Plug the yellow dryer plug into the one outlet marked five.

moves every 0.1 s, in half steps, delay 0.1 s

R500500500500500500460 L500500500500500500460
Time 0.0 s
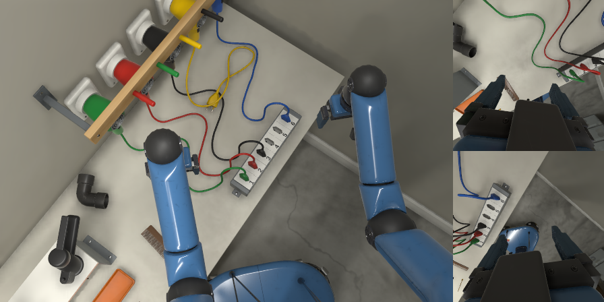C574 R574765347500600500599500516094e585725270 L467765312500600500599500516094e480732237

R496496502500500500460 L501498503502504501460
R493492508501498503460 L503494506501510503460
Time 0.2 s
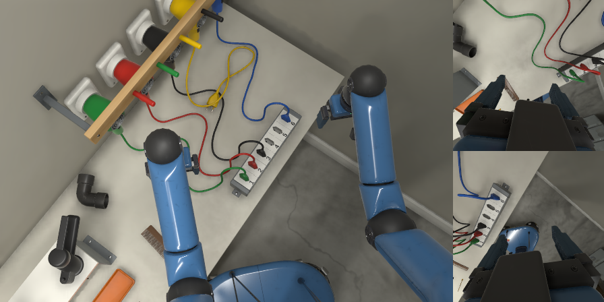C574 R574765347500600500599500516094e585725270 L467765312500600500599500516094e480732237

R489490512501498505500 L505490512502518504500
R485486514502498508500 L506486517504524505500
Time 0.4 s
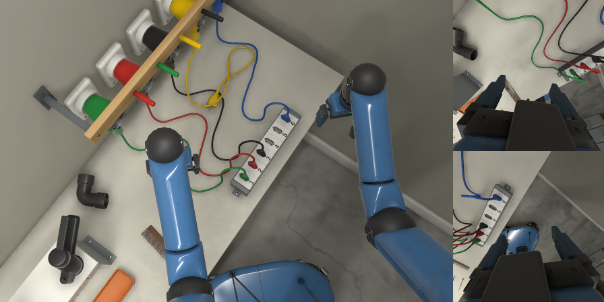C574 R573764348498600500598502517078e585724271 L467764313498600501600502509078e480731238

R480482519502496508464 L506480522505528507460
R475478523501496510500 L507478525506532510460
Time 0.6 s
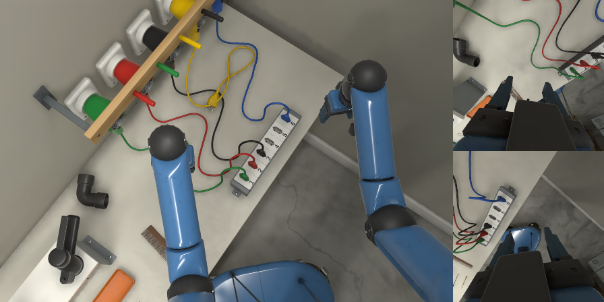C574 R571762350495600501598504518057e585724272 L468763315497600502600503501057e481731239

R472474525502494513500 L509478524506534510473
R470468529504494514500 L509478524506534510500
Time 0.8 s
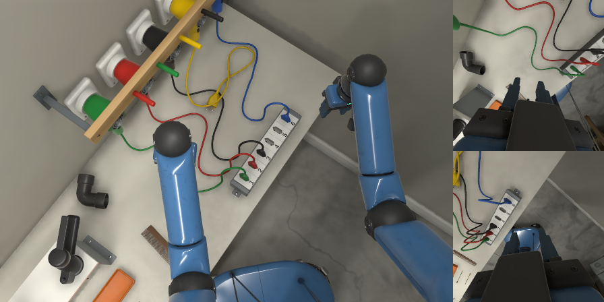C574 R568760353491600501598508520042e584722274 L469760318493600505599508488028e481730240

R468466528504494514500 L511478525506534510500
R466464527504494514500 L512476523504534509500
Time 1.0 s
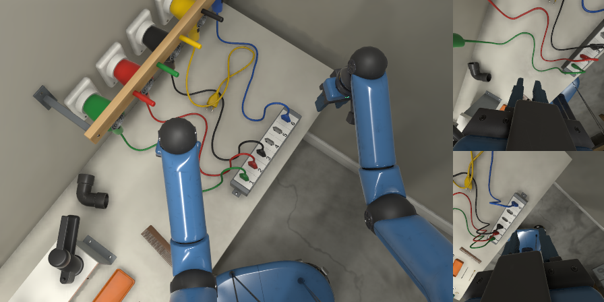C574 R565756356486599502597513522042e584720277 L470758321490599508596512475022e482730242

R466462527504494514500 L512476523503534511500
R466462527502494513500 L512476523503534511500
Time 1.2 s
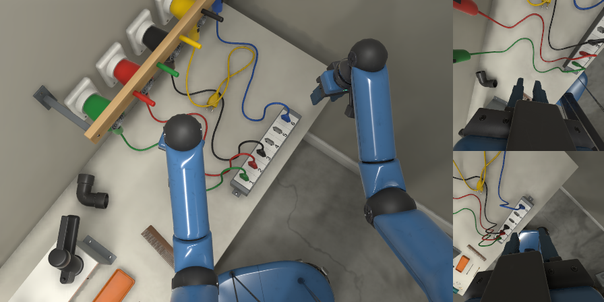C574 R561752359481598503595517525042e583718280 L471755323488599511592516463022e483729243

R469460526502494513500 L512476523503534511500
R468458523503492515500 L513476521505534512500
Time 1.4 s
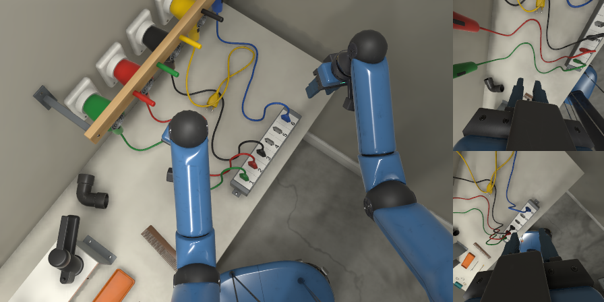C574 R557748362476597503594522527042e583715284 L472752326485598514585520451022e484729245

R468458523503492515500 L513474521505534512500
R469458522504494514500 L515474522502534513500
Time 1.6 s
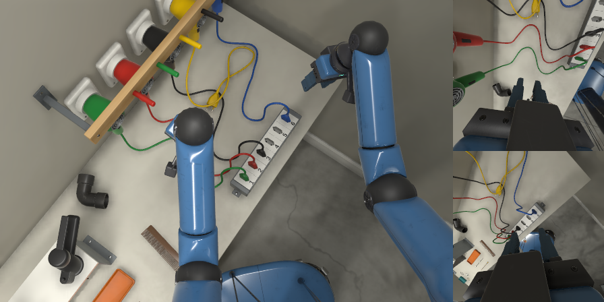C574 R553743364471596503591527530042e582713286 L474750328483597518577525441022e485728246

R470456520504494514500 L516474521502534513500
R470456520504494514500 L516472521502532513500
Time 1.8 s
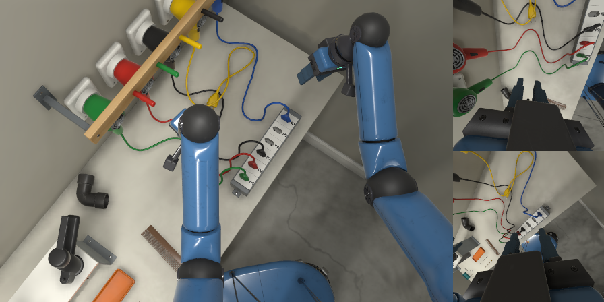C574 R550739367466594504589531533042e582710289 L475747331480596520567528432022e486728248

R470454520502494513500 L518472522501532514500
R470452517502494513500 L516472521501532514500
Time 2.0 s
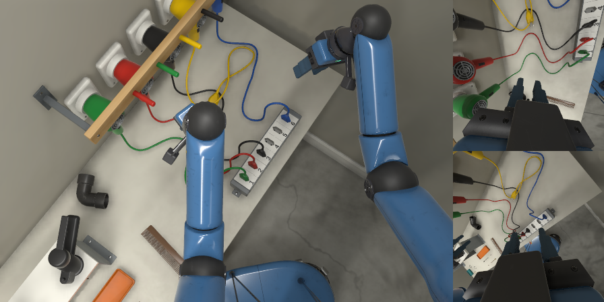C574 R547734369461592504587535535042e581708292 L477744333478595524557532424022e487727249

R471454515504492514500 L517472519501532514500
R471454514504492514500 L518472517503532515500
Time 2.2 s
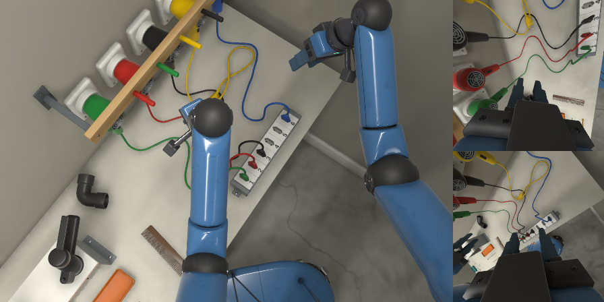C574 R543729371456590503584539538042e581705294 L479741336476593527545535418022e488726251

R473452515502494513500 L520470518503534515500
R474452513503494511500 L520468518500532516500
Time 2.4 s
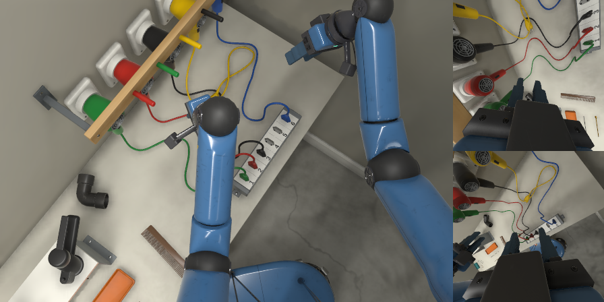C574 R539722373451587503580544541042e580700298 L482737338474591531528538412022e490725252

R478456510503494511500 L520470518500532516500
R479462509503494511500 L521470516500532516500
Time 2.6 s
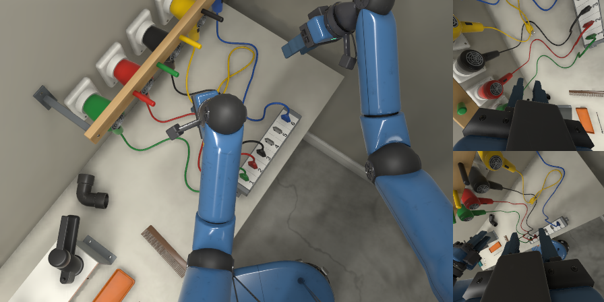C574 R537718374448586503578546543042e580699299 L483734340472590534518539410022e491725253

R483466506502496508500 L519470515500530516500
R485470505501496507500 L518472513500526516500
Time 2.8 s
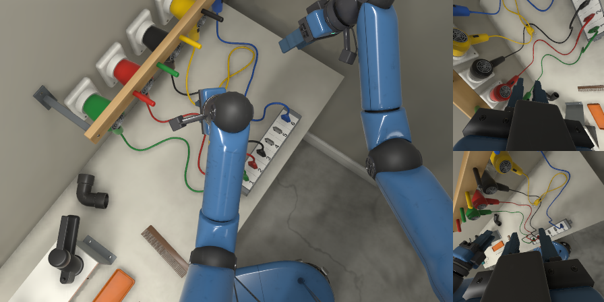C574 R535714375445584502575548545042e579697300 L485731342471588537504540408022e492724254

R489478503501498505500 L516478509500520512500
R494484503502498504500 L512484507501516510500
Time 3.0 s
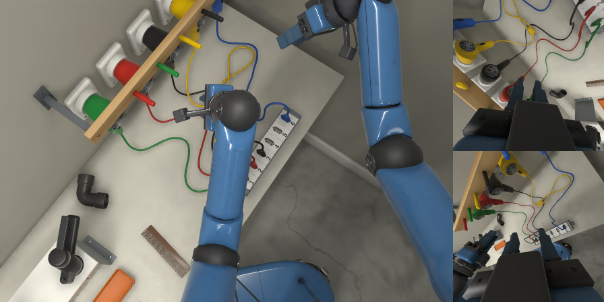C574 R534712375443582502573550546042e579695302 L487728343470587540493539408022e493723255

R495488501501498503500 L507490504501510505500
hold
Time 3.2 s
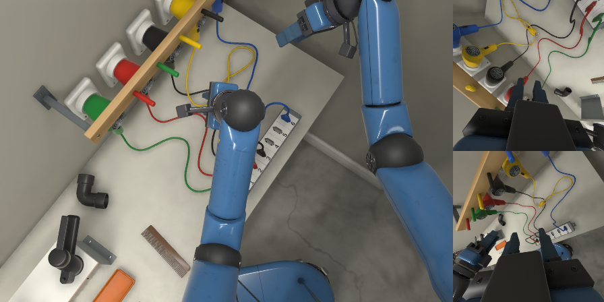C574 R533710376442581502572550547042e579694302 L489727344469586541487539409022e494723256

L500498500500500500500
hold
L500500500
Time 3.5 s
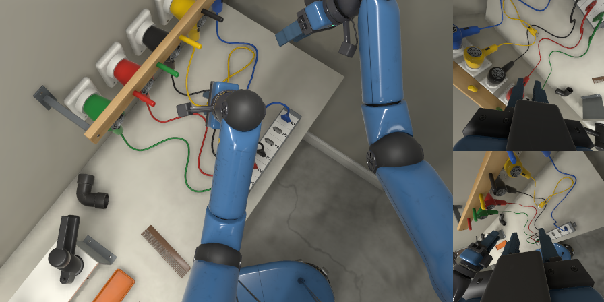C574 R533710376442581502572551547042e579694302 L489726344469586542486539409022e494723256

R501502498 L500502500
R501510498e500512500 L498510499e500510500
R500520500e500522500 L498520499e500522500
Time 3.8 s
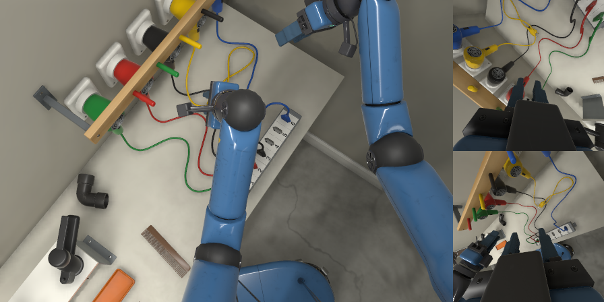C574 R533710376442581502572551547042e579694302 L489727344469586542487539409022e494723256

R500528500e500530500 L500528500e500530500
R500536500e500536500 L500536500e500536500
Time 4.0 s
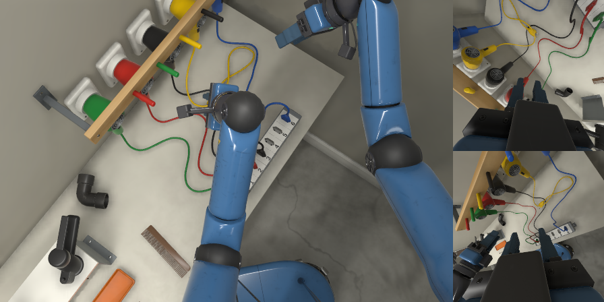C574 R533712375442581502572551547042e579696302 L488729344469586542487539409022e494725256

R500546500e501544498 L500546500e499542497
R500550500e501546498 L500550500e500544496
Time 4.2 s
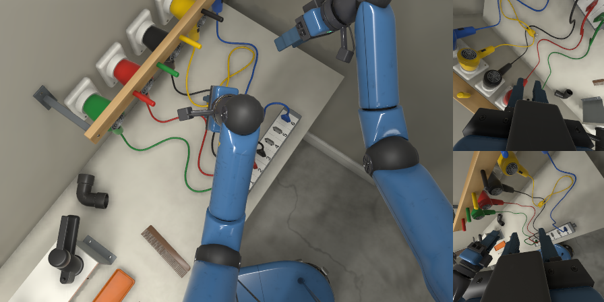C574 R533716375442581502572551547042e579700302 L488733344469586542487539409022e494729256

R500546500e501544498 L501548498e499542497
R500540500e500542500 L501542498e500540500
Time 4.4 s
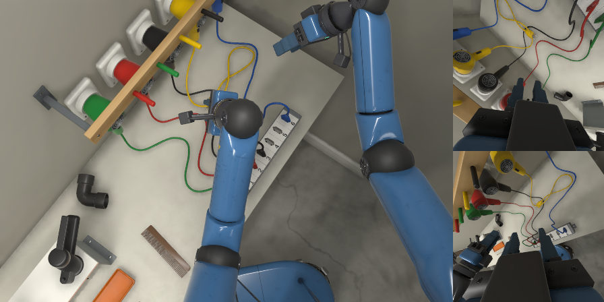C574 R533722376442581502572551547042e579705302 L488739344469586542487539409022e494734255

R501538498e500542500 L501538498e500540500
R501540498e500542500 L500540500e500540500
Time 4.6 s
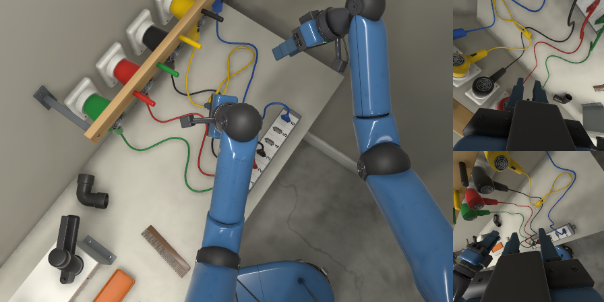C574 R533727376442581502572551547042e579710302 L489744344469586542487539409022e494739255

R500542500e500542500 L500542500e500540500
R500538500e500540500 L498538499e500540500
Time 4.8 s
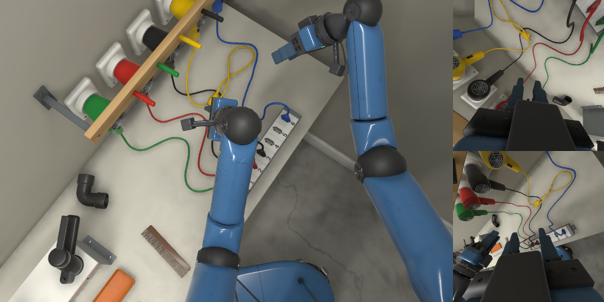C574 R533731375442581502572551547042e579715302 L489748344469586542487539409022e494743255

R500538500e500540500 L498538499e500540500
R498538499e500540500 L501538498e500540500
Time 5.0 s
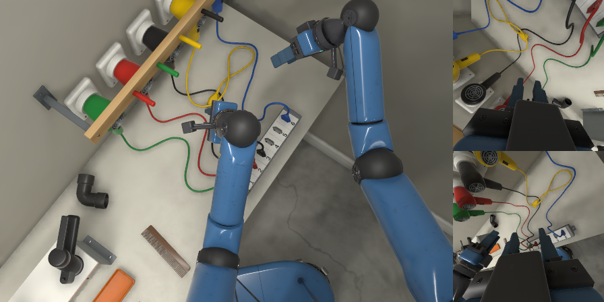C574 R533736376442581502572551547042e579719302 L488753344469586542487539409022e494748255

R498540499e500542500 L501540498e500540500
R501540498e500542500 L500540500e500540500
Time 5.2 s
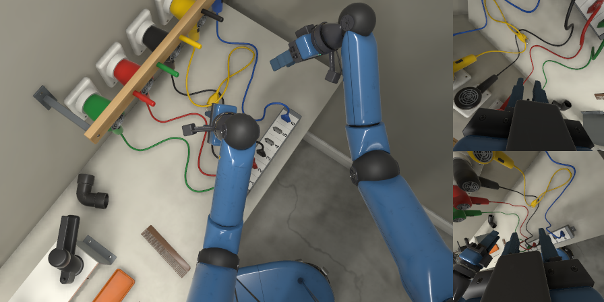C574 R533741376442581502572551547042e579724302 L488757344469586542487539409022e494752255

R501538498e500540500 L500538500e499540502
R500538500e500540500 L500538500e500540500
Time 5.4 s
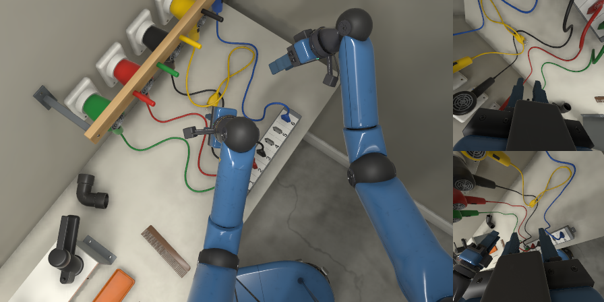C574 R533745375442581502572551547042e579728302 L488762344469586542487539409022e494757255

R500538500e500540500 L500538500e500540500
R500540500e500540500 L500540500e500540500
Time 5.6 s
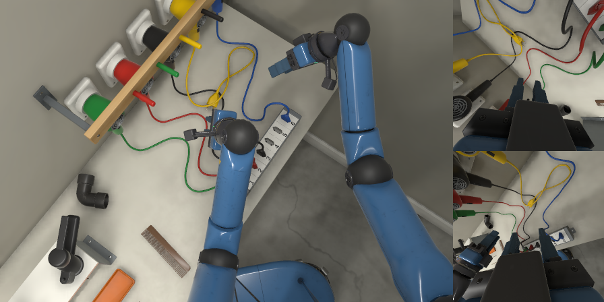C574 R533749376442581502572551547042e579733302 L489766344469586542487539409022e494761255

R500540500e500540500 L501540498e500540500
R500538500e500540500 L501540498e500540500
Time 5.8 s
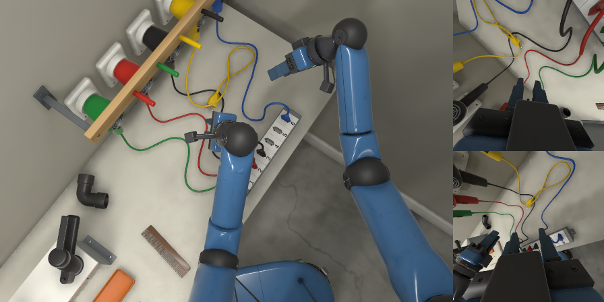C574 R533754376442581502572551547042e579737302 L489771344469586542487539409022e494766255

R501538498e500542500 L500540500e500540500
R501540498e500542500 L500540500e500540500
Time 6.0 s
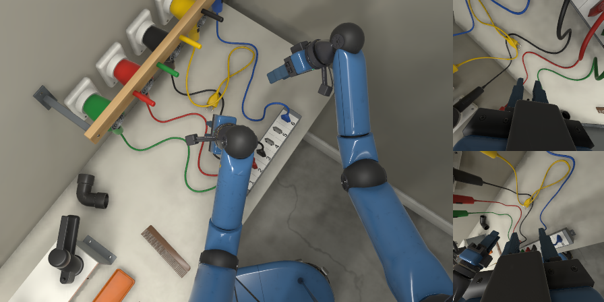C574 R533758376442581502572551547042e579741302 L489775344469586542487539409022e494770255

R500536500e500540500 L498534499e501538503
R500526500e500536504 L498526499e501536505
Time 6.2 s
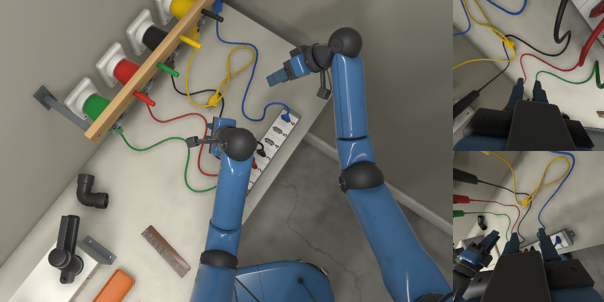C574 R533763375442581502572551547042e579746302 L489780344469586542487539409022e494775255

R498516499e499524502 L500516500e501524505
hold
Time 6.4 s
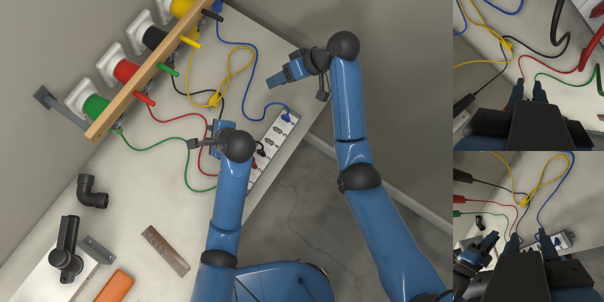C574 R533766376442581502572551547042e579750302 L488783344469586542487539409022e494779256

L501500498
hold
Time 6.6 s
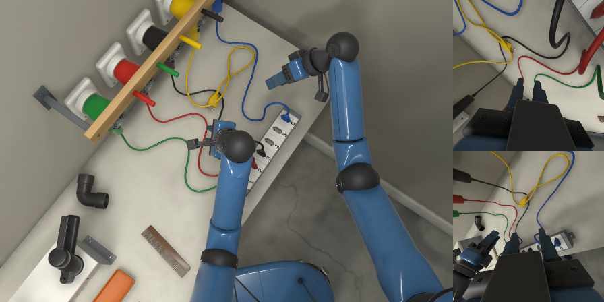C574 R533767376442581502572551547042e579751302 L488784344469586542487539409022e494780256

R501502498
hold
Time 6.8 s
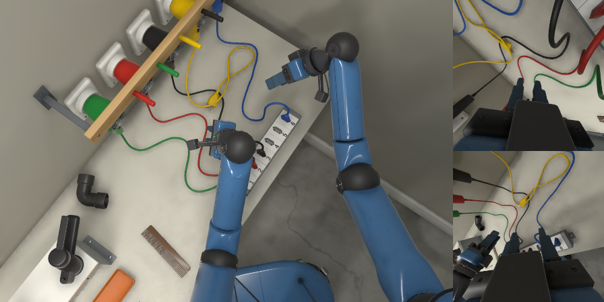C574 R533767375442581502572551547042e579751302 L489784344469586542487539409022e494780256

L499502502
L497508510498500499500
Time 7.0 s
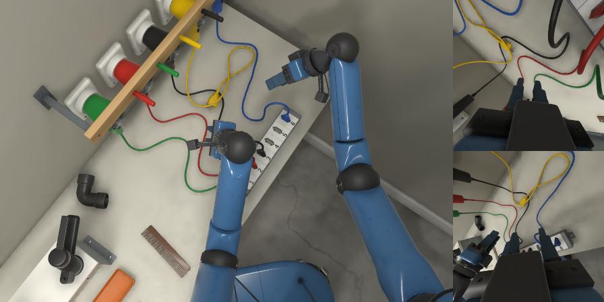C574 R533767375442581502572551547042e579751302 L489784344469586542487539409022e494780256

L495514520495498497500
L492522534494496494500
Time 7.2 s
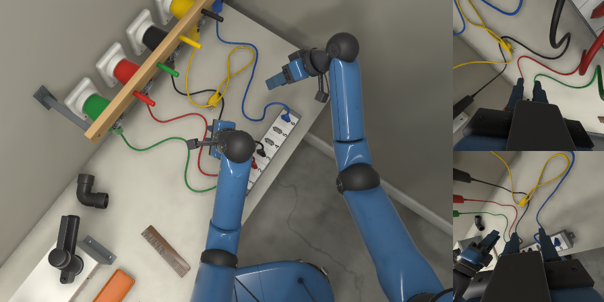C574 R533767375442581502572551547042e579751302 L488785345470586541487539409022e494780256

L489530544492496493500
L486538557489496491500
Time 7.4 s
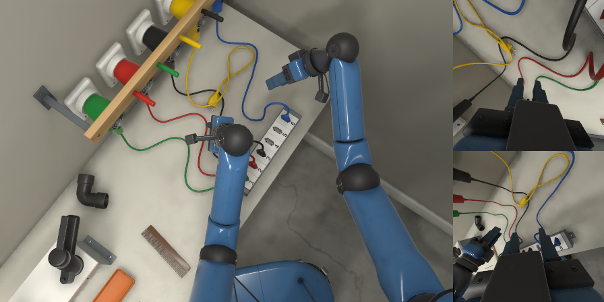C574 R533767375442581502572551547042e579751302 L487787349471588538489537408022e493778259

L484544565488496489500
L484546569488496489500
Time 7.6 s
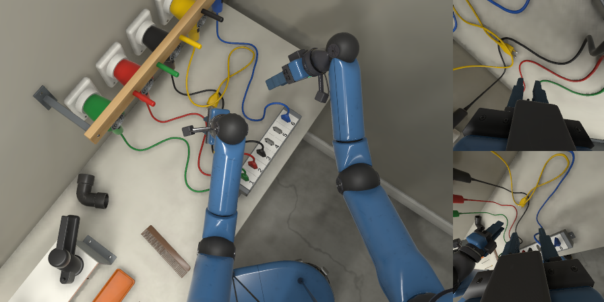C574 R533767375442581502572551547042e579751302 L485793357474591533492532406022e492772267

L485544567488496489500
L485538558490496490500
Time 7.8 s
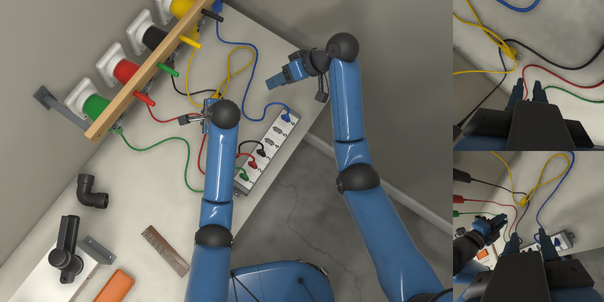C574 R533767375442581502572551547042e579751302 L484797362476593529495529404022e491769270

L488532549491496492500
L491524536494498494500
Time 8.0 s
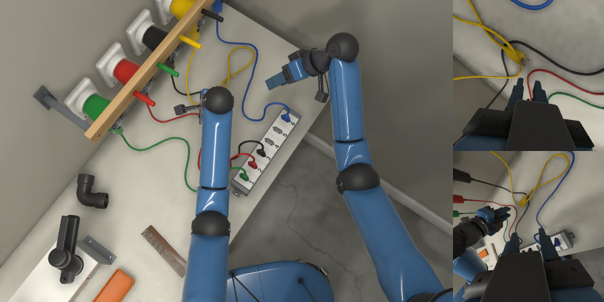C574 R533767376442581502572551547042e579751302 L481802370480595523498523403022e489759280

L494516527496498495500
L498508512
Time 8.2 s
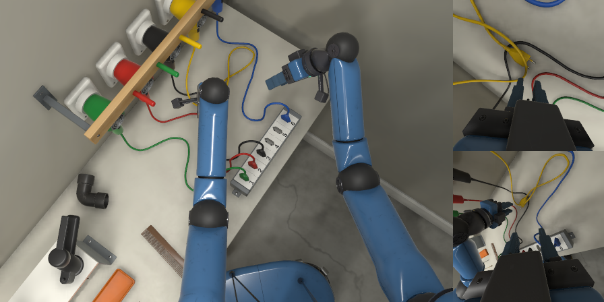C574 R533767376442581502572551547042e579751302 L481804373482596521499521402022e488757282

L500500504
hold
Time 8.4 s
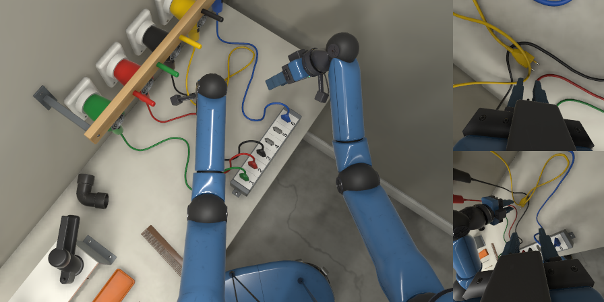C574 R533767376442581502572551547042e579751302 L480805375482596520500520402022e488754284

hold
hold
hold
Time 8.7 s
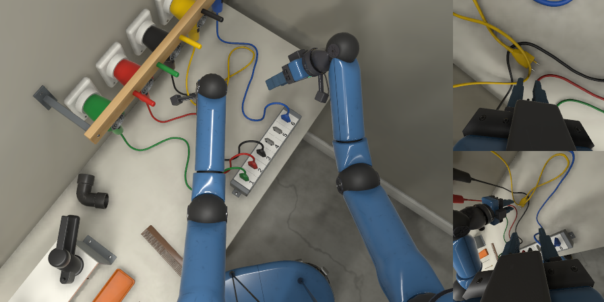C574 R533767375442581502572551547042e579751302 L480805375482596520500521402022e488754284

hold
L499508502
L498518503
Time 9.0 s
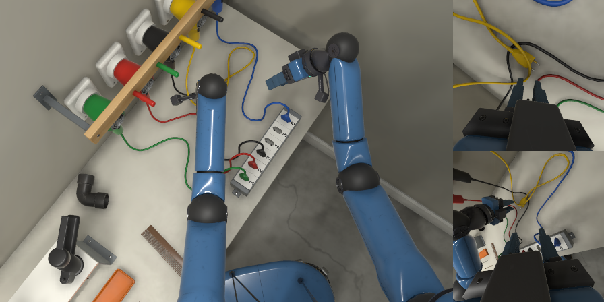C574 R533767375442581502572551547042e579751302 L480806375482596520500521402022e488754284

L496526507
L495530509
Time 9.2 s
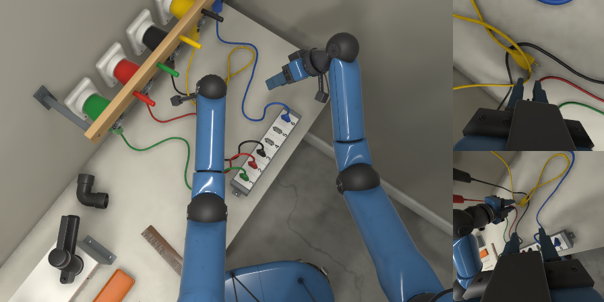C574 R533767375442581502572551547042e579751302 L480808376482596520500521402022e488754284

L494526506
L496518502
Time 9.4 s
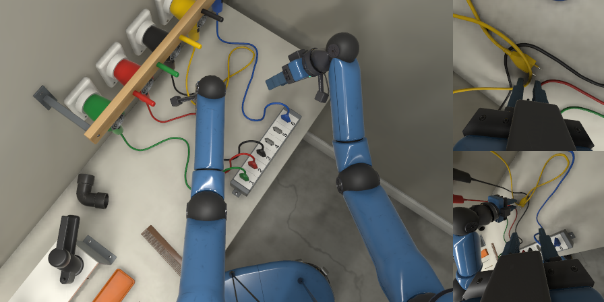C574 R533767375442581502572551547042e579751302 L479812377482596520500520402022e487752285

L499508502
hold
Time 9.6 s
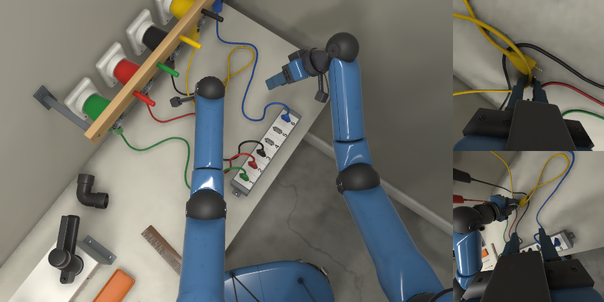C574 R533767376442581502572551547042e579751302 L479813377482596520500520402022e487751285

hold
L501500498501500498477
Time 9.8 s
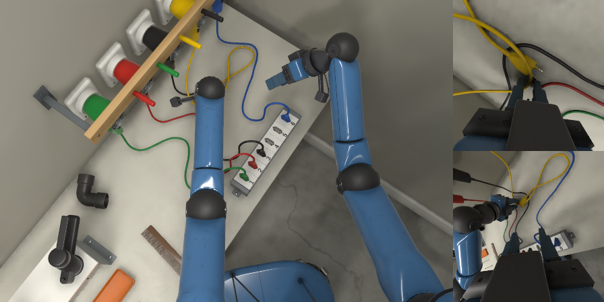C574 R533767375442581502572551547042e579751302 L479813377482596520500521402022e487751286

hold
L500500500500500500500
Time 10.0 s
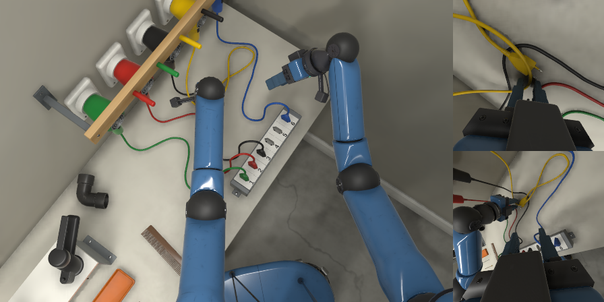C574 R533767375442581502572551547042e579751302 L479813377483596521500521402022e487751285

hold
L500498500
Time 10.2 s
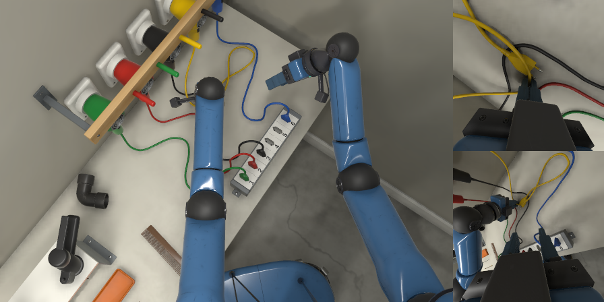C574 R533767375442581502572551547042e579751302 L479813377483596521500521402005e487751285

hold
hold
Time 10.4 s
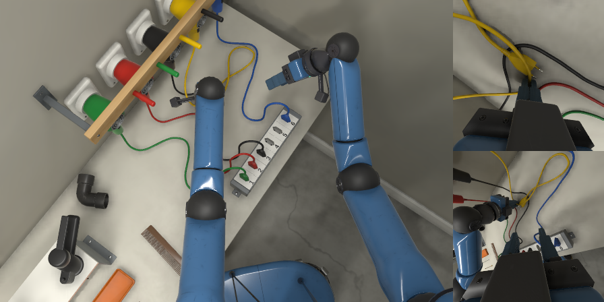C574 R533767375442581502572551547042e579751302 L479813377483596521500521402005e487751285

hold
L499492502503498499500
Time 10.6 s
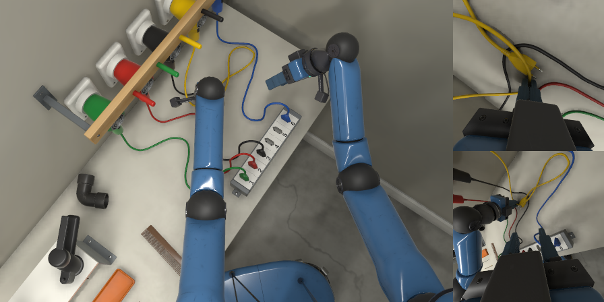C574 R533767375442581502572551547042e579751302 L479813377483596521500521402005e487751285

L497486505507494499500
L495482509509490500500
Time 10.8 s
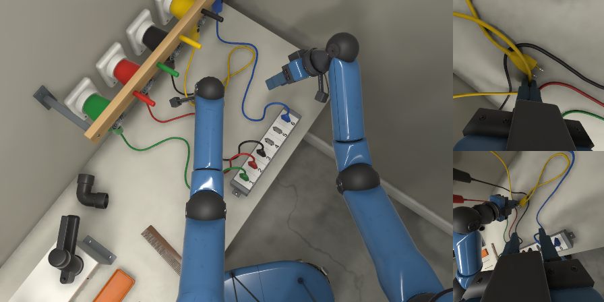C574 R533767375442581502572551547042e579751302 L479812378483596522501522403005e487752285

L493482512512488500500
L493486517514486499500
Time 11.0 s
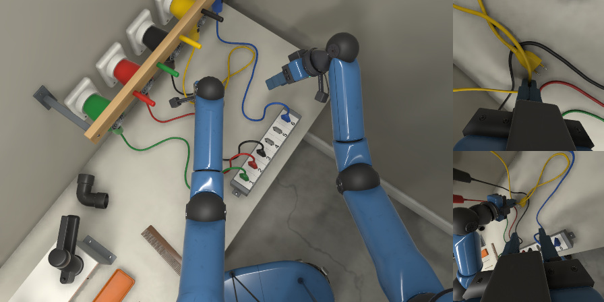C574 R533767375442581502572551547042e579751302 L478810379482595526506527404005e487753284

L491492520517486498500
L491494520519484499500
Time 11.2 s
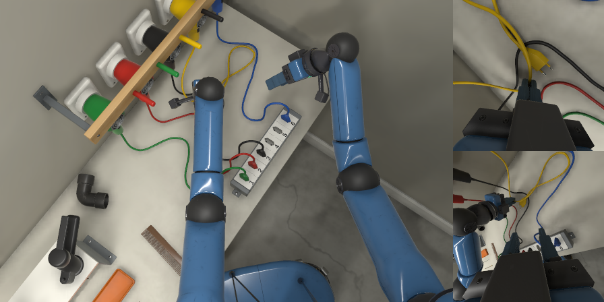C574 R533767375442581502572551547042e579751302 L477809381481594529511532406005e487754284

L491496520519484499500
L491496520519484499500
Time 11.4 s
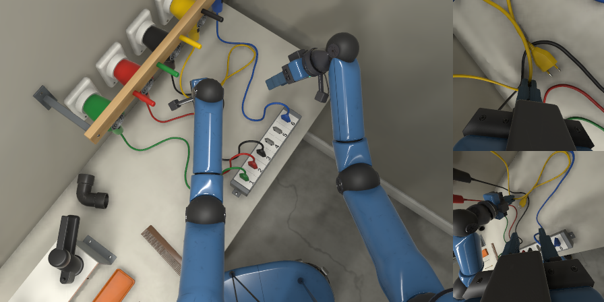C574 R533767375442581502572551547042e579751302 L476809383479591535516538409005e487755283

L491498520519484499500
L491498520520484497500
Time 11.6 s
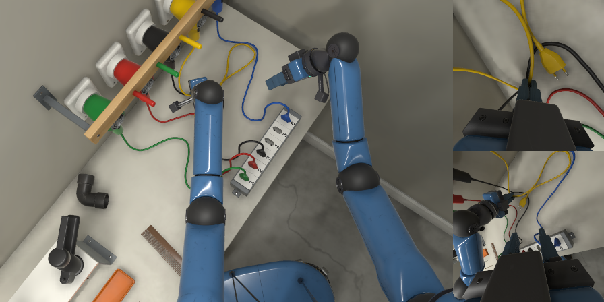C574 R533767375442581502572551547042e579751302 L475808385477589540522545413005e487756282

L491496520520484497500
L489498519517484498500
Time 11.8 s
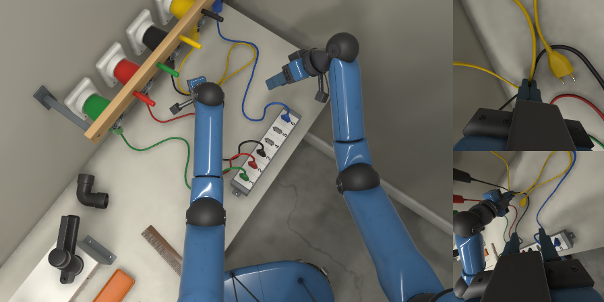C574 R533767375442581502572551547042e579751302 L474808388475586545528551418005e487757282

L491502520516484500500
L492508518516486500500
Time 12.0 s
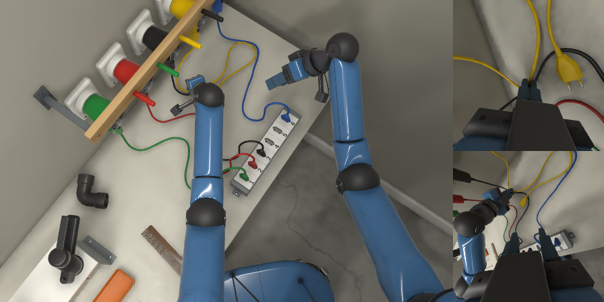C574 R533767375442581502572551547042e579751302 L472808391472582549534557425005e487757282

L494510515514488499500
L494510510510492499500
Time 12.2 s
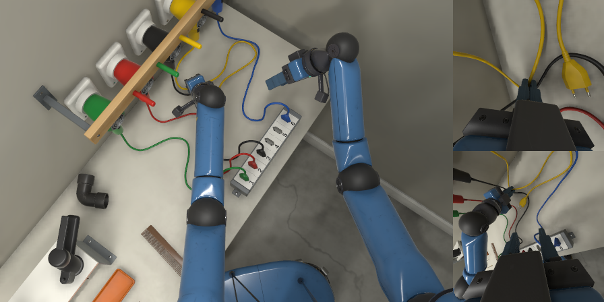C574 R533767375442581502572551547042e579751302 L472810392469579552538561430005e487757282

L496506507507494499518
hold
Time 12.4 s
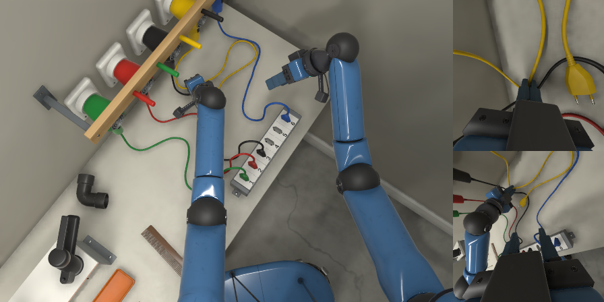C574 R533767375442581502572551547042e579751302 L471811393469578553539562432005e487757282

L500502500
hold
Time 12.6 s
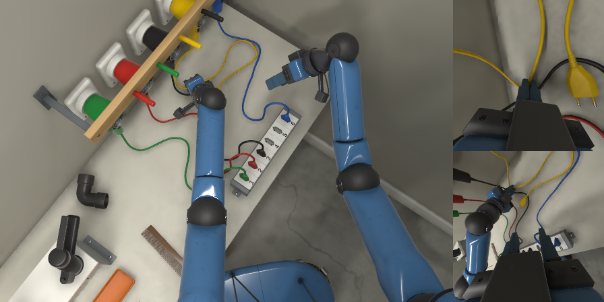C574 R533767375442581502572551547042e579751302 L471811393468578554540563433005e487756282

hold
L501500498
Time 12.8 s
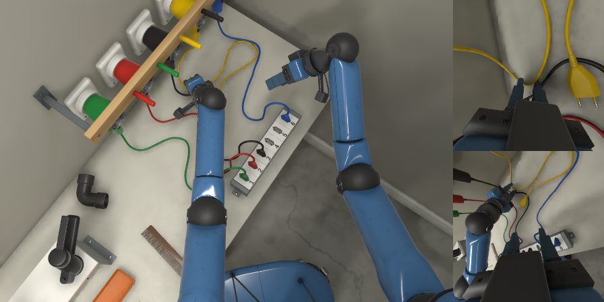C574 R533767375442581502572551547042e579751302 L471811393468578554539563433023e487756282

hold
hold
L505488491
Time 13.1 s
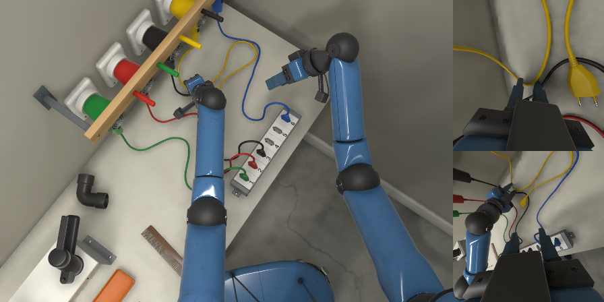C574 R533767375442581502572551547042e579751302 L471811393468578554539563433023e487756282

L509474484499498497500
L515468478498494492500
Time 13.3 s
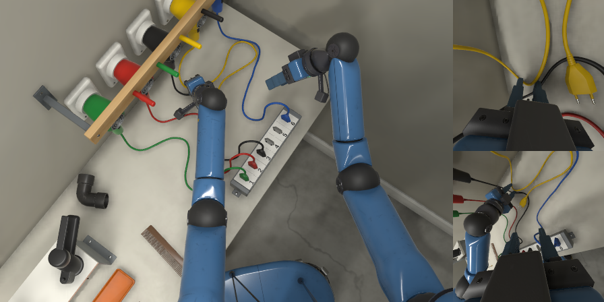C574 R533767376442581502572551547042e579751302 L472809392468578554540563433023e488758281

L520470477496490486526
L521484480493484480500
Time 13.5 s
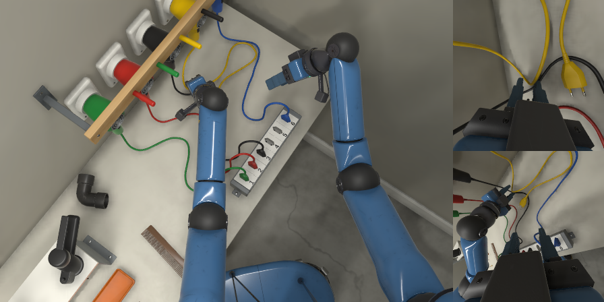C574 R533767375442581502572551547042e579751302 L474805389470580552546559434023e488760279

L521496484489482475500
L521502487490480473500
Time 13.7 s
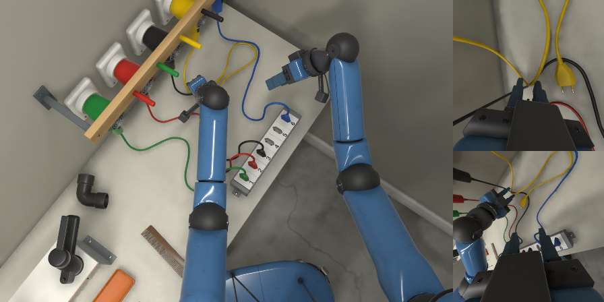C574 R533767375442581502572551547042e579751302 L476804387473584548553554435023e488760279

L520502486490480473500
L520502486490480473500
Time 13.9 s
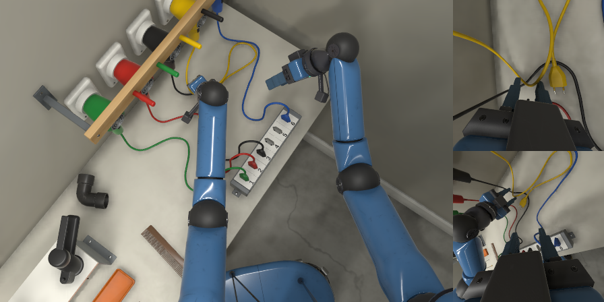C574 R533767376442581502572551547042e579751302 L479805386480589542566544438047e488757281

L520500486490480473500
L521500487490480473500
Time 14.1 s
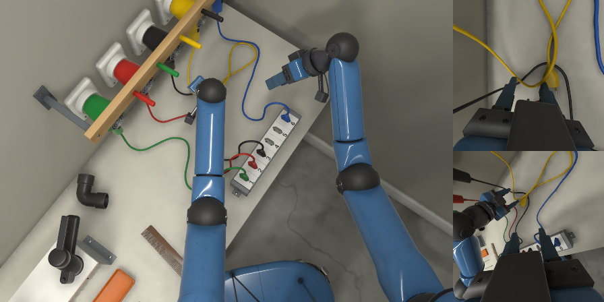C574 R533767375442581502572551547042e579751302 L481805385485591538572537441049e488756282

L521502487490480473500
L521502487490480473500
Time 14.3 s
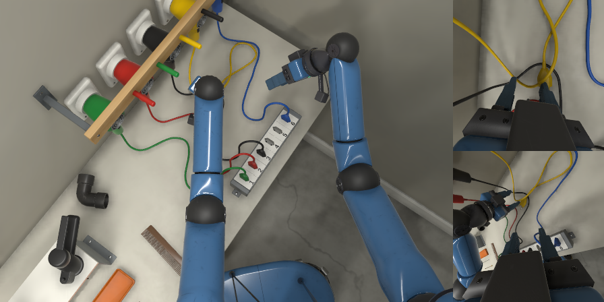C574 R533767375442581502572551547042e579751302 L483805383491594534580527446049e487755283

L521500487490482473500
L519498490491484476500
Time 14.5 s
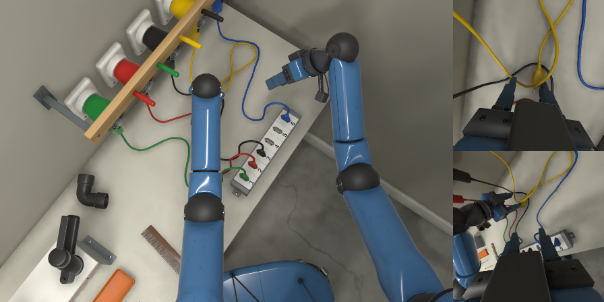C574 R533767376442581502572551547042e579751302 L486805382501596529587514453049e486753284

L517500491493486480500
L511500493495490485500
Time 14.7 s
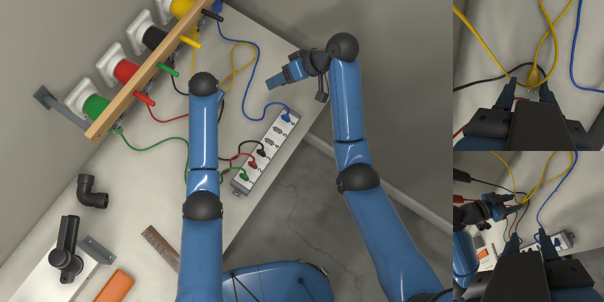C574 R533767375442581502572551547042e579751302 L488805381505596527590507457049e485752285

L507498495496492491500
L504498498499496495500
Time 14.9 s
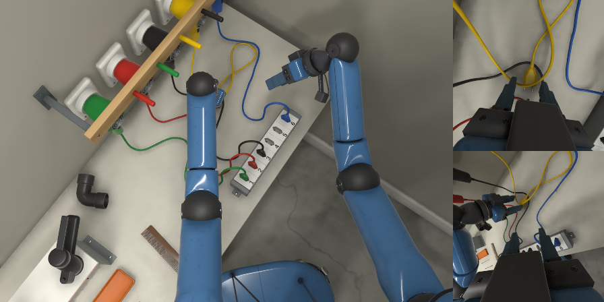C574 R533767375442581502572551547042e579751302 L489806380509596526592502460049e484752285

hold
hold
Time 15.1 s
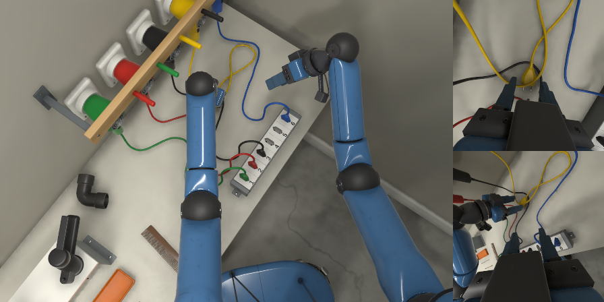C574 R533767375442581502572551547042e579751302 L489806380510596525592500461049e484752285

hold
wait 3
L499500493497496501496
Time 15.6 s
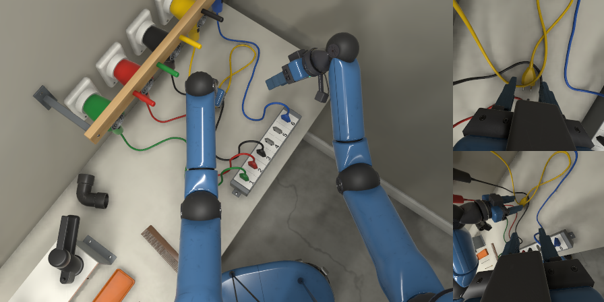C574 R533767375442581502572551547042e579751302 L489806380510596525592500461049e484752285

L498502487492494502500
L494506478488498505500
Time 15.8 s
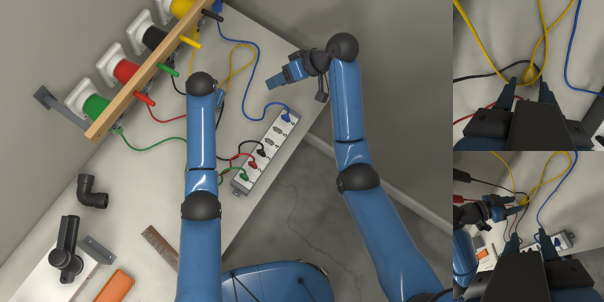C574 R533767375442581502572551547042e579751302 L489806379509597524593500463049e484752285

L489508471485500505500
L489516471485500505500
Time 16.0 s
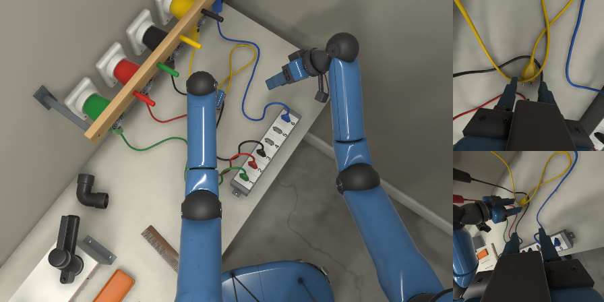C574 R533767375442581502572551547042e579751302 L488807376508598519593500463045e484752285

L490520478488500505500
L495524485494500503500
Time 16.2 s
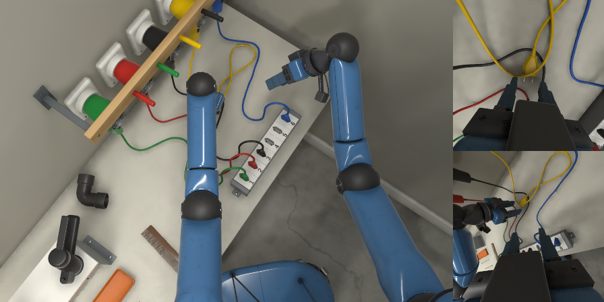C574 R533767375442581502572551547042e579751302 L487809373506599514593500463045e484752285

L497524494
L501522498497500501500
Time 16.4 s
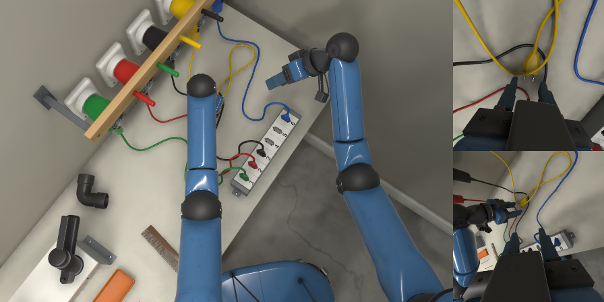C574 R533767375442581502572551547042e579751302 L486811372505599512593500463045e484752285

L502518501
L501510503
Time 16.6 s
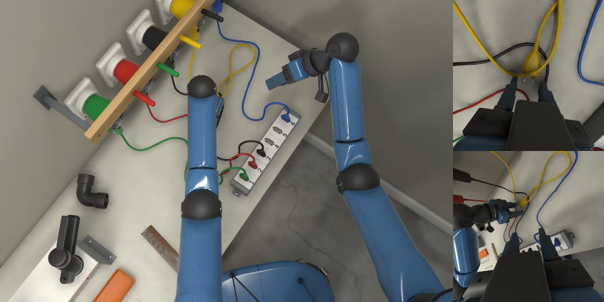C574 R533767375442581502572551547042e579751302 L487814372505599511593500463045e484751286

L501506503
L502502508505500499500
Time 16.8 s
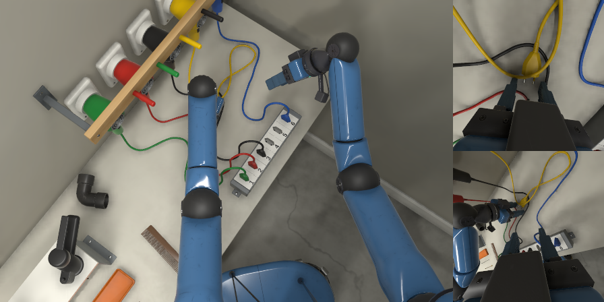C574 R533767375442581502572551547042e579751302 L487815373505599511593500463045e485750286

L506498513511500497500
L507498516512500495500
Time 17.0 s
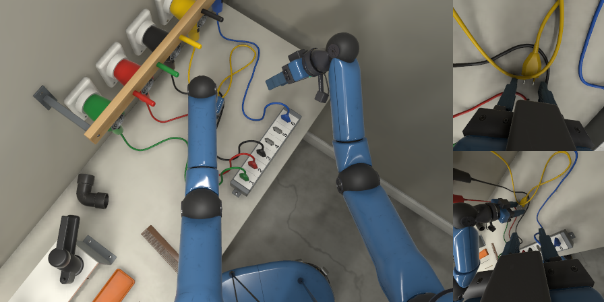C574 R533767375442581502572551547042e579751302 L487815374505599514593500463045e485750286

L508498518512500495500
L509498521512500495500
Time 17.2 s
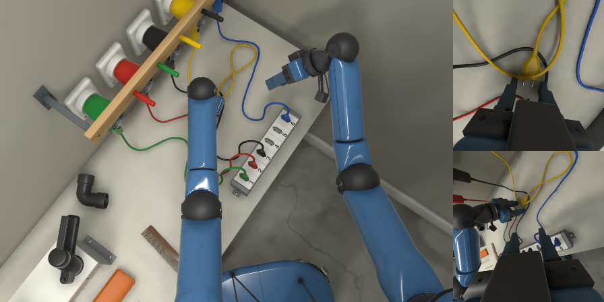C574 R533767375442581502572551547042e579751302 L488815375507598518593500463045e484752285

L509498521509500496500
L506498517508500498500
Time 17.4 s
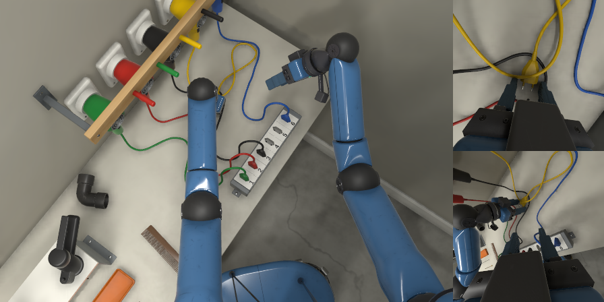C574 R533767375442581502572551547042e579751302 L489814378509597522593500463045e484752285

L505498512507500499500
hold
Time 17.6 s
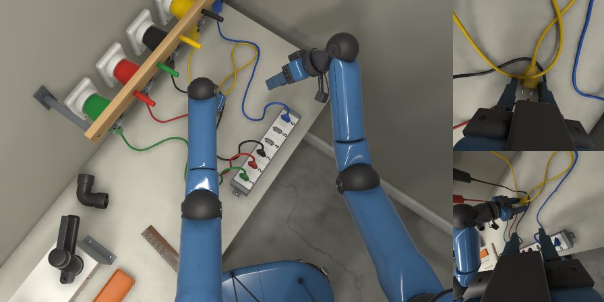C574 R533767375442581502572551547042e579751302 L489814380509597525593501463045e484751285

L502498501
hold
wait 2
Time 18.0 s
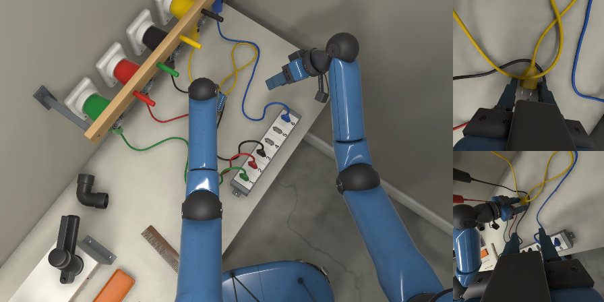C574 R533767375442581502572551547042e579751302 L489814380509596526593501463045e485752285

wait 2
L501500503
L503500506500502500460
L502498504500502500460
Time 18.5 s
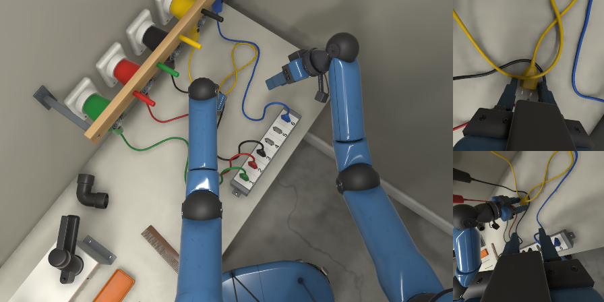C574 R533767375442581502572551547042e579751302 L489814380509596526593501463045e485751285

L500498500500502500460
L500500500500500500463
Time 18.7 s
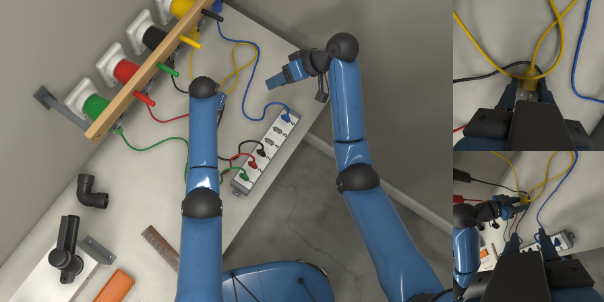C574 R533767375442581502572551547042e579751302 L490814381509596525593501463037e485750286

hold
hold
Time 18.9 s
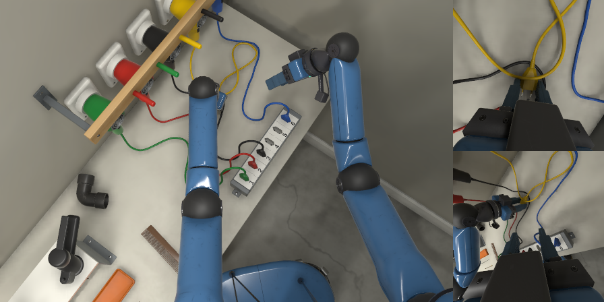C574 R533767375442581502572551547042e579751302 L490814381509596525593501462033e485750286

hold
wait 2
L503490495
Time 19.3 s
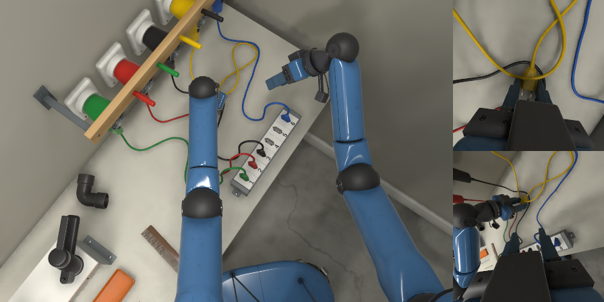C574 R533767375442581502572551547042e579751302 L490814381509596525593501463033e485750286

L506482490
L516482477
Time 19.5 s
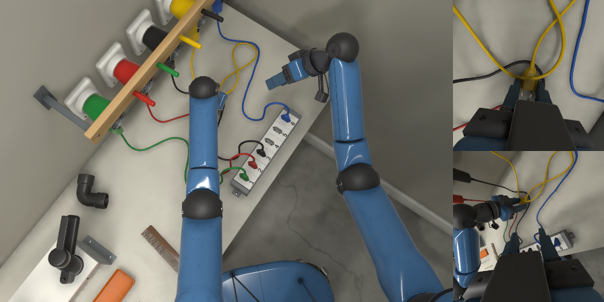C574 R533767376442581502572551547042e579751302 L490813380509596526593501463033e485751286

L526484462
L532490452
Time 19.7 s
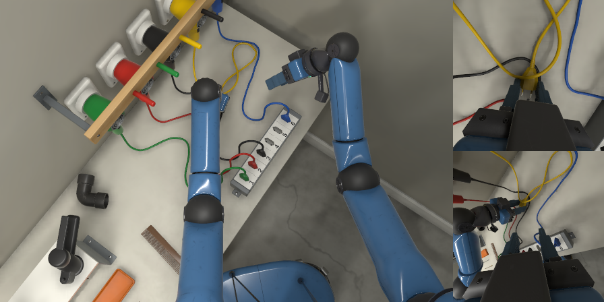C574 R533767376442581502572551547042e579751302 L492811377509596526593501463033e486755283

L536494449
L535496451
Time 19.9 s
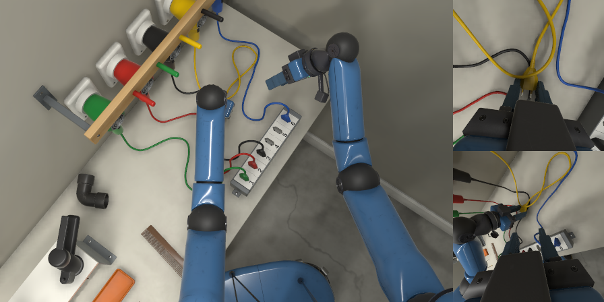C574 R533767375442581502572551547042e579751302 L497810370509596526593501463033e488764276

L531496458
L522496469
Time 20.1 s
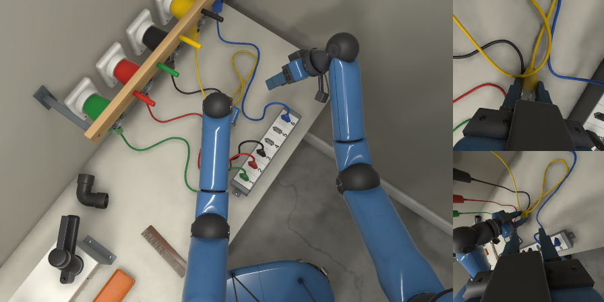C574 R533767375442581502572551547042e579751302 L501809366509596526593501463033e490768272

L516498479
L509500489
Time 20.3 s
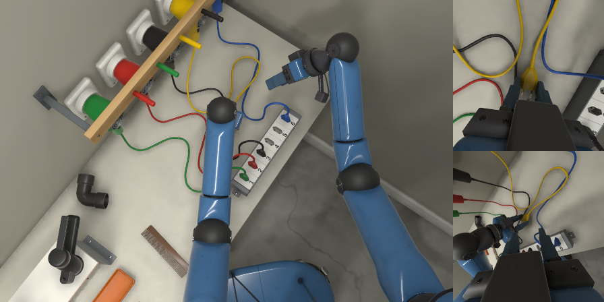C574 R533767375442581502572551547042e579751302 L502809364509596526593501463033e490769271

hold
L500498500
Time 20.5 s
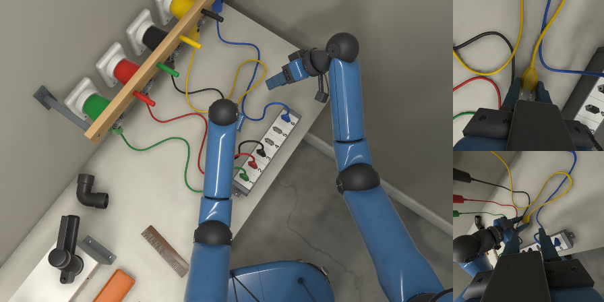C574 R533767375442581502572551547042e579751302 L503809363509596525593501463033e491770270

hold
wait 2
R496498500501498503500 L500482500501502498500
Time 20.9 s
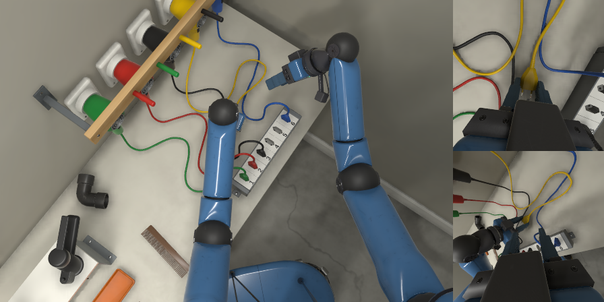C574 R533767375442581502572551547042e579751302 L503809363509596525593501463033e491769270

R490496501501496503500 L499462502504502498500
R486494501500494504500 L499442506511502493500
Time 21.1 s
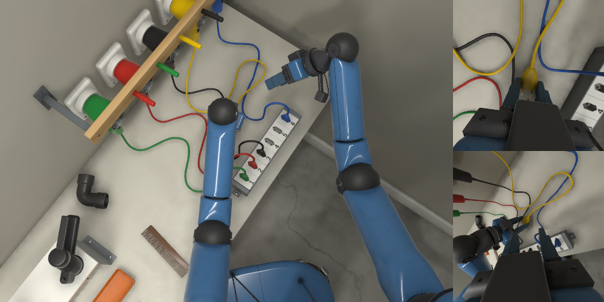C574 R532767376441581501571551548042e579751302 L503806363510596526592501462033e491769270

R482494499501492505500 L499426511519502488500
R478492499502490508500 L498412512525502484500
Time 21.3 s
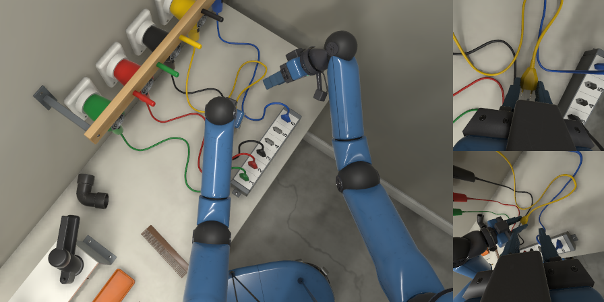C574 R530767376439580500569553549042e579750303 L503799364513594531592500461033e490769270

R473490499501488510500 L498406515530504483500
R470488499503486511500 L500416516530506483500
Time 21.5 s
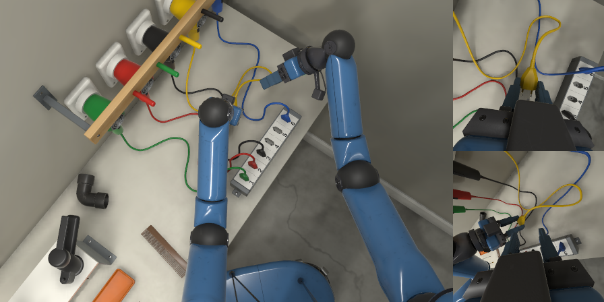C574 R528766376437578497565555553042e578749303 L503789366519589541592498460033e488770269

R466488499502484513500 L501432514531506481500
R466486499502486513500 L504454514531506481500
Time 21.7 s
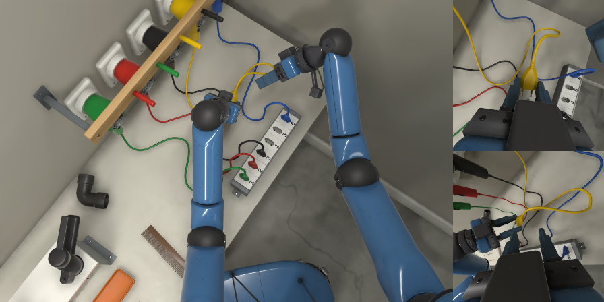C574 R524765375434575494560557557042e577747304 L503780367526582550591498458033e487771268

R466484499502486513500 L507472511531508481500
R469486498502488513500 L507482508531506481500
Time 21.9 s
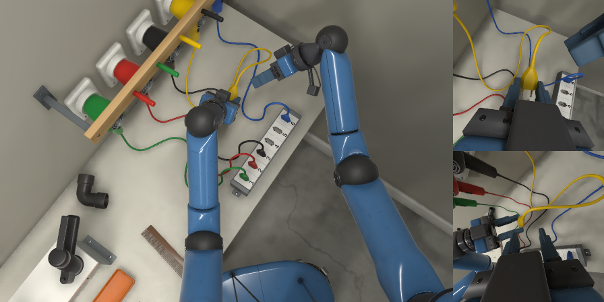C574 R520763375431572491554559560042e576745305 L503776369532574559589497455033e485773266

R474486497503490511500 L504488505531504481500
R479488497504492509500 L502488501529502482500
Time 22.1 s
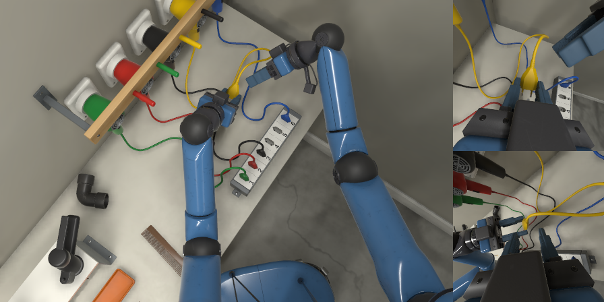C574 R517762375428568488548561563042e575743306 L504775370539564567588496453033e484776262

R482490499502494508500 L498486499525502484500
R487492499501496507500 L499488497518500489500
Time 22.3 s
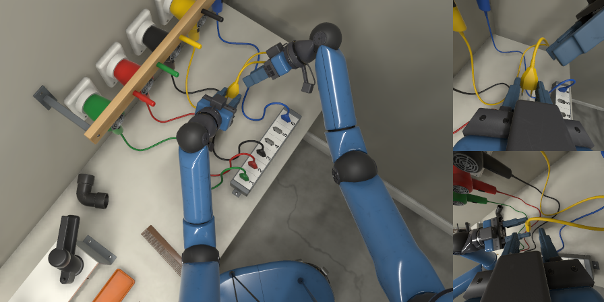C574 R515760375426566487544562565042e574742307 L504773370543554573587495452033e483779258

R490494497500496504500 L498492499513500494500
L498496499507500495500
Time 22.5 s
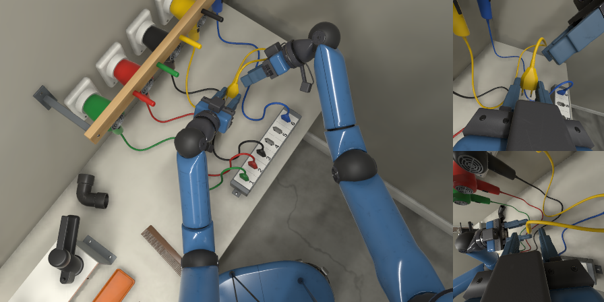C574 R513760375425564486541563566042e574741307 L504772369545548576587495451033e482781255

hold
R500500500
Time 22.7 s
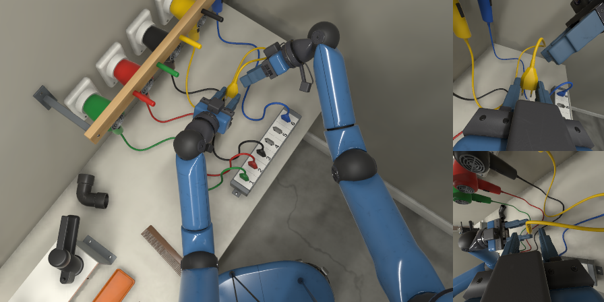C574 R513760375425564485541563566042e574740307 L503772370545546577587495451033e482782254

hold
hold
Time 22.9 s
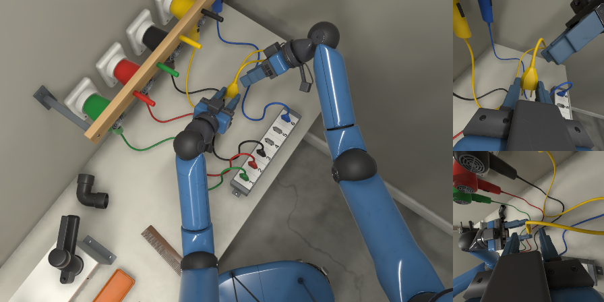C574 R513760375425564485541563566042e574740307 L503772369545546577587495451033e482782254

hold
hold
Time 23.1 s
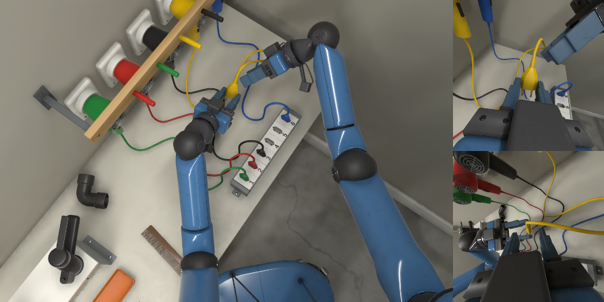C574 R513760375425564485541563566042e574740307 L503772369545546577587495451033e482782254

hold
R489506499
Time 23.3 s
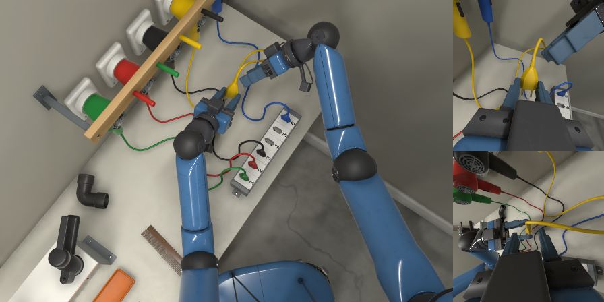C574 R513760375425564485541563566042e574740307 L503772369545546577587495451033e482782254

R477516496
R466526495
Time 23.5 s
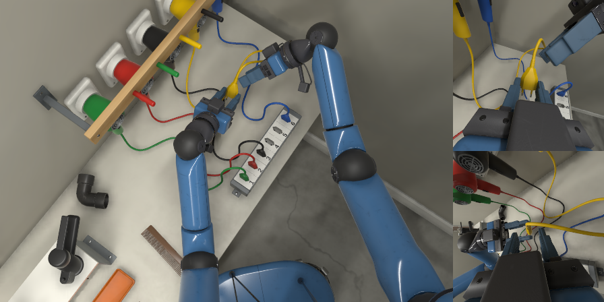C574 R511761375425564485541563566042e573740307 L504772369545546577587495451033e482782254

R463530493500498500500
R467526493
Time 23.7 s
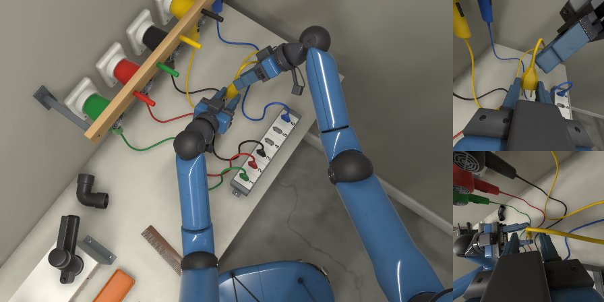C574 R506765374425564484540563566042e571740306 L503772369545546577587495451033e482782254

R475518495
R489510499
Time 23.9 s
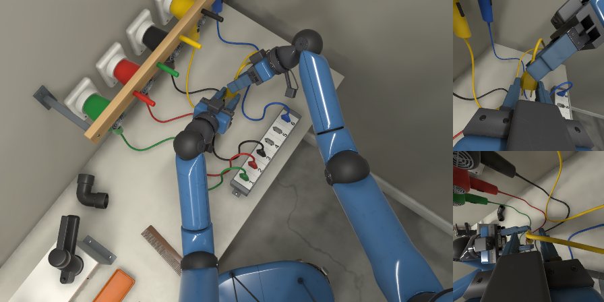C574 R503767373425564484540563566042e569740306 L503772369545546577587495451033e482782254

R498502499
hold
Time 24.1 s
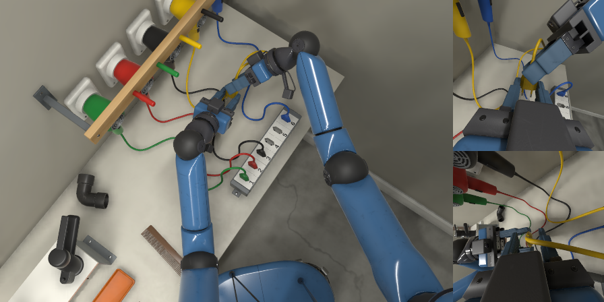C574 R503768373425564484540563566042e569740306 L504772369545546577587495451033e482782254

R501498498500500500460
R500498500500500500460
R500500500500500500460
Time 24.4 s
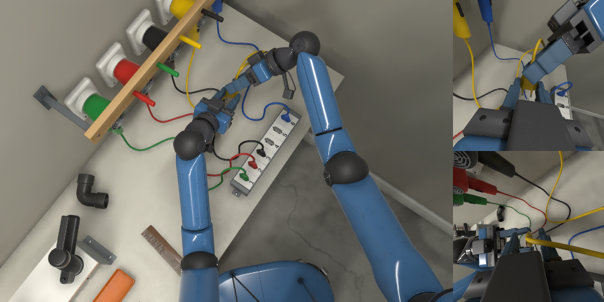C574 R503767373425564484540563566042e569741306 L504772369545546577587495451033e482782254

hold
R501498498500500500470
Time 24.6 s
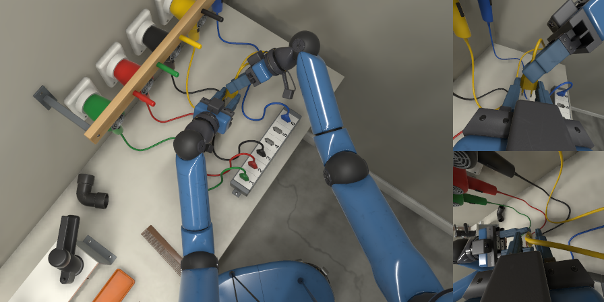C574 R503768373425564484540563566022e569740306 L503772369545546577587495451033e482782254

hold
hold
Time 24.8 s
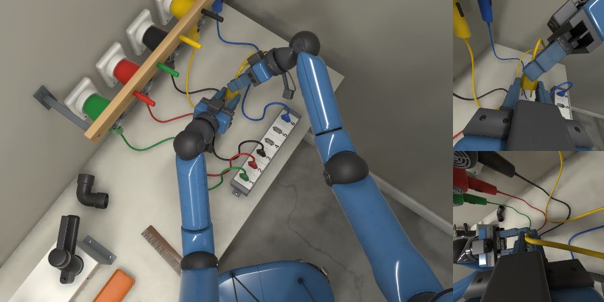C574 R503768373425564484540563566013e569741306 L503772369545546576587495451033e482782254

hold
R500500500
hold
hold
L501498498500500500517
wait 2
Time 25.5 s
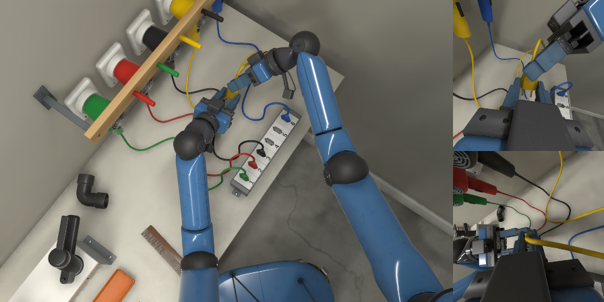C574 R503768373425564484540563566013e569740306 L504772369545546576587495451033e482782254

hold
L500500500
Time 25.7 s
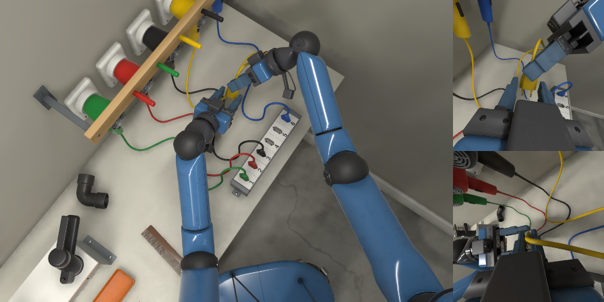C574 R503768373425564484540563566013e569740306 L504772369545546576587495451050e482782254

hold
L499498497
L494492487
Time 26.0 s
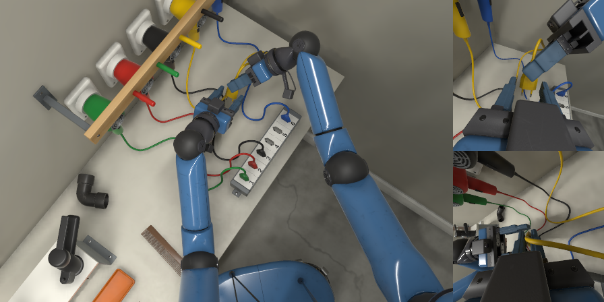C574 R503768373425564484540563566013e569740306 L504772369545546576587495451050e482782253

L484484475
L476472457
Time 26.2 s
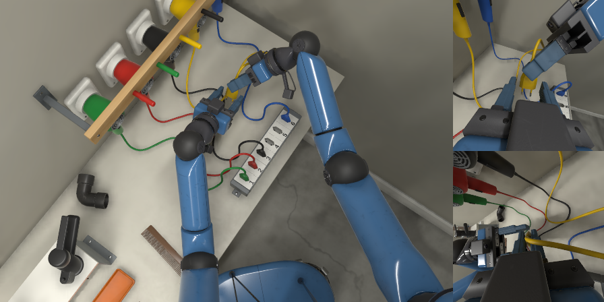C574 R503768373425564484540563566013e569740306 L503771368545546576587495451050e482782253

R501498498 L473464443499502502500
R508500493504502498500 L471456433495504501500
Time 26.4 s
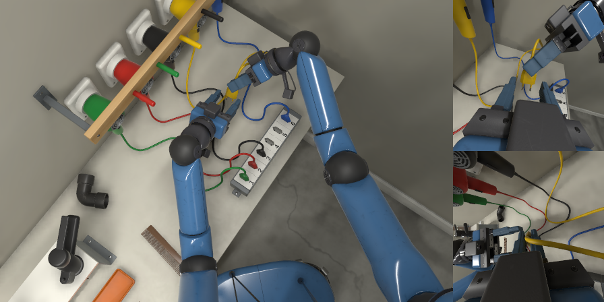C574 R503768373425564484540563566013e569740306 L500768362545546576587495451050e480784250

R519504488510502494500 L477448427492506502500
R531506481517502491500 L482444423490508506500
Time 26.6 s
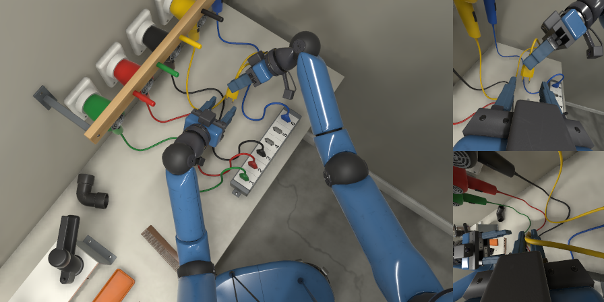C574 R504768373425565485541562567013e569742305 L497764356546547575587495450050e480784249

R543508476522502490500 L486444423488510505500
R551512471526504487500 L489446430489510503500
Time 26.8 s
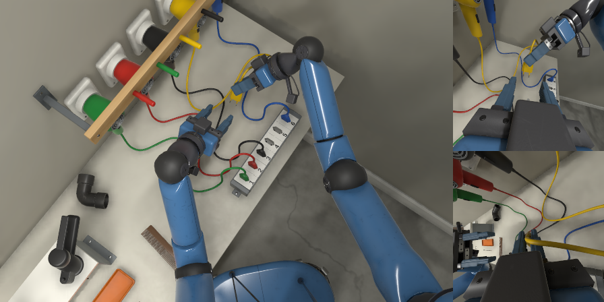C574 R507768371427568490544557570013e571749302 L495758348547551572585494448050e478784249

R556512467528504484500 L489454438489508503500
R558512466529504482500 L492466454492506502500
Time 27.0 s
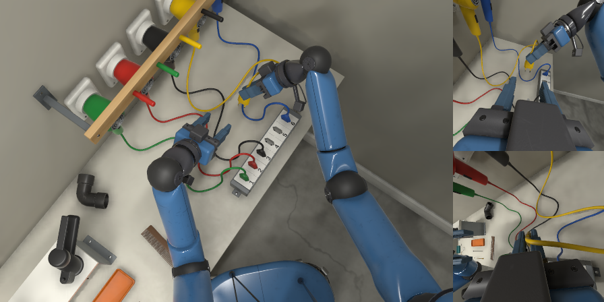C574 R515770367432573501548544576013e574761294 L494751338549555568583493445050e475782252

R558512466529504482500 L495478469495504501500
R558512466530504483500 L497488485
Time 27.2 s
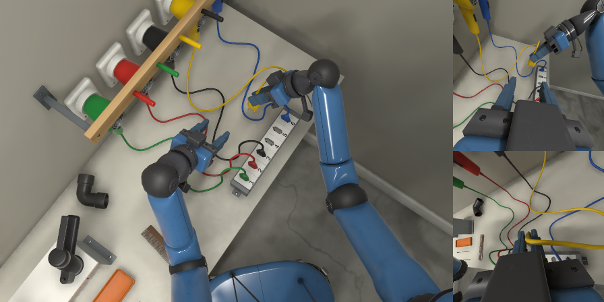C574 R520771364435576508551535578013e575764291 L493748335550557566583492444050e475781253

R560514467530504483500
R557530468528504484500
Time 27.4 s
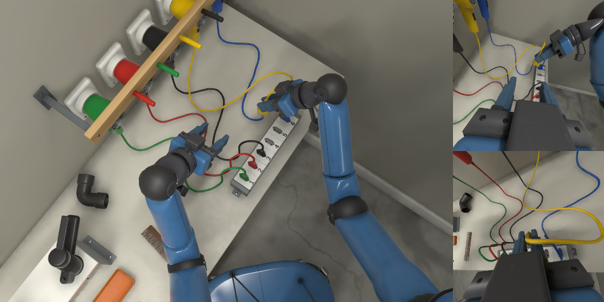C574 R526772361440578519555522581013e577771285 L493747333550558565582492444050e474781254

R551550471525504484500
R533562482518502489500
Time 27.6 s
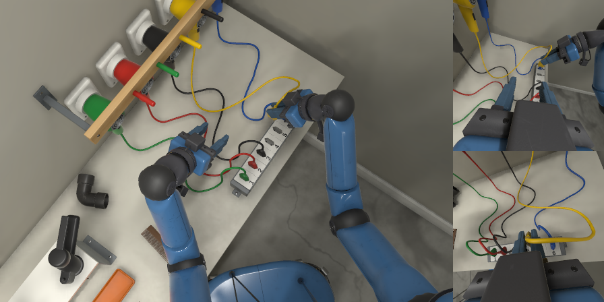C574 R533775357446579528557510582013e579777278 L493747333550558564582492443050e474781254

R516566493507500495500
R505556499
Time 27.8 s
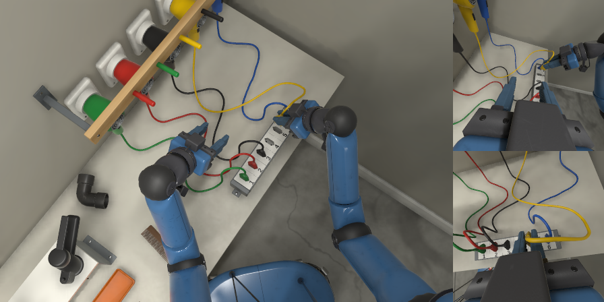C574 R537784355449579535558501581013e582783269 L493747333550558564582492443050e474781254

R500538500 L500500500
R500518500
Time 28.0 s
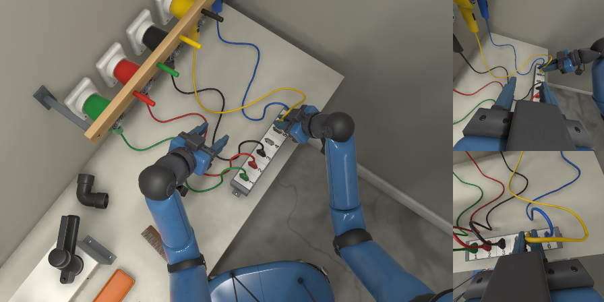C574 R538789355450579535558501582013e582783267 L493747333550558564582492443050e474781254

hold
hold
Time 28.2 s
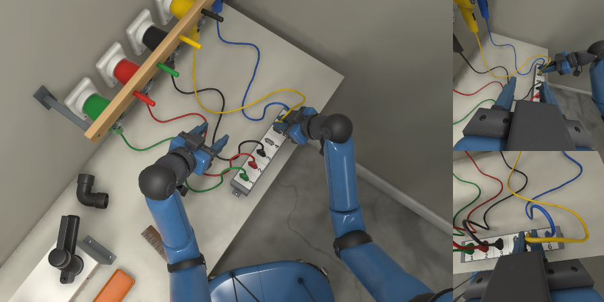C574 R538791355450579535558501582013e583784266 L493747333550558564582492443050e474781254

hold
hold
hold
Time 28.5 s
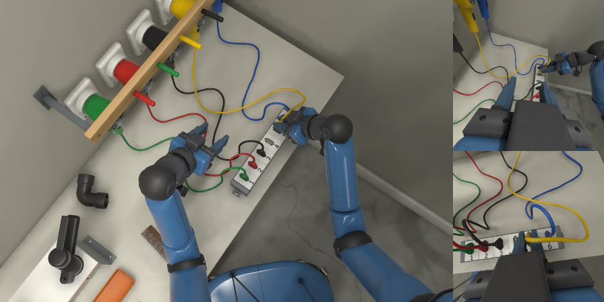C574 R538791355450579535558501582013e583784266 L493747333550558564582492443050e474781254

hold
hold
R500508500503498499500
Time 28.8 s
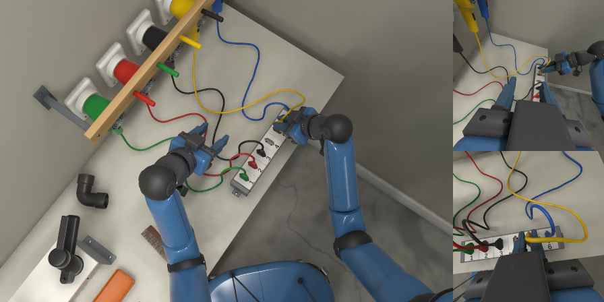C574 R538791355450579535558501582013e583784266 L493747333550558564582492443050e474781254

R500516500504494498500
R500520500504496498500
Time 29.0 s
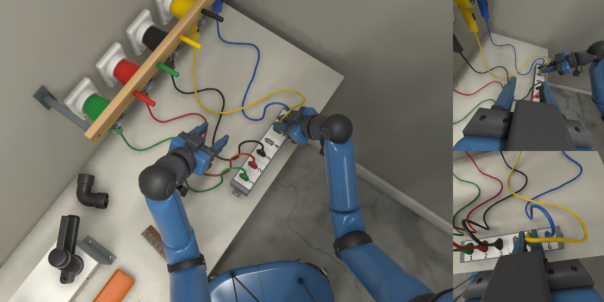C574 R538792355450579535557500582013e583784266 L493747333550558564582492443050e474781254

R500520500
R500518500
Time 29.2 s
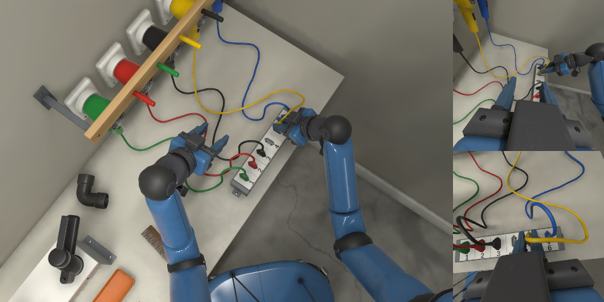C574 R538794355450579535556498583013e583785265 L493747333550558564582492443050e474781254

R501516498
R500514500
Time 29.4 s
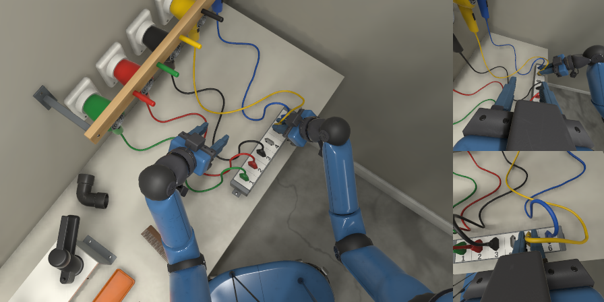C574 R538796355450579536556498583013e583785264 L493747333550558564582492443050e474781254

R500512500
R500514500
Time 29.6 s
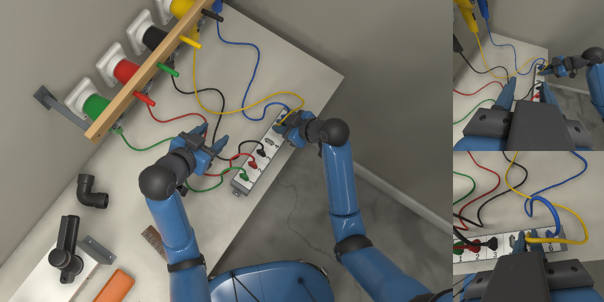C574 R538798355450579536556498583013e583785263 L493747333550558564582492443050e474781254

R500516500
hold
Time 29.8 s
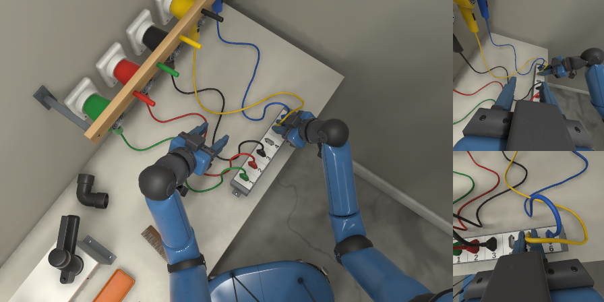C574 R537799355450579536556498583013e583785263 L493747333550558564582492443050e474781254

R500510500
hold
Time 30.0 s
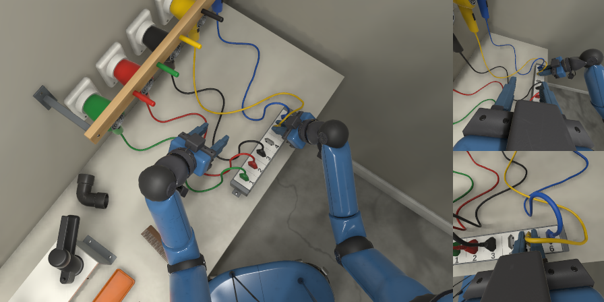C574 R538800355450578536556498583013e583786262 L493747332550558565582492443050e474781254

hold
hold
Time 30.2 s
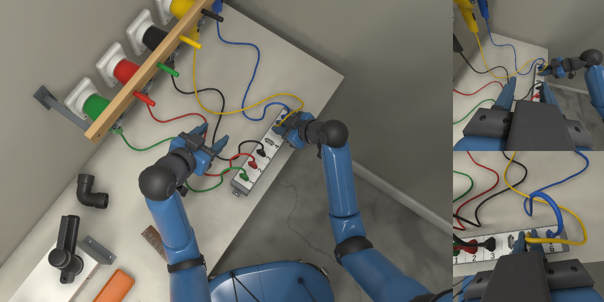C574 R538800355450579536556498583013e583786262 L493747332550558564582492443050e474781254

R500514500
R500524500
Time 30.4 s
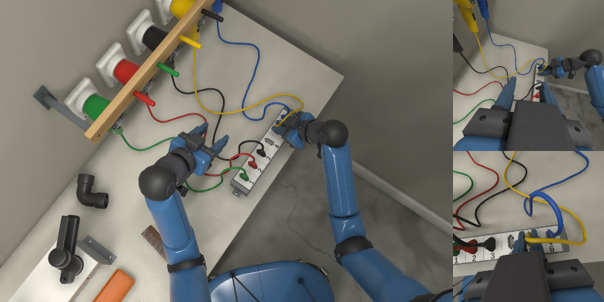C574 R538801355450578536556498583013e583786262 L493747332550558565582492443050e474781254

R500528500
R500532500
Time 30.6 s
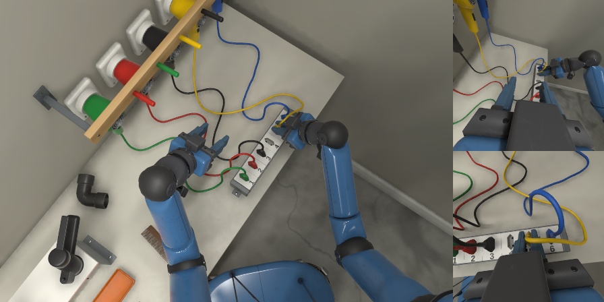C574 R538801355449578537556498583013e584786262 L493746332550557565582492443050e474781254

R500536500
R500534500
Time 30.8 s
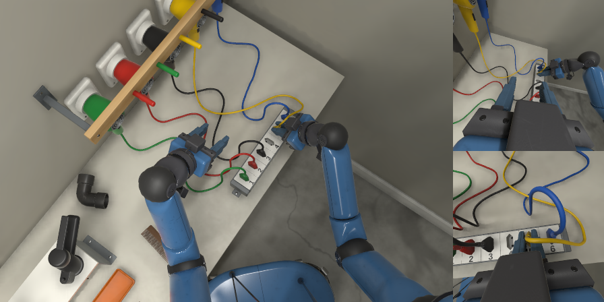C574 R538802355449578537556497583013e584786261 L493747332550557565582492443050e474781254

hold
hold
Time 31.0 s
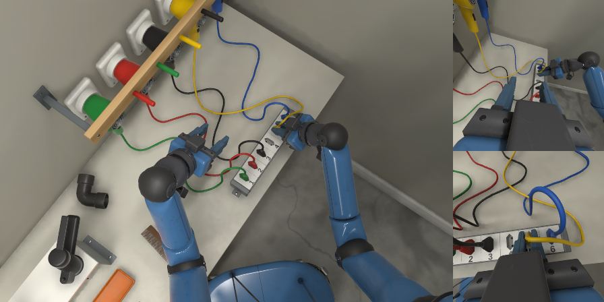C574 R538802355449577538556497583013e584786261 L493746332550557565582492443050e474781254

hold
hold
R500522500
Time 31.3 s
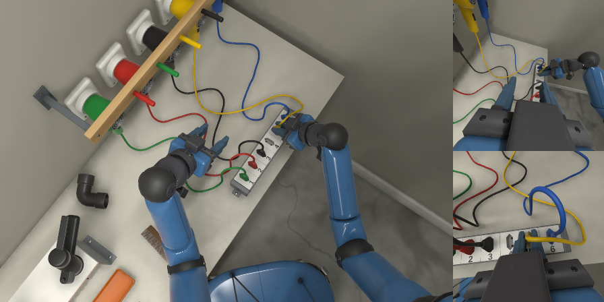C574 R538802355449577538556497583013e584786261 L493747332550557565582492443050e474781254

R500512500
R500504500
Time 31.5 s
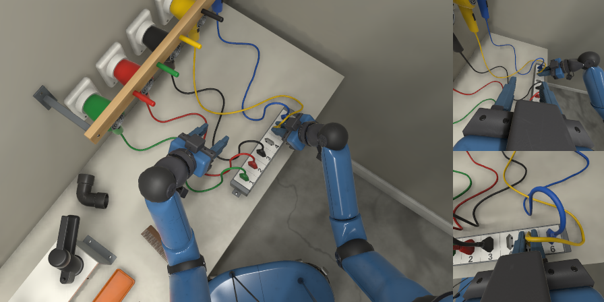C574 R538802355449577537556497583013e584786261 L493747332550557565582492443050e474781254

R501496498
hold
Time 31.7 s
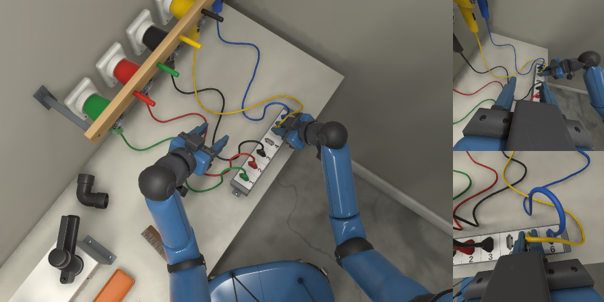C574 R538802355449578536556498583013e584786262 L493747333550558564582492443050e474781254

hold
R501494498
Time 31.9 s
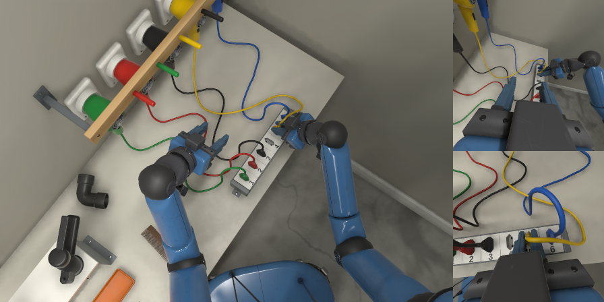C574 R538802355450579536556498583013e584786262 L493747333550558564582492443050e474781254

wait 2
R501498498
R501500498500498500517
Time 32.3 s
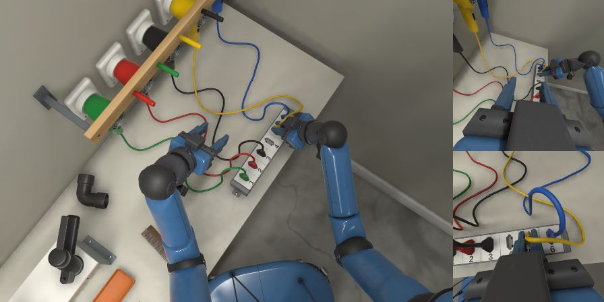C574 R537802355450579536556498583013e584786262 L493747333550558564582492443050e474781254

hold
hold
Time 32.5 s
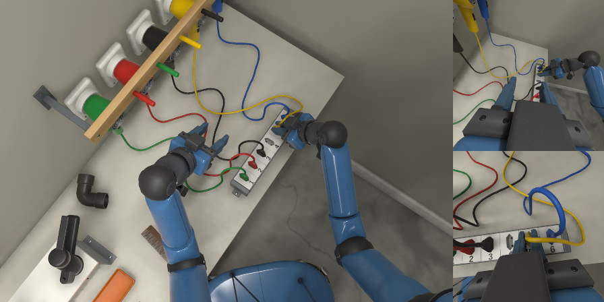C574 R538802355449579536556498583013e584786262 L493747333550558564582492443050e474781254

hold
hold
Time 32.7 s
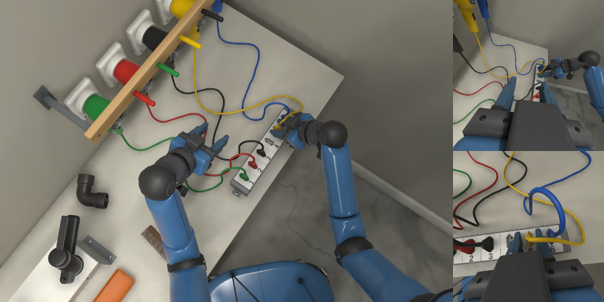C574 R538802355449579536556498583030e584786262 L493747333550558564582492443050e474781254

hold
R501498498
R506488494
R516476488
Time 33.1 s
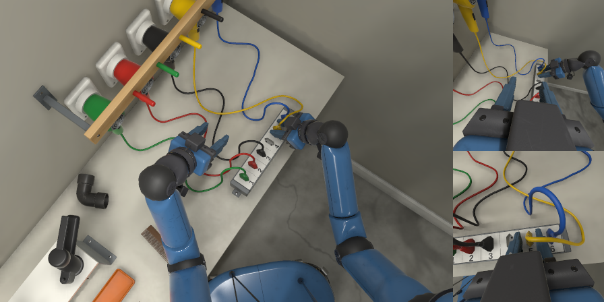C574 R538802355449579535555498583030e584786262 L493747333550558564582492443050e474781254

R525462480
R533448475
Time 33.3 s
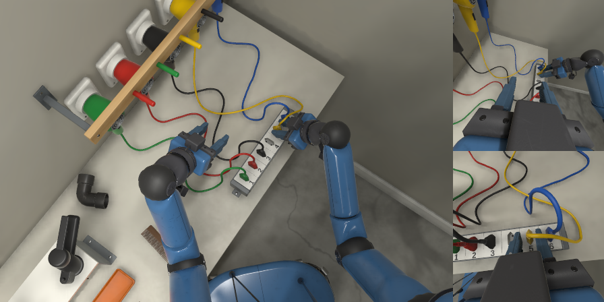C574 R540798353449579535555498583030e585786261 L493747333550558564582492443050e474781254

R539438472
R542432471
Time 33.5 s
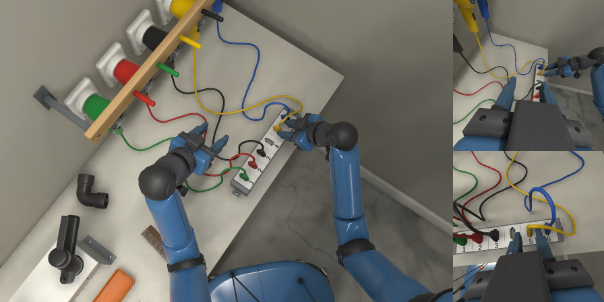C574 R543794351449579536555498583030e585786261 L493747333550558564582492443050e474781254

R539436472
R533446475
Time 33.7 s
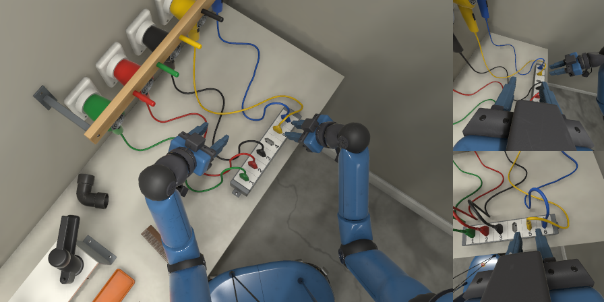C574 R548787348449579536556498583030e587786262 L493747333550558564582492443050e474781254

R524460482498500499500
R519472488
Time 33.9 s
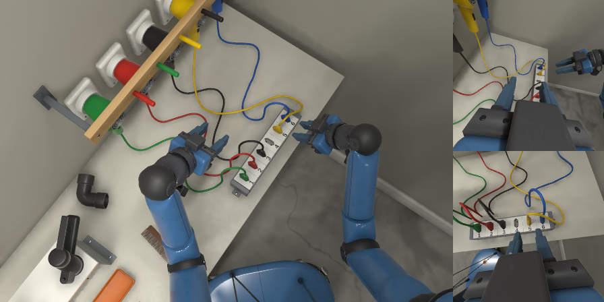C574 R552779344449579536556498583030e588785264 L493747333550558564582492443050e474781254

R508484493
hold
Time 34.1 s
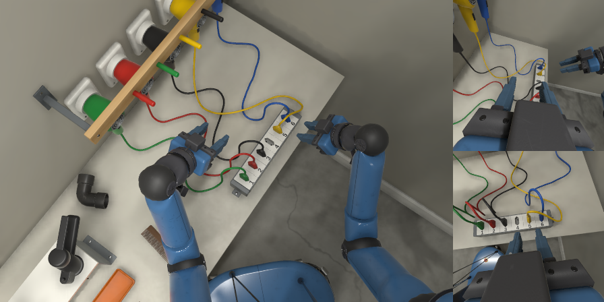C574 R554777343450579535556498583030e588785264 L493747333550558564582492443050e474781254

hold
hold
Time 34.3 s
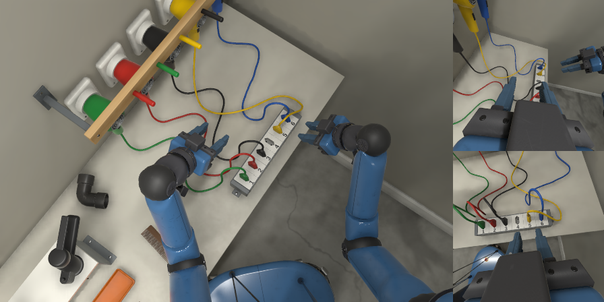C574 R554777343450579535556498583030e588785265 L493747333550558564582492443050e474781254

hold
hold
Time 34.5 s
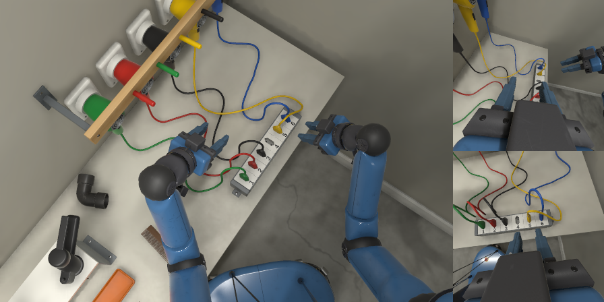C574 R554777343450579535556498583030e588785265 L493747333550558564582492443050e474781254

hold
hold
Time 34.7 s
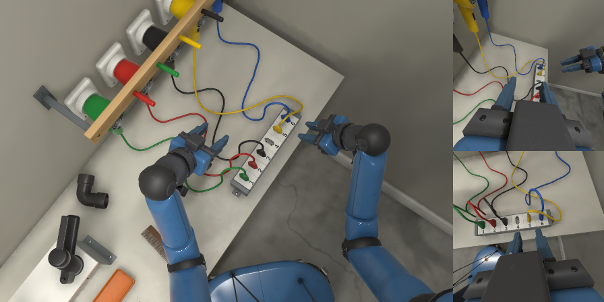C574 R554777343450579535556498583030e588785265 L493747333550558564582492443050e474781254

hold
hold
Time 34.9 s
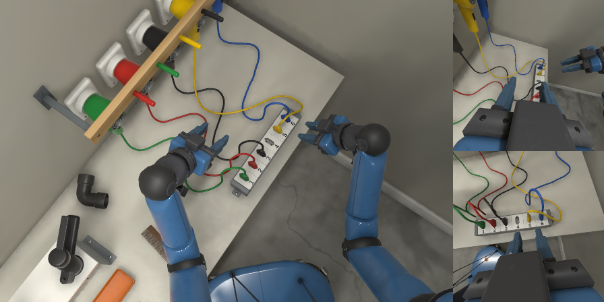C574 R554777343450579535556498583030e588785265 L493747333550558564582492443050e474781254

done
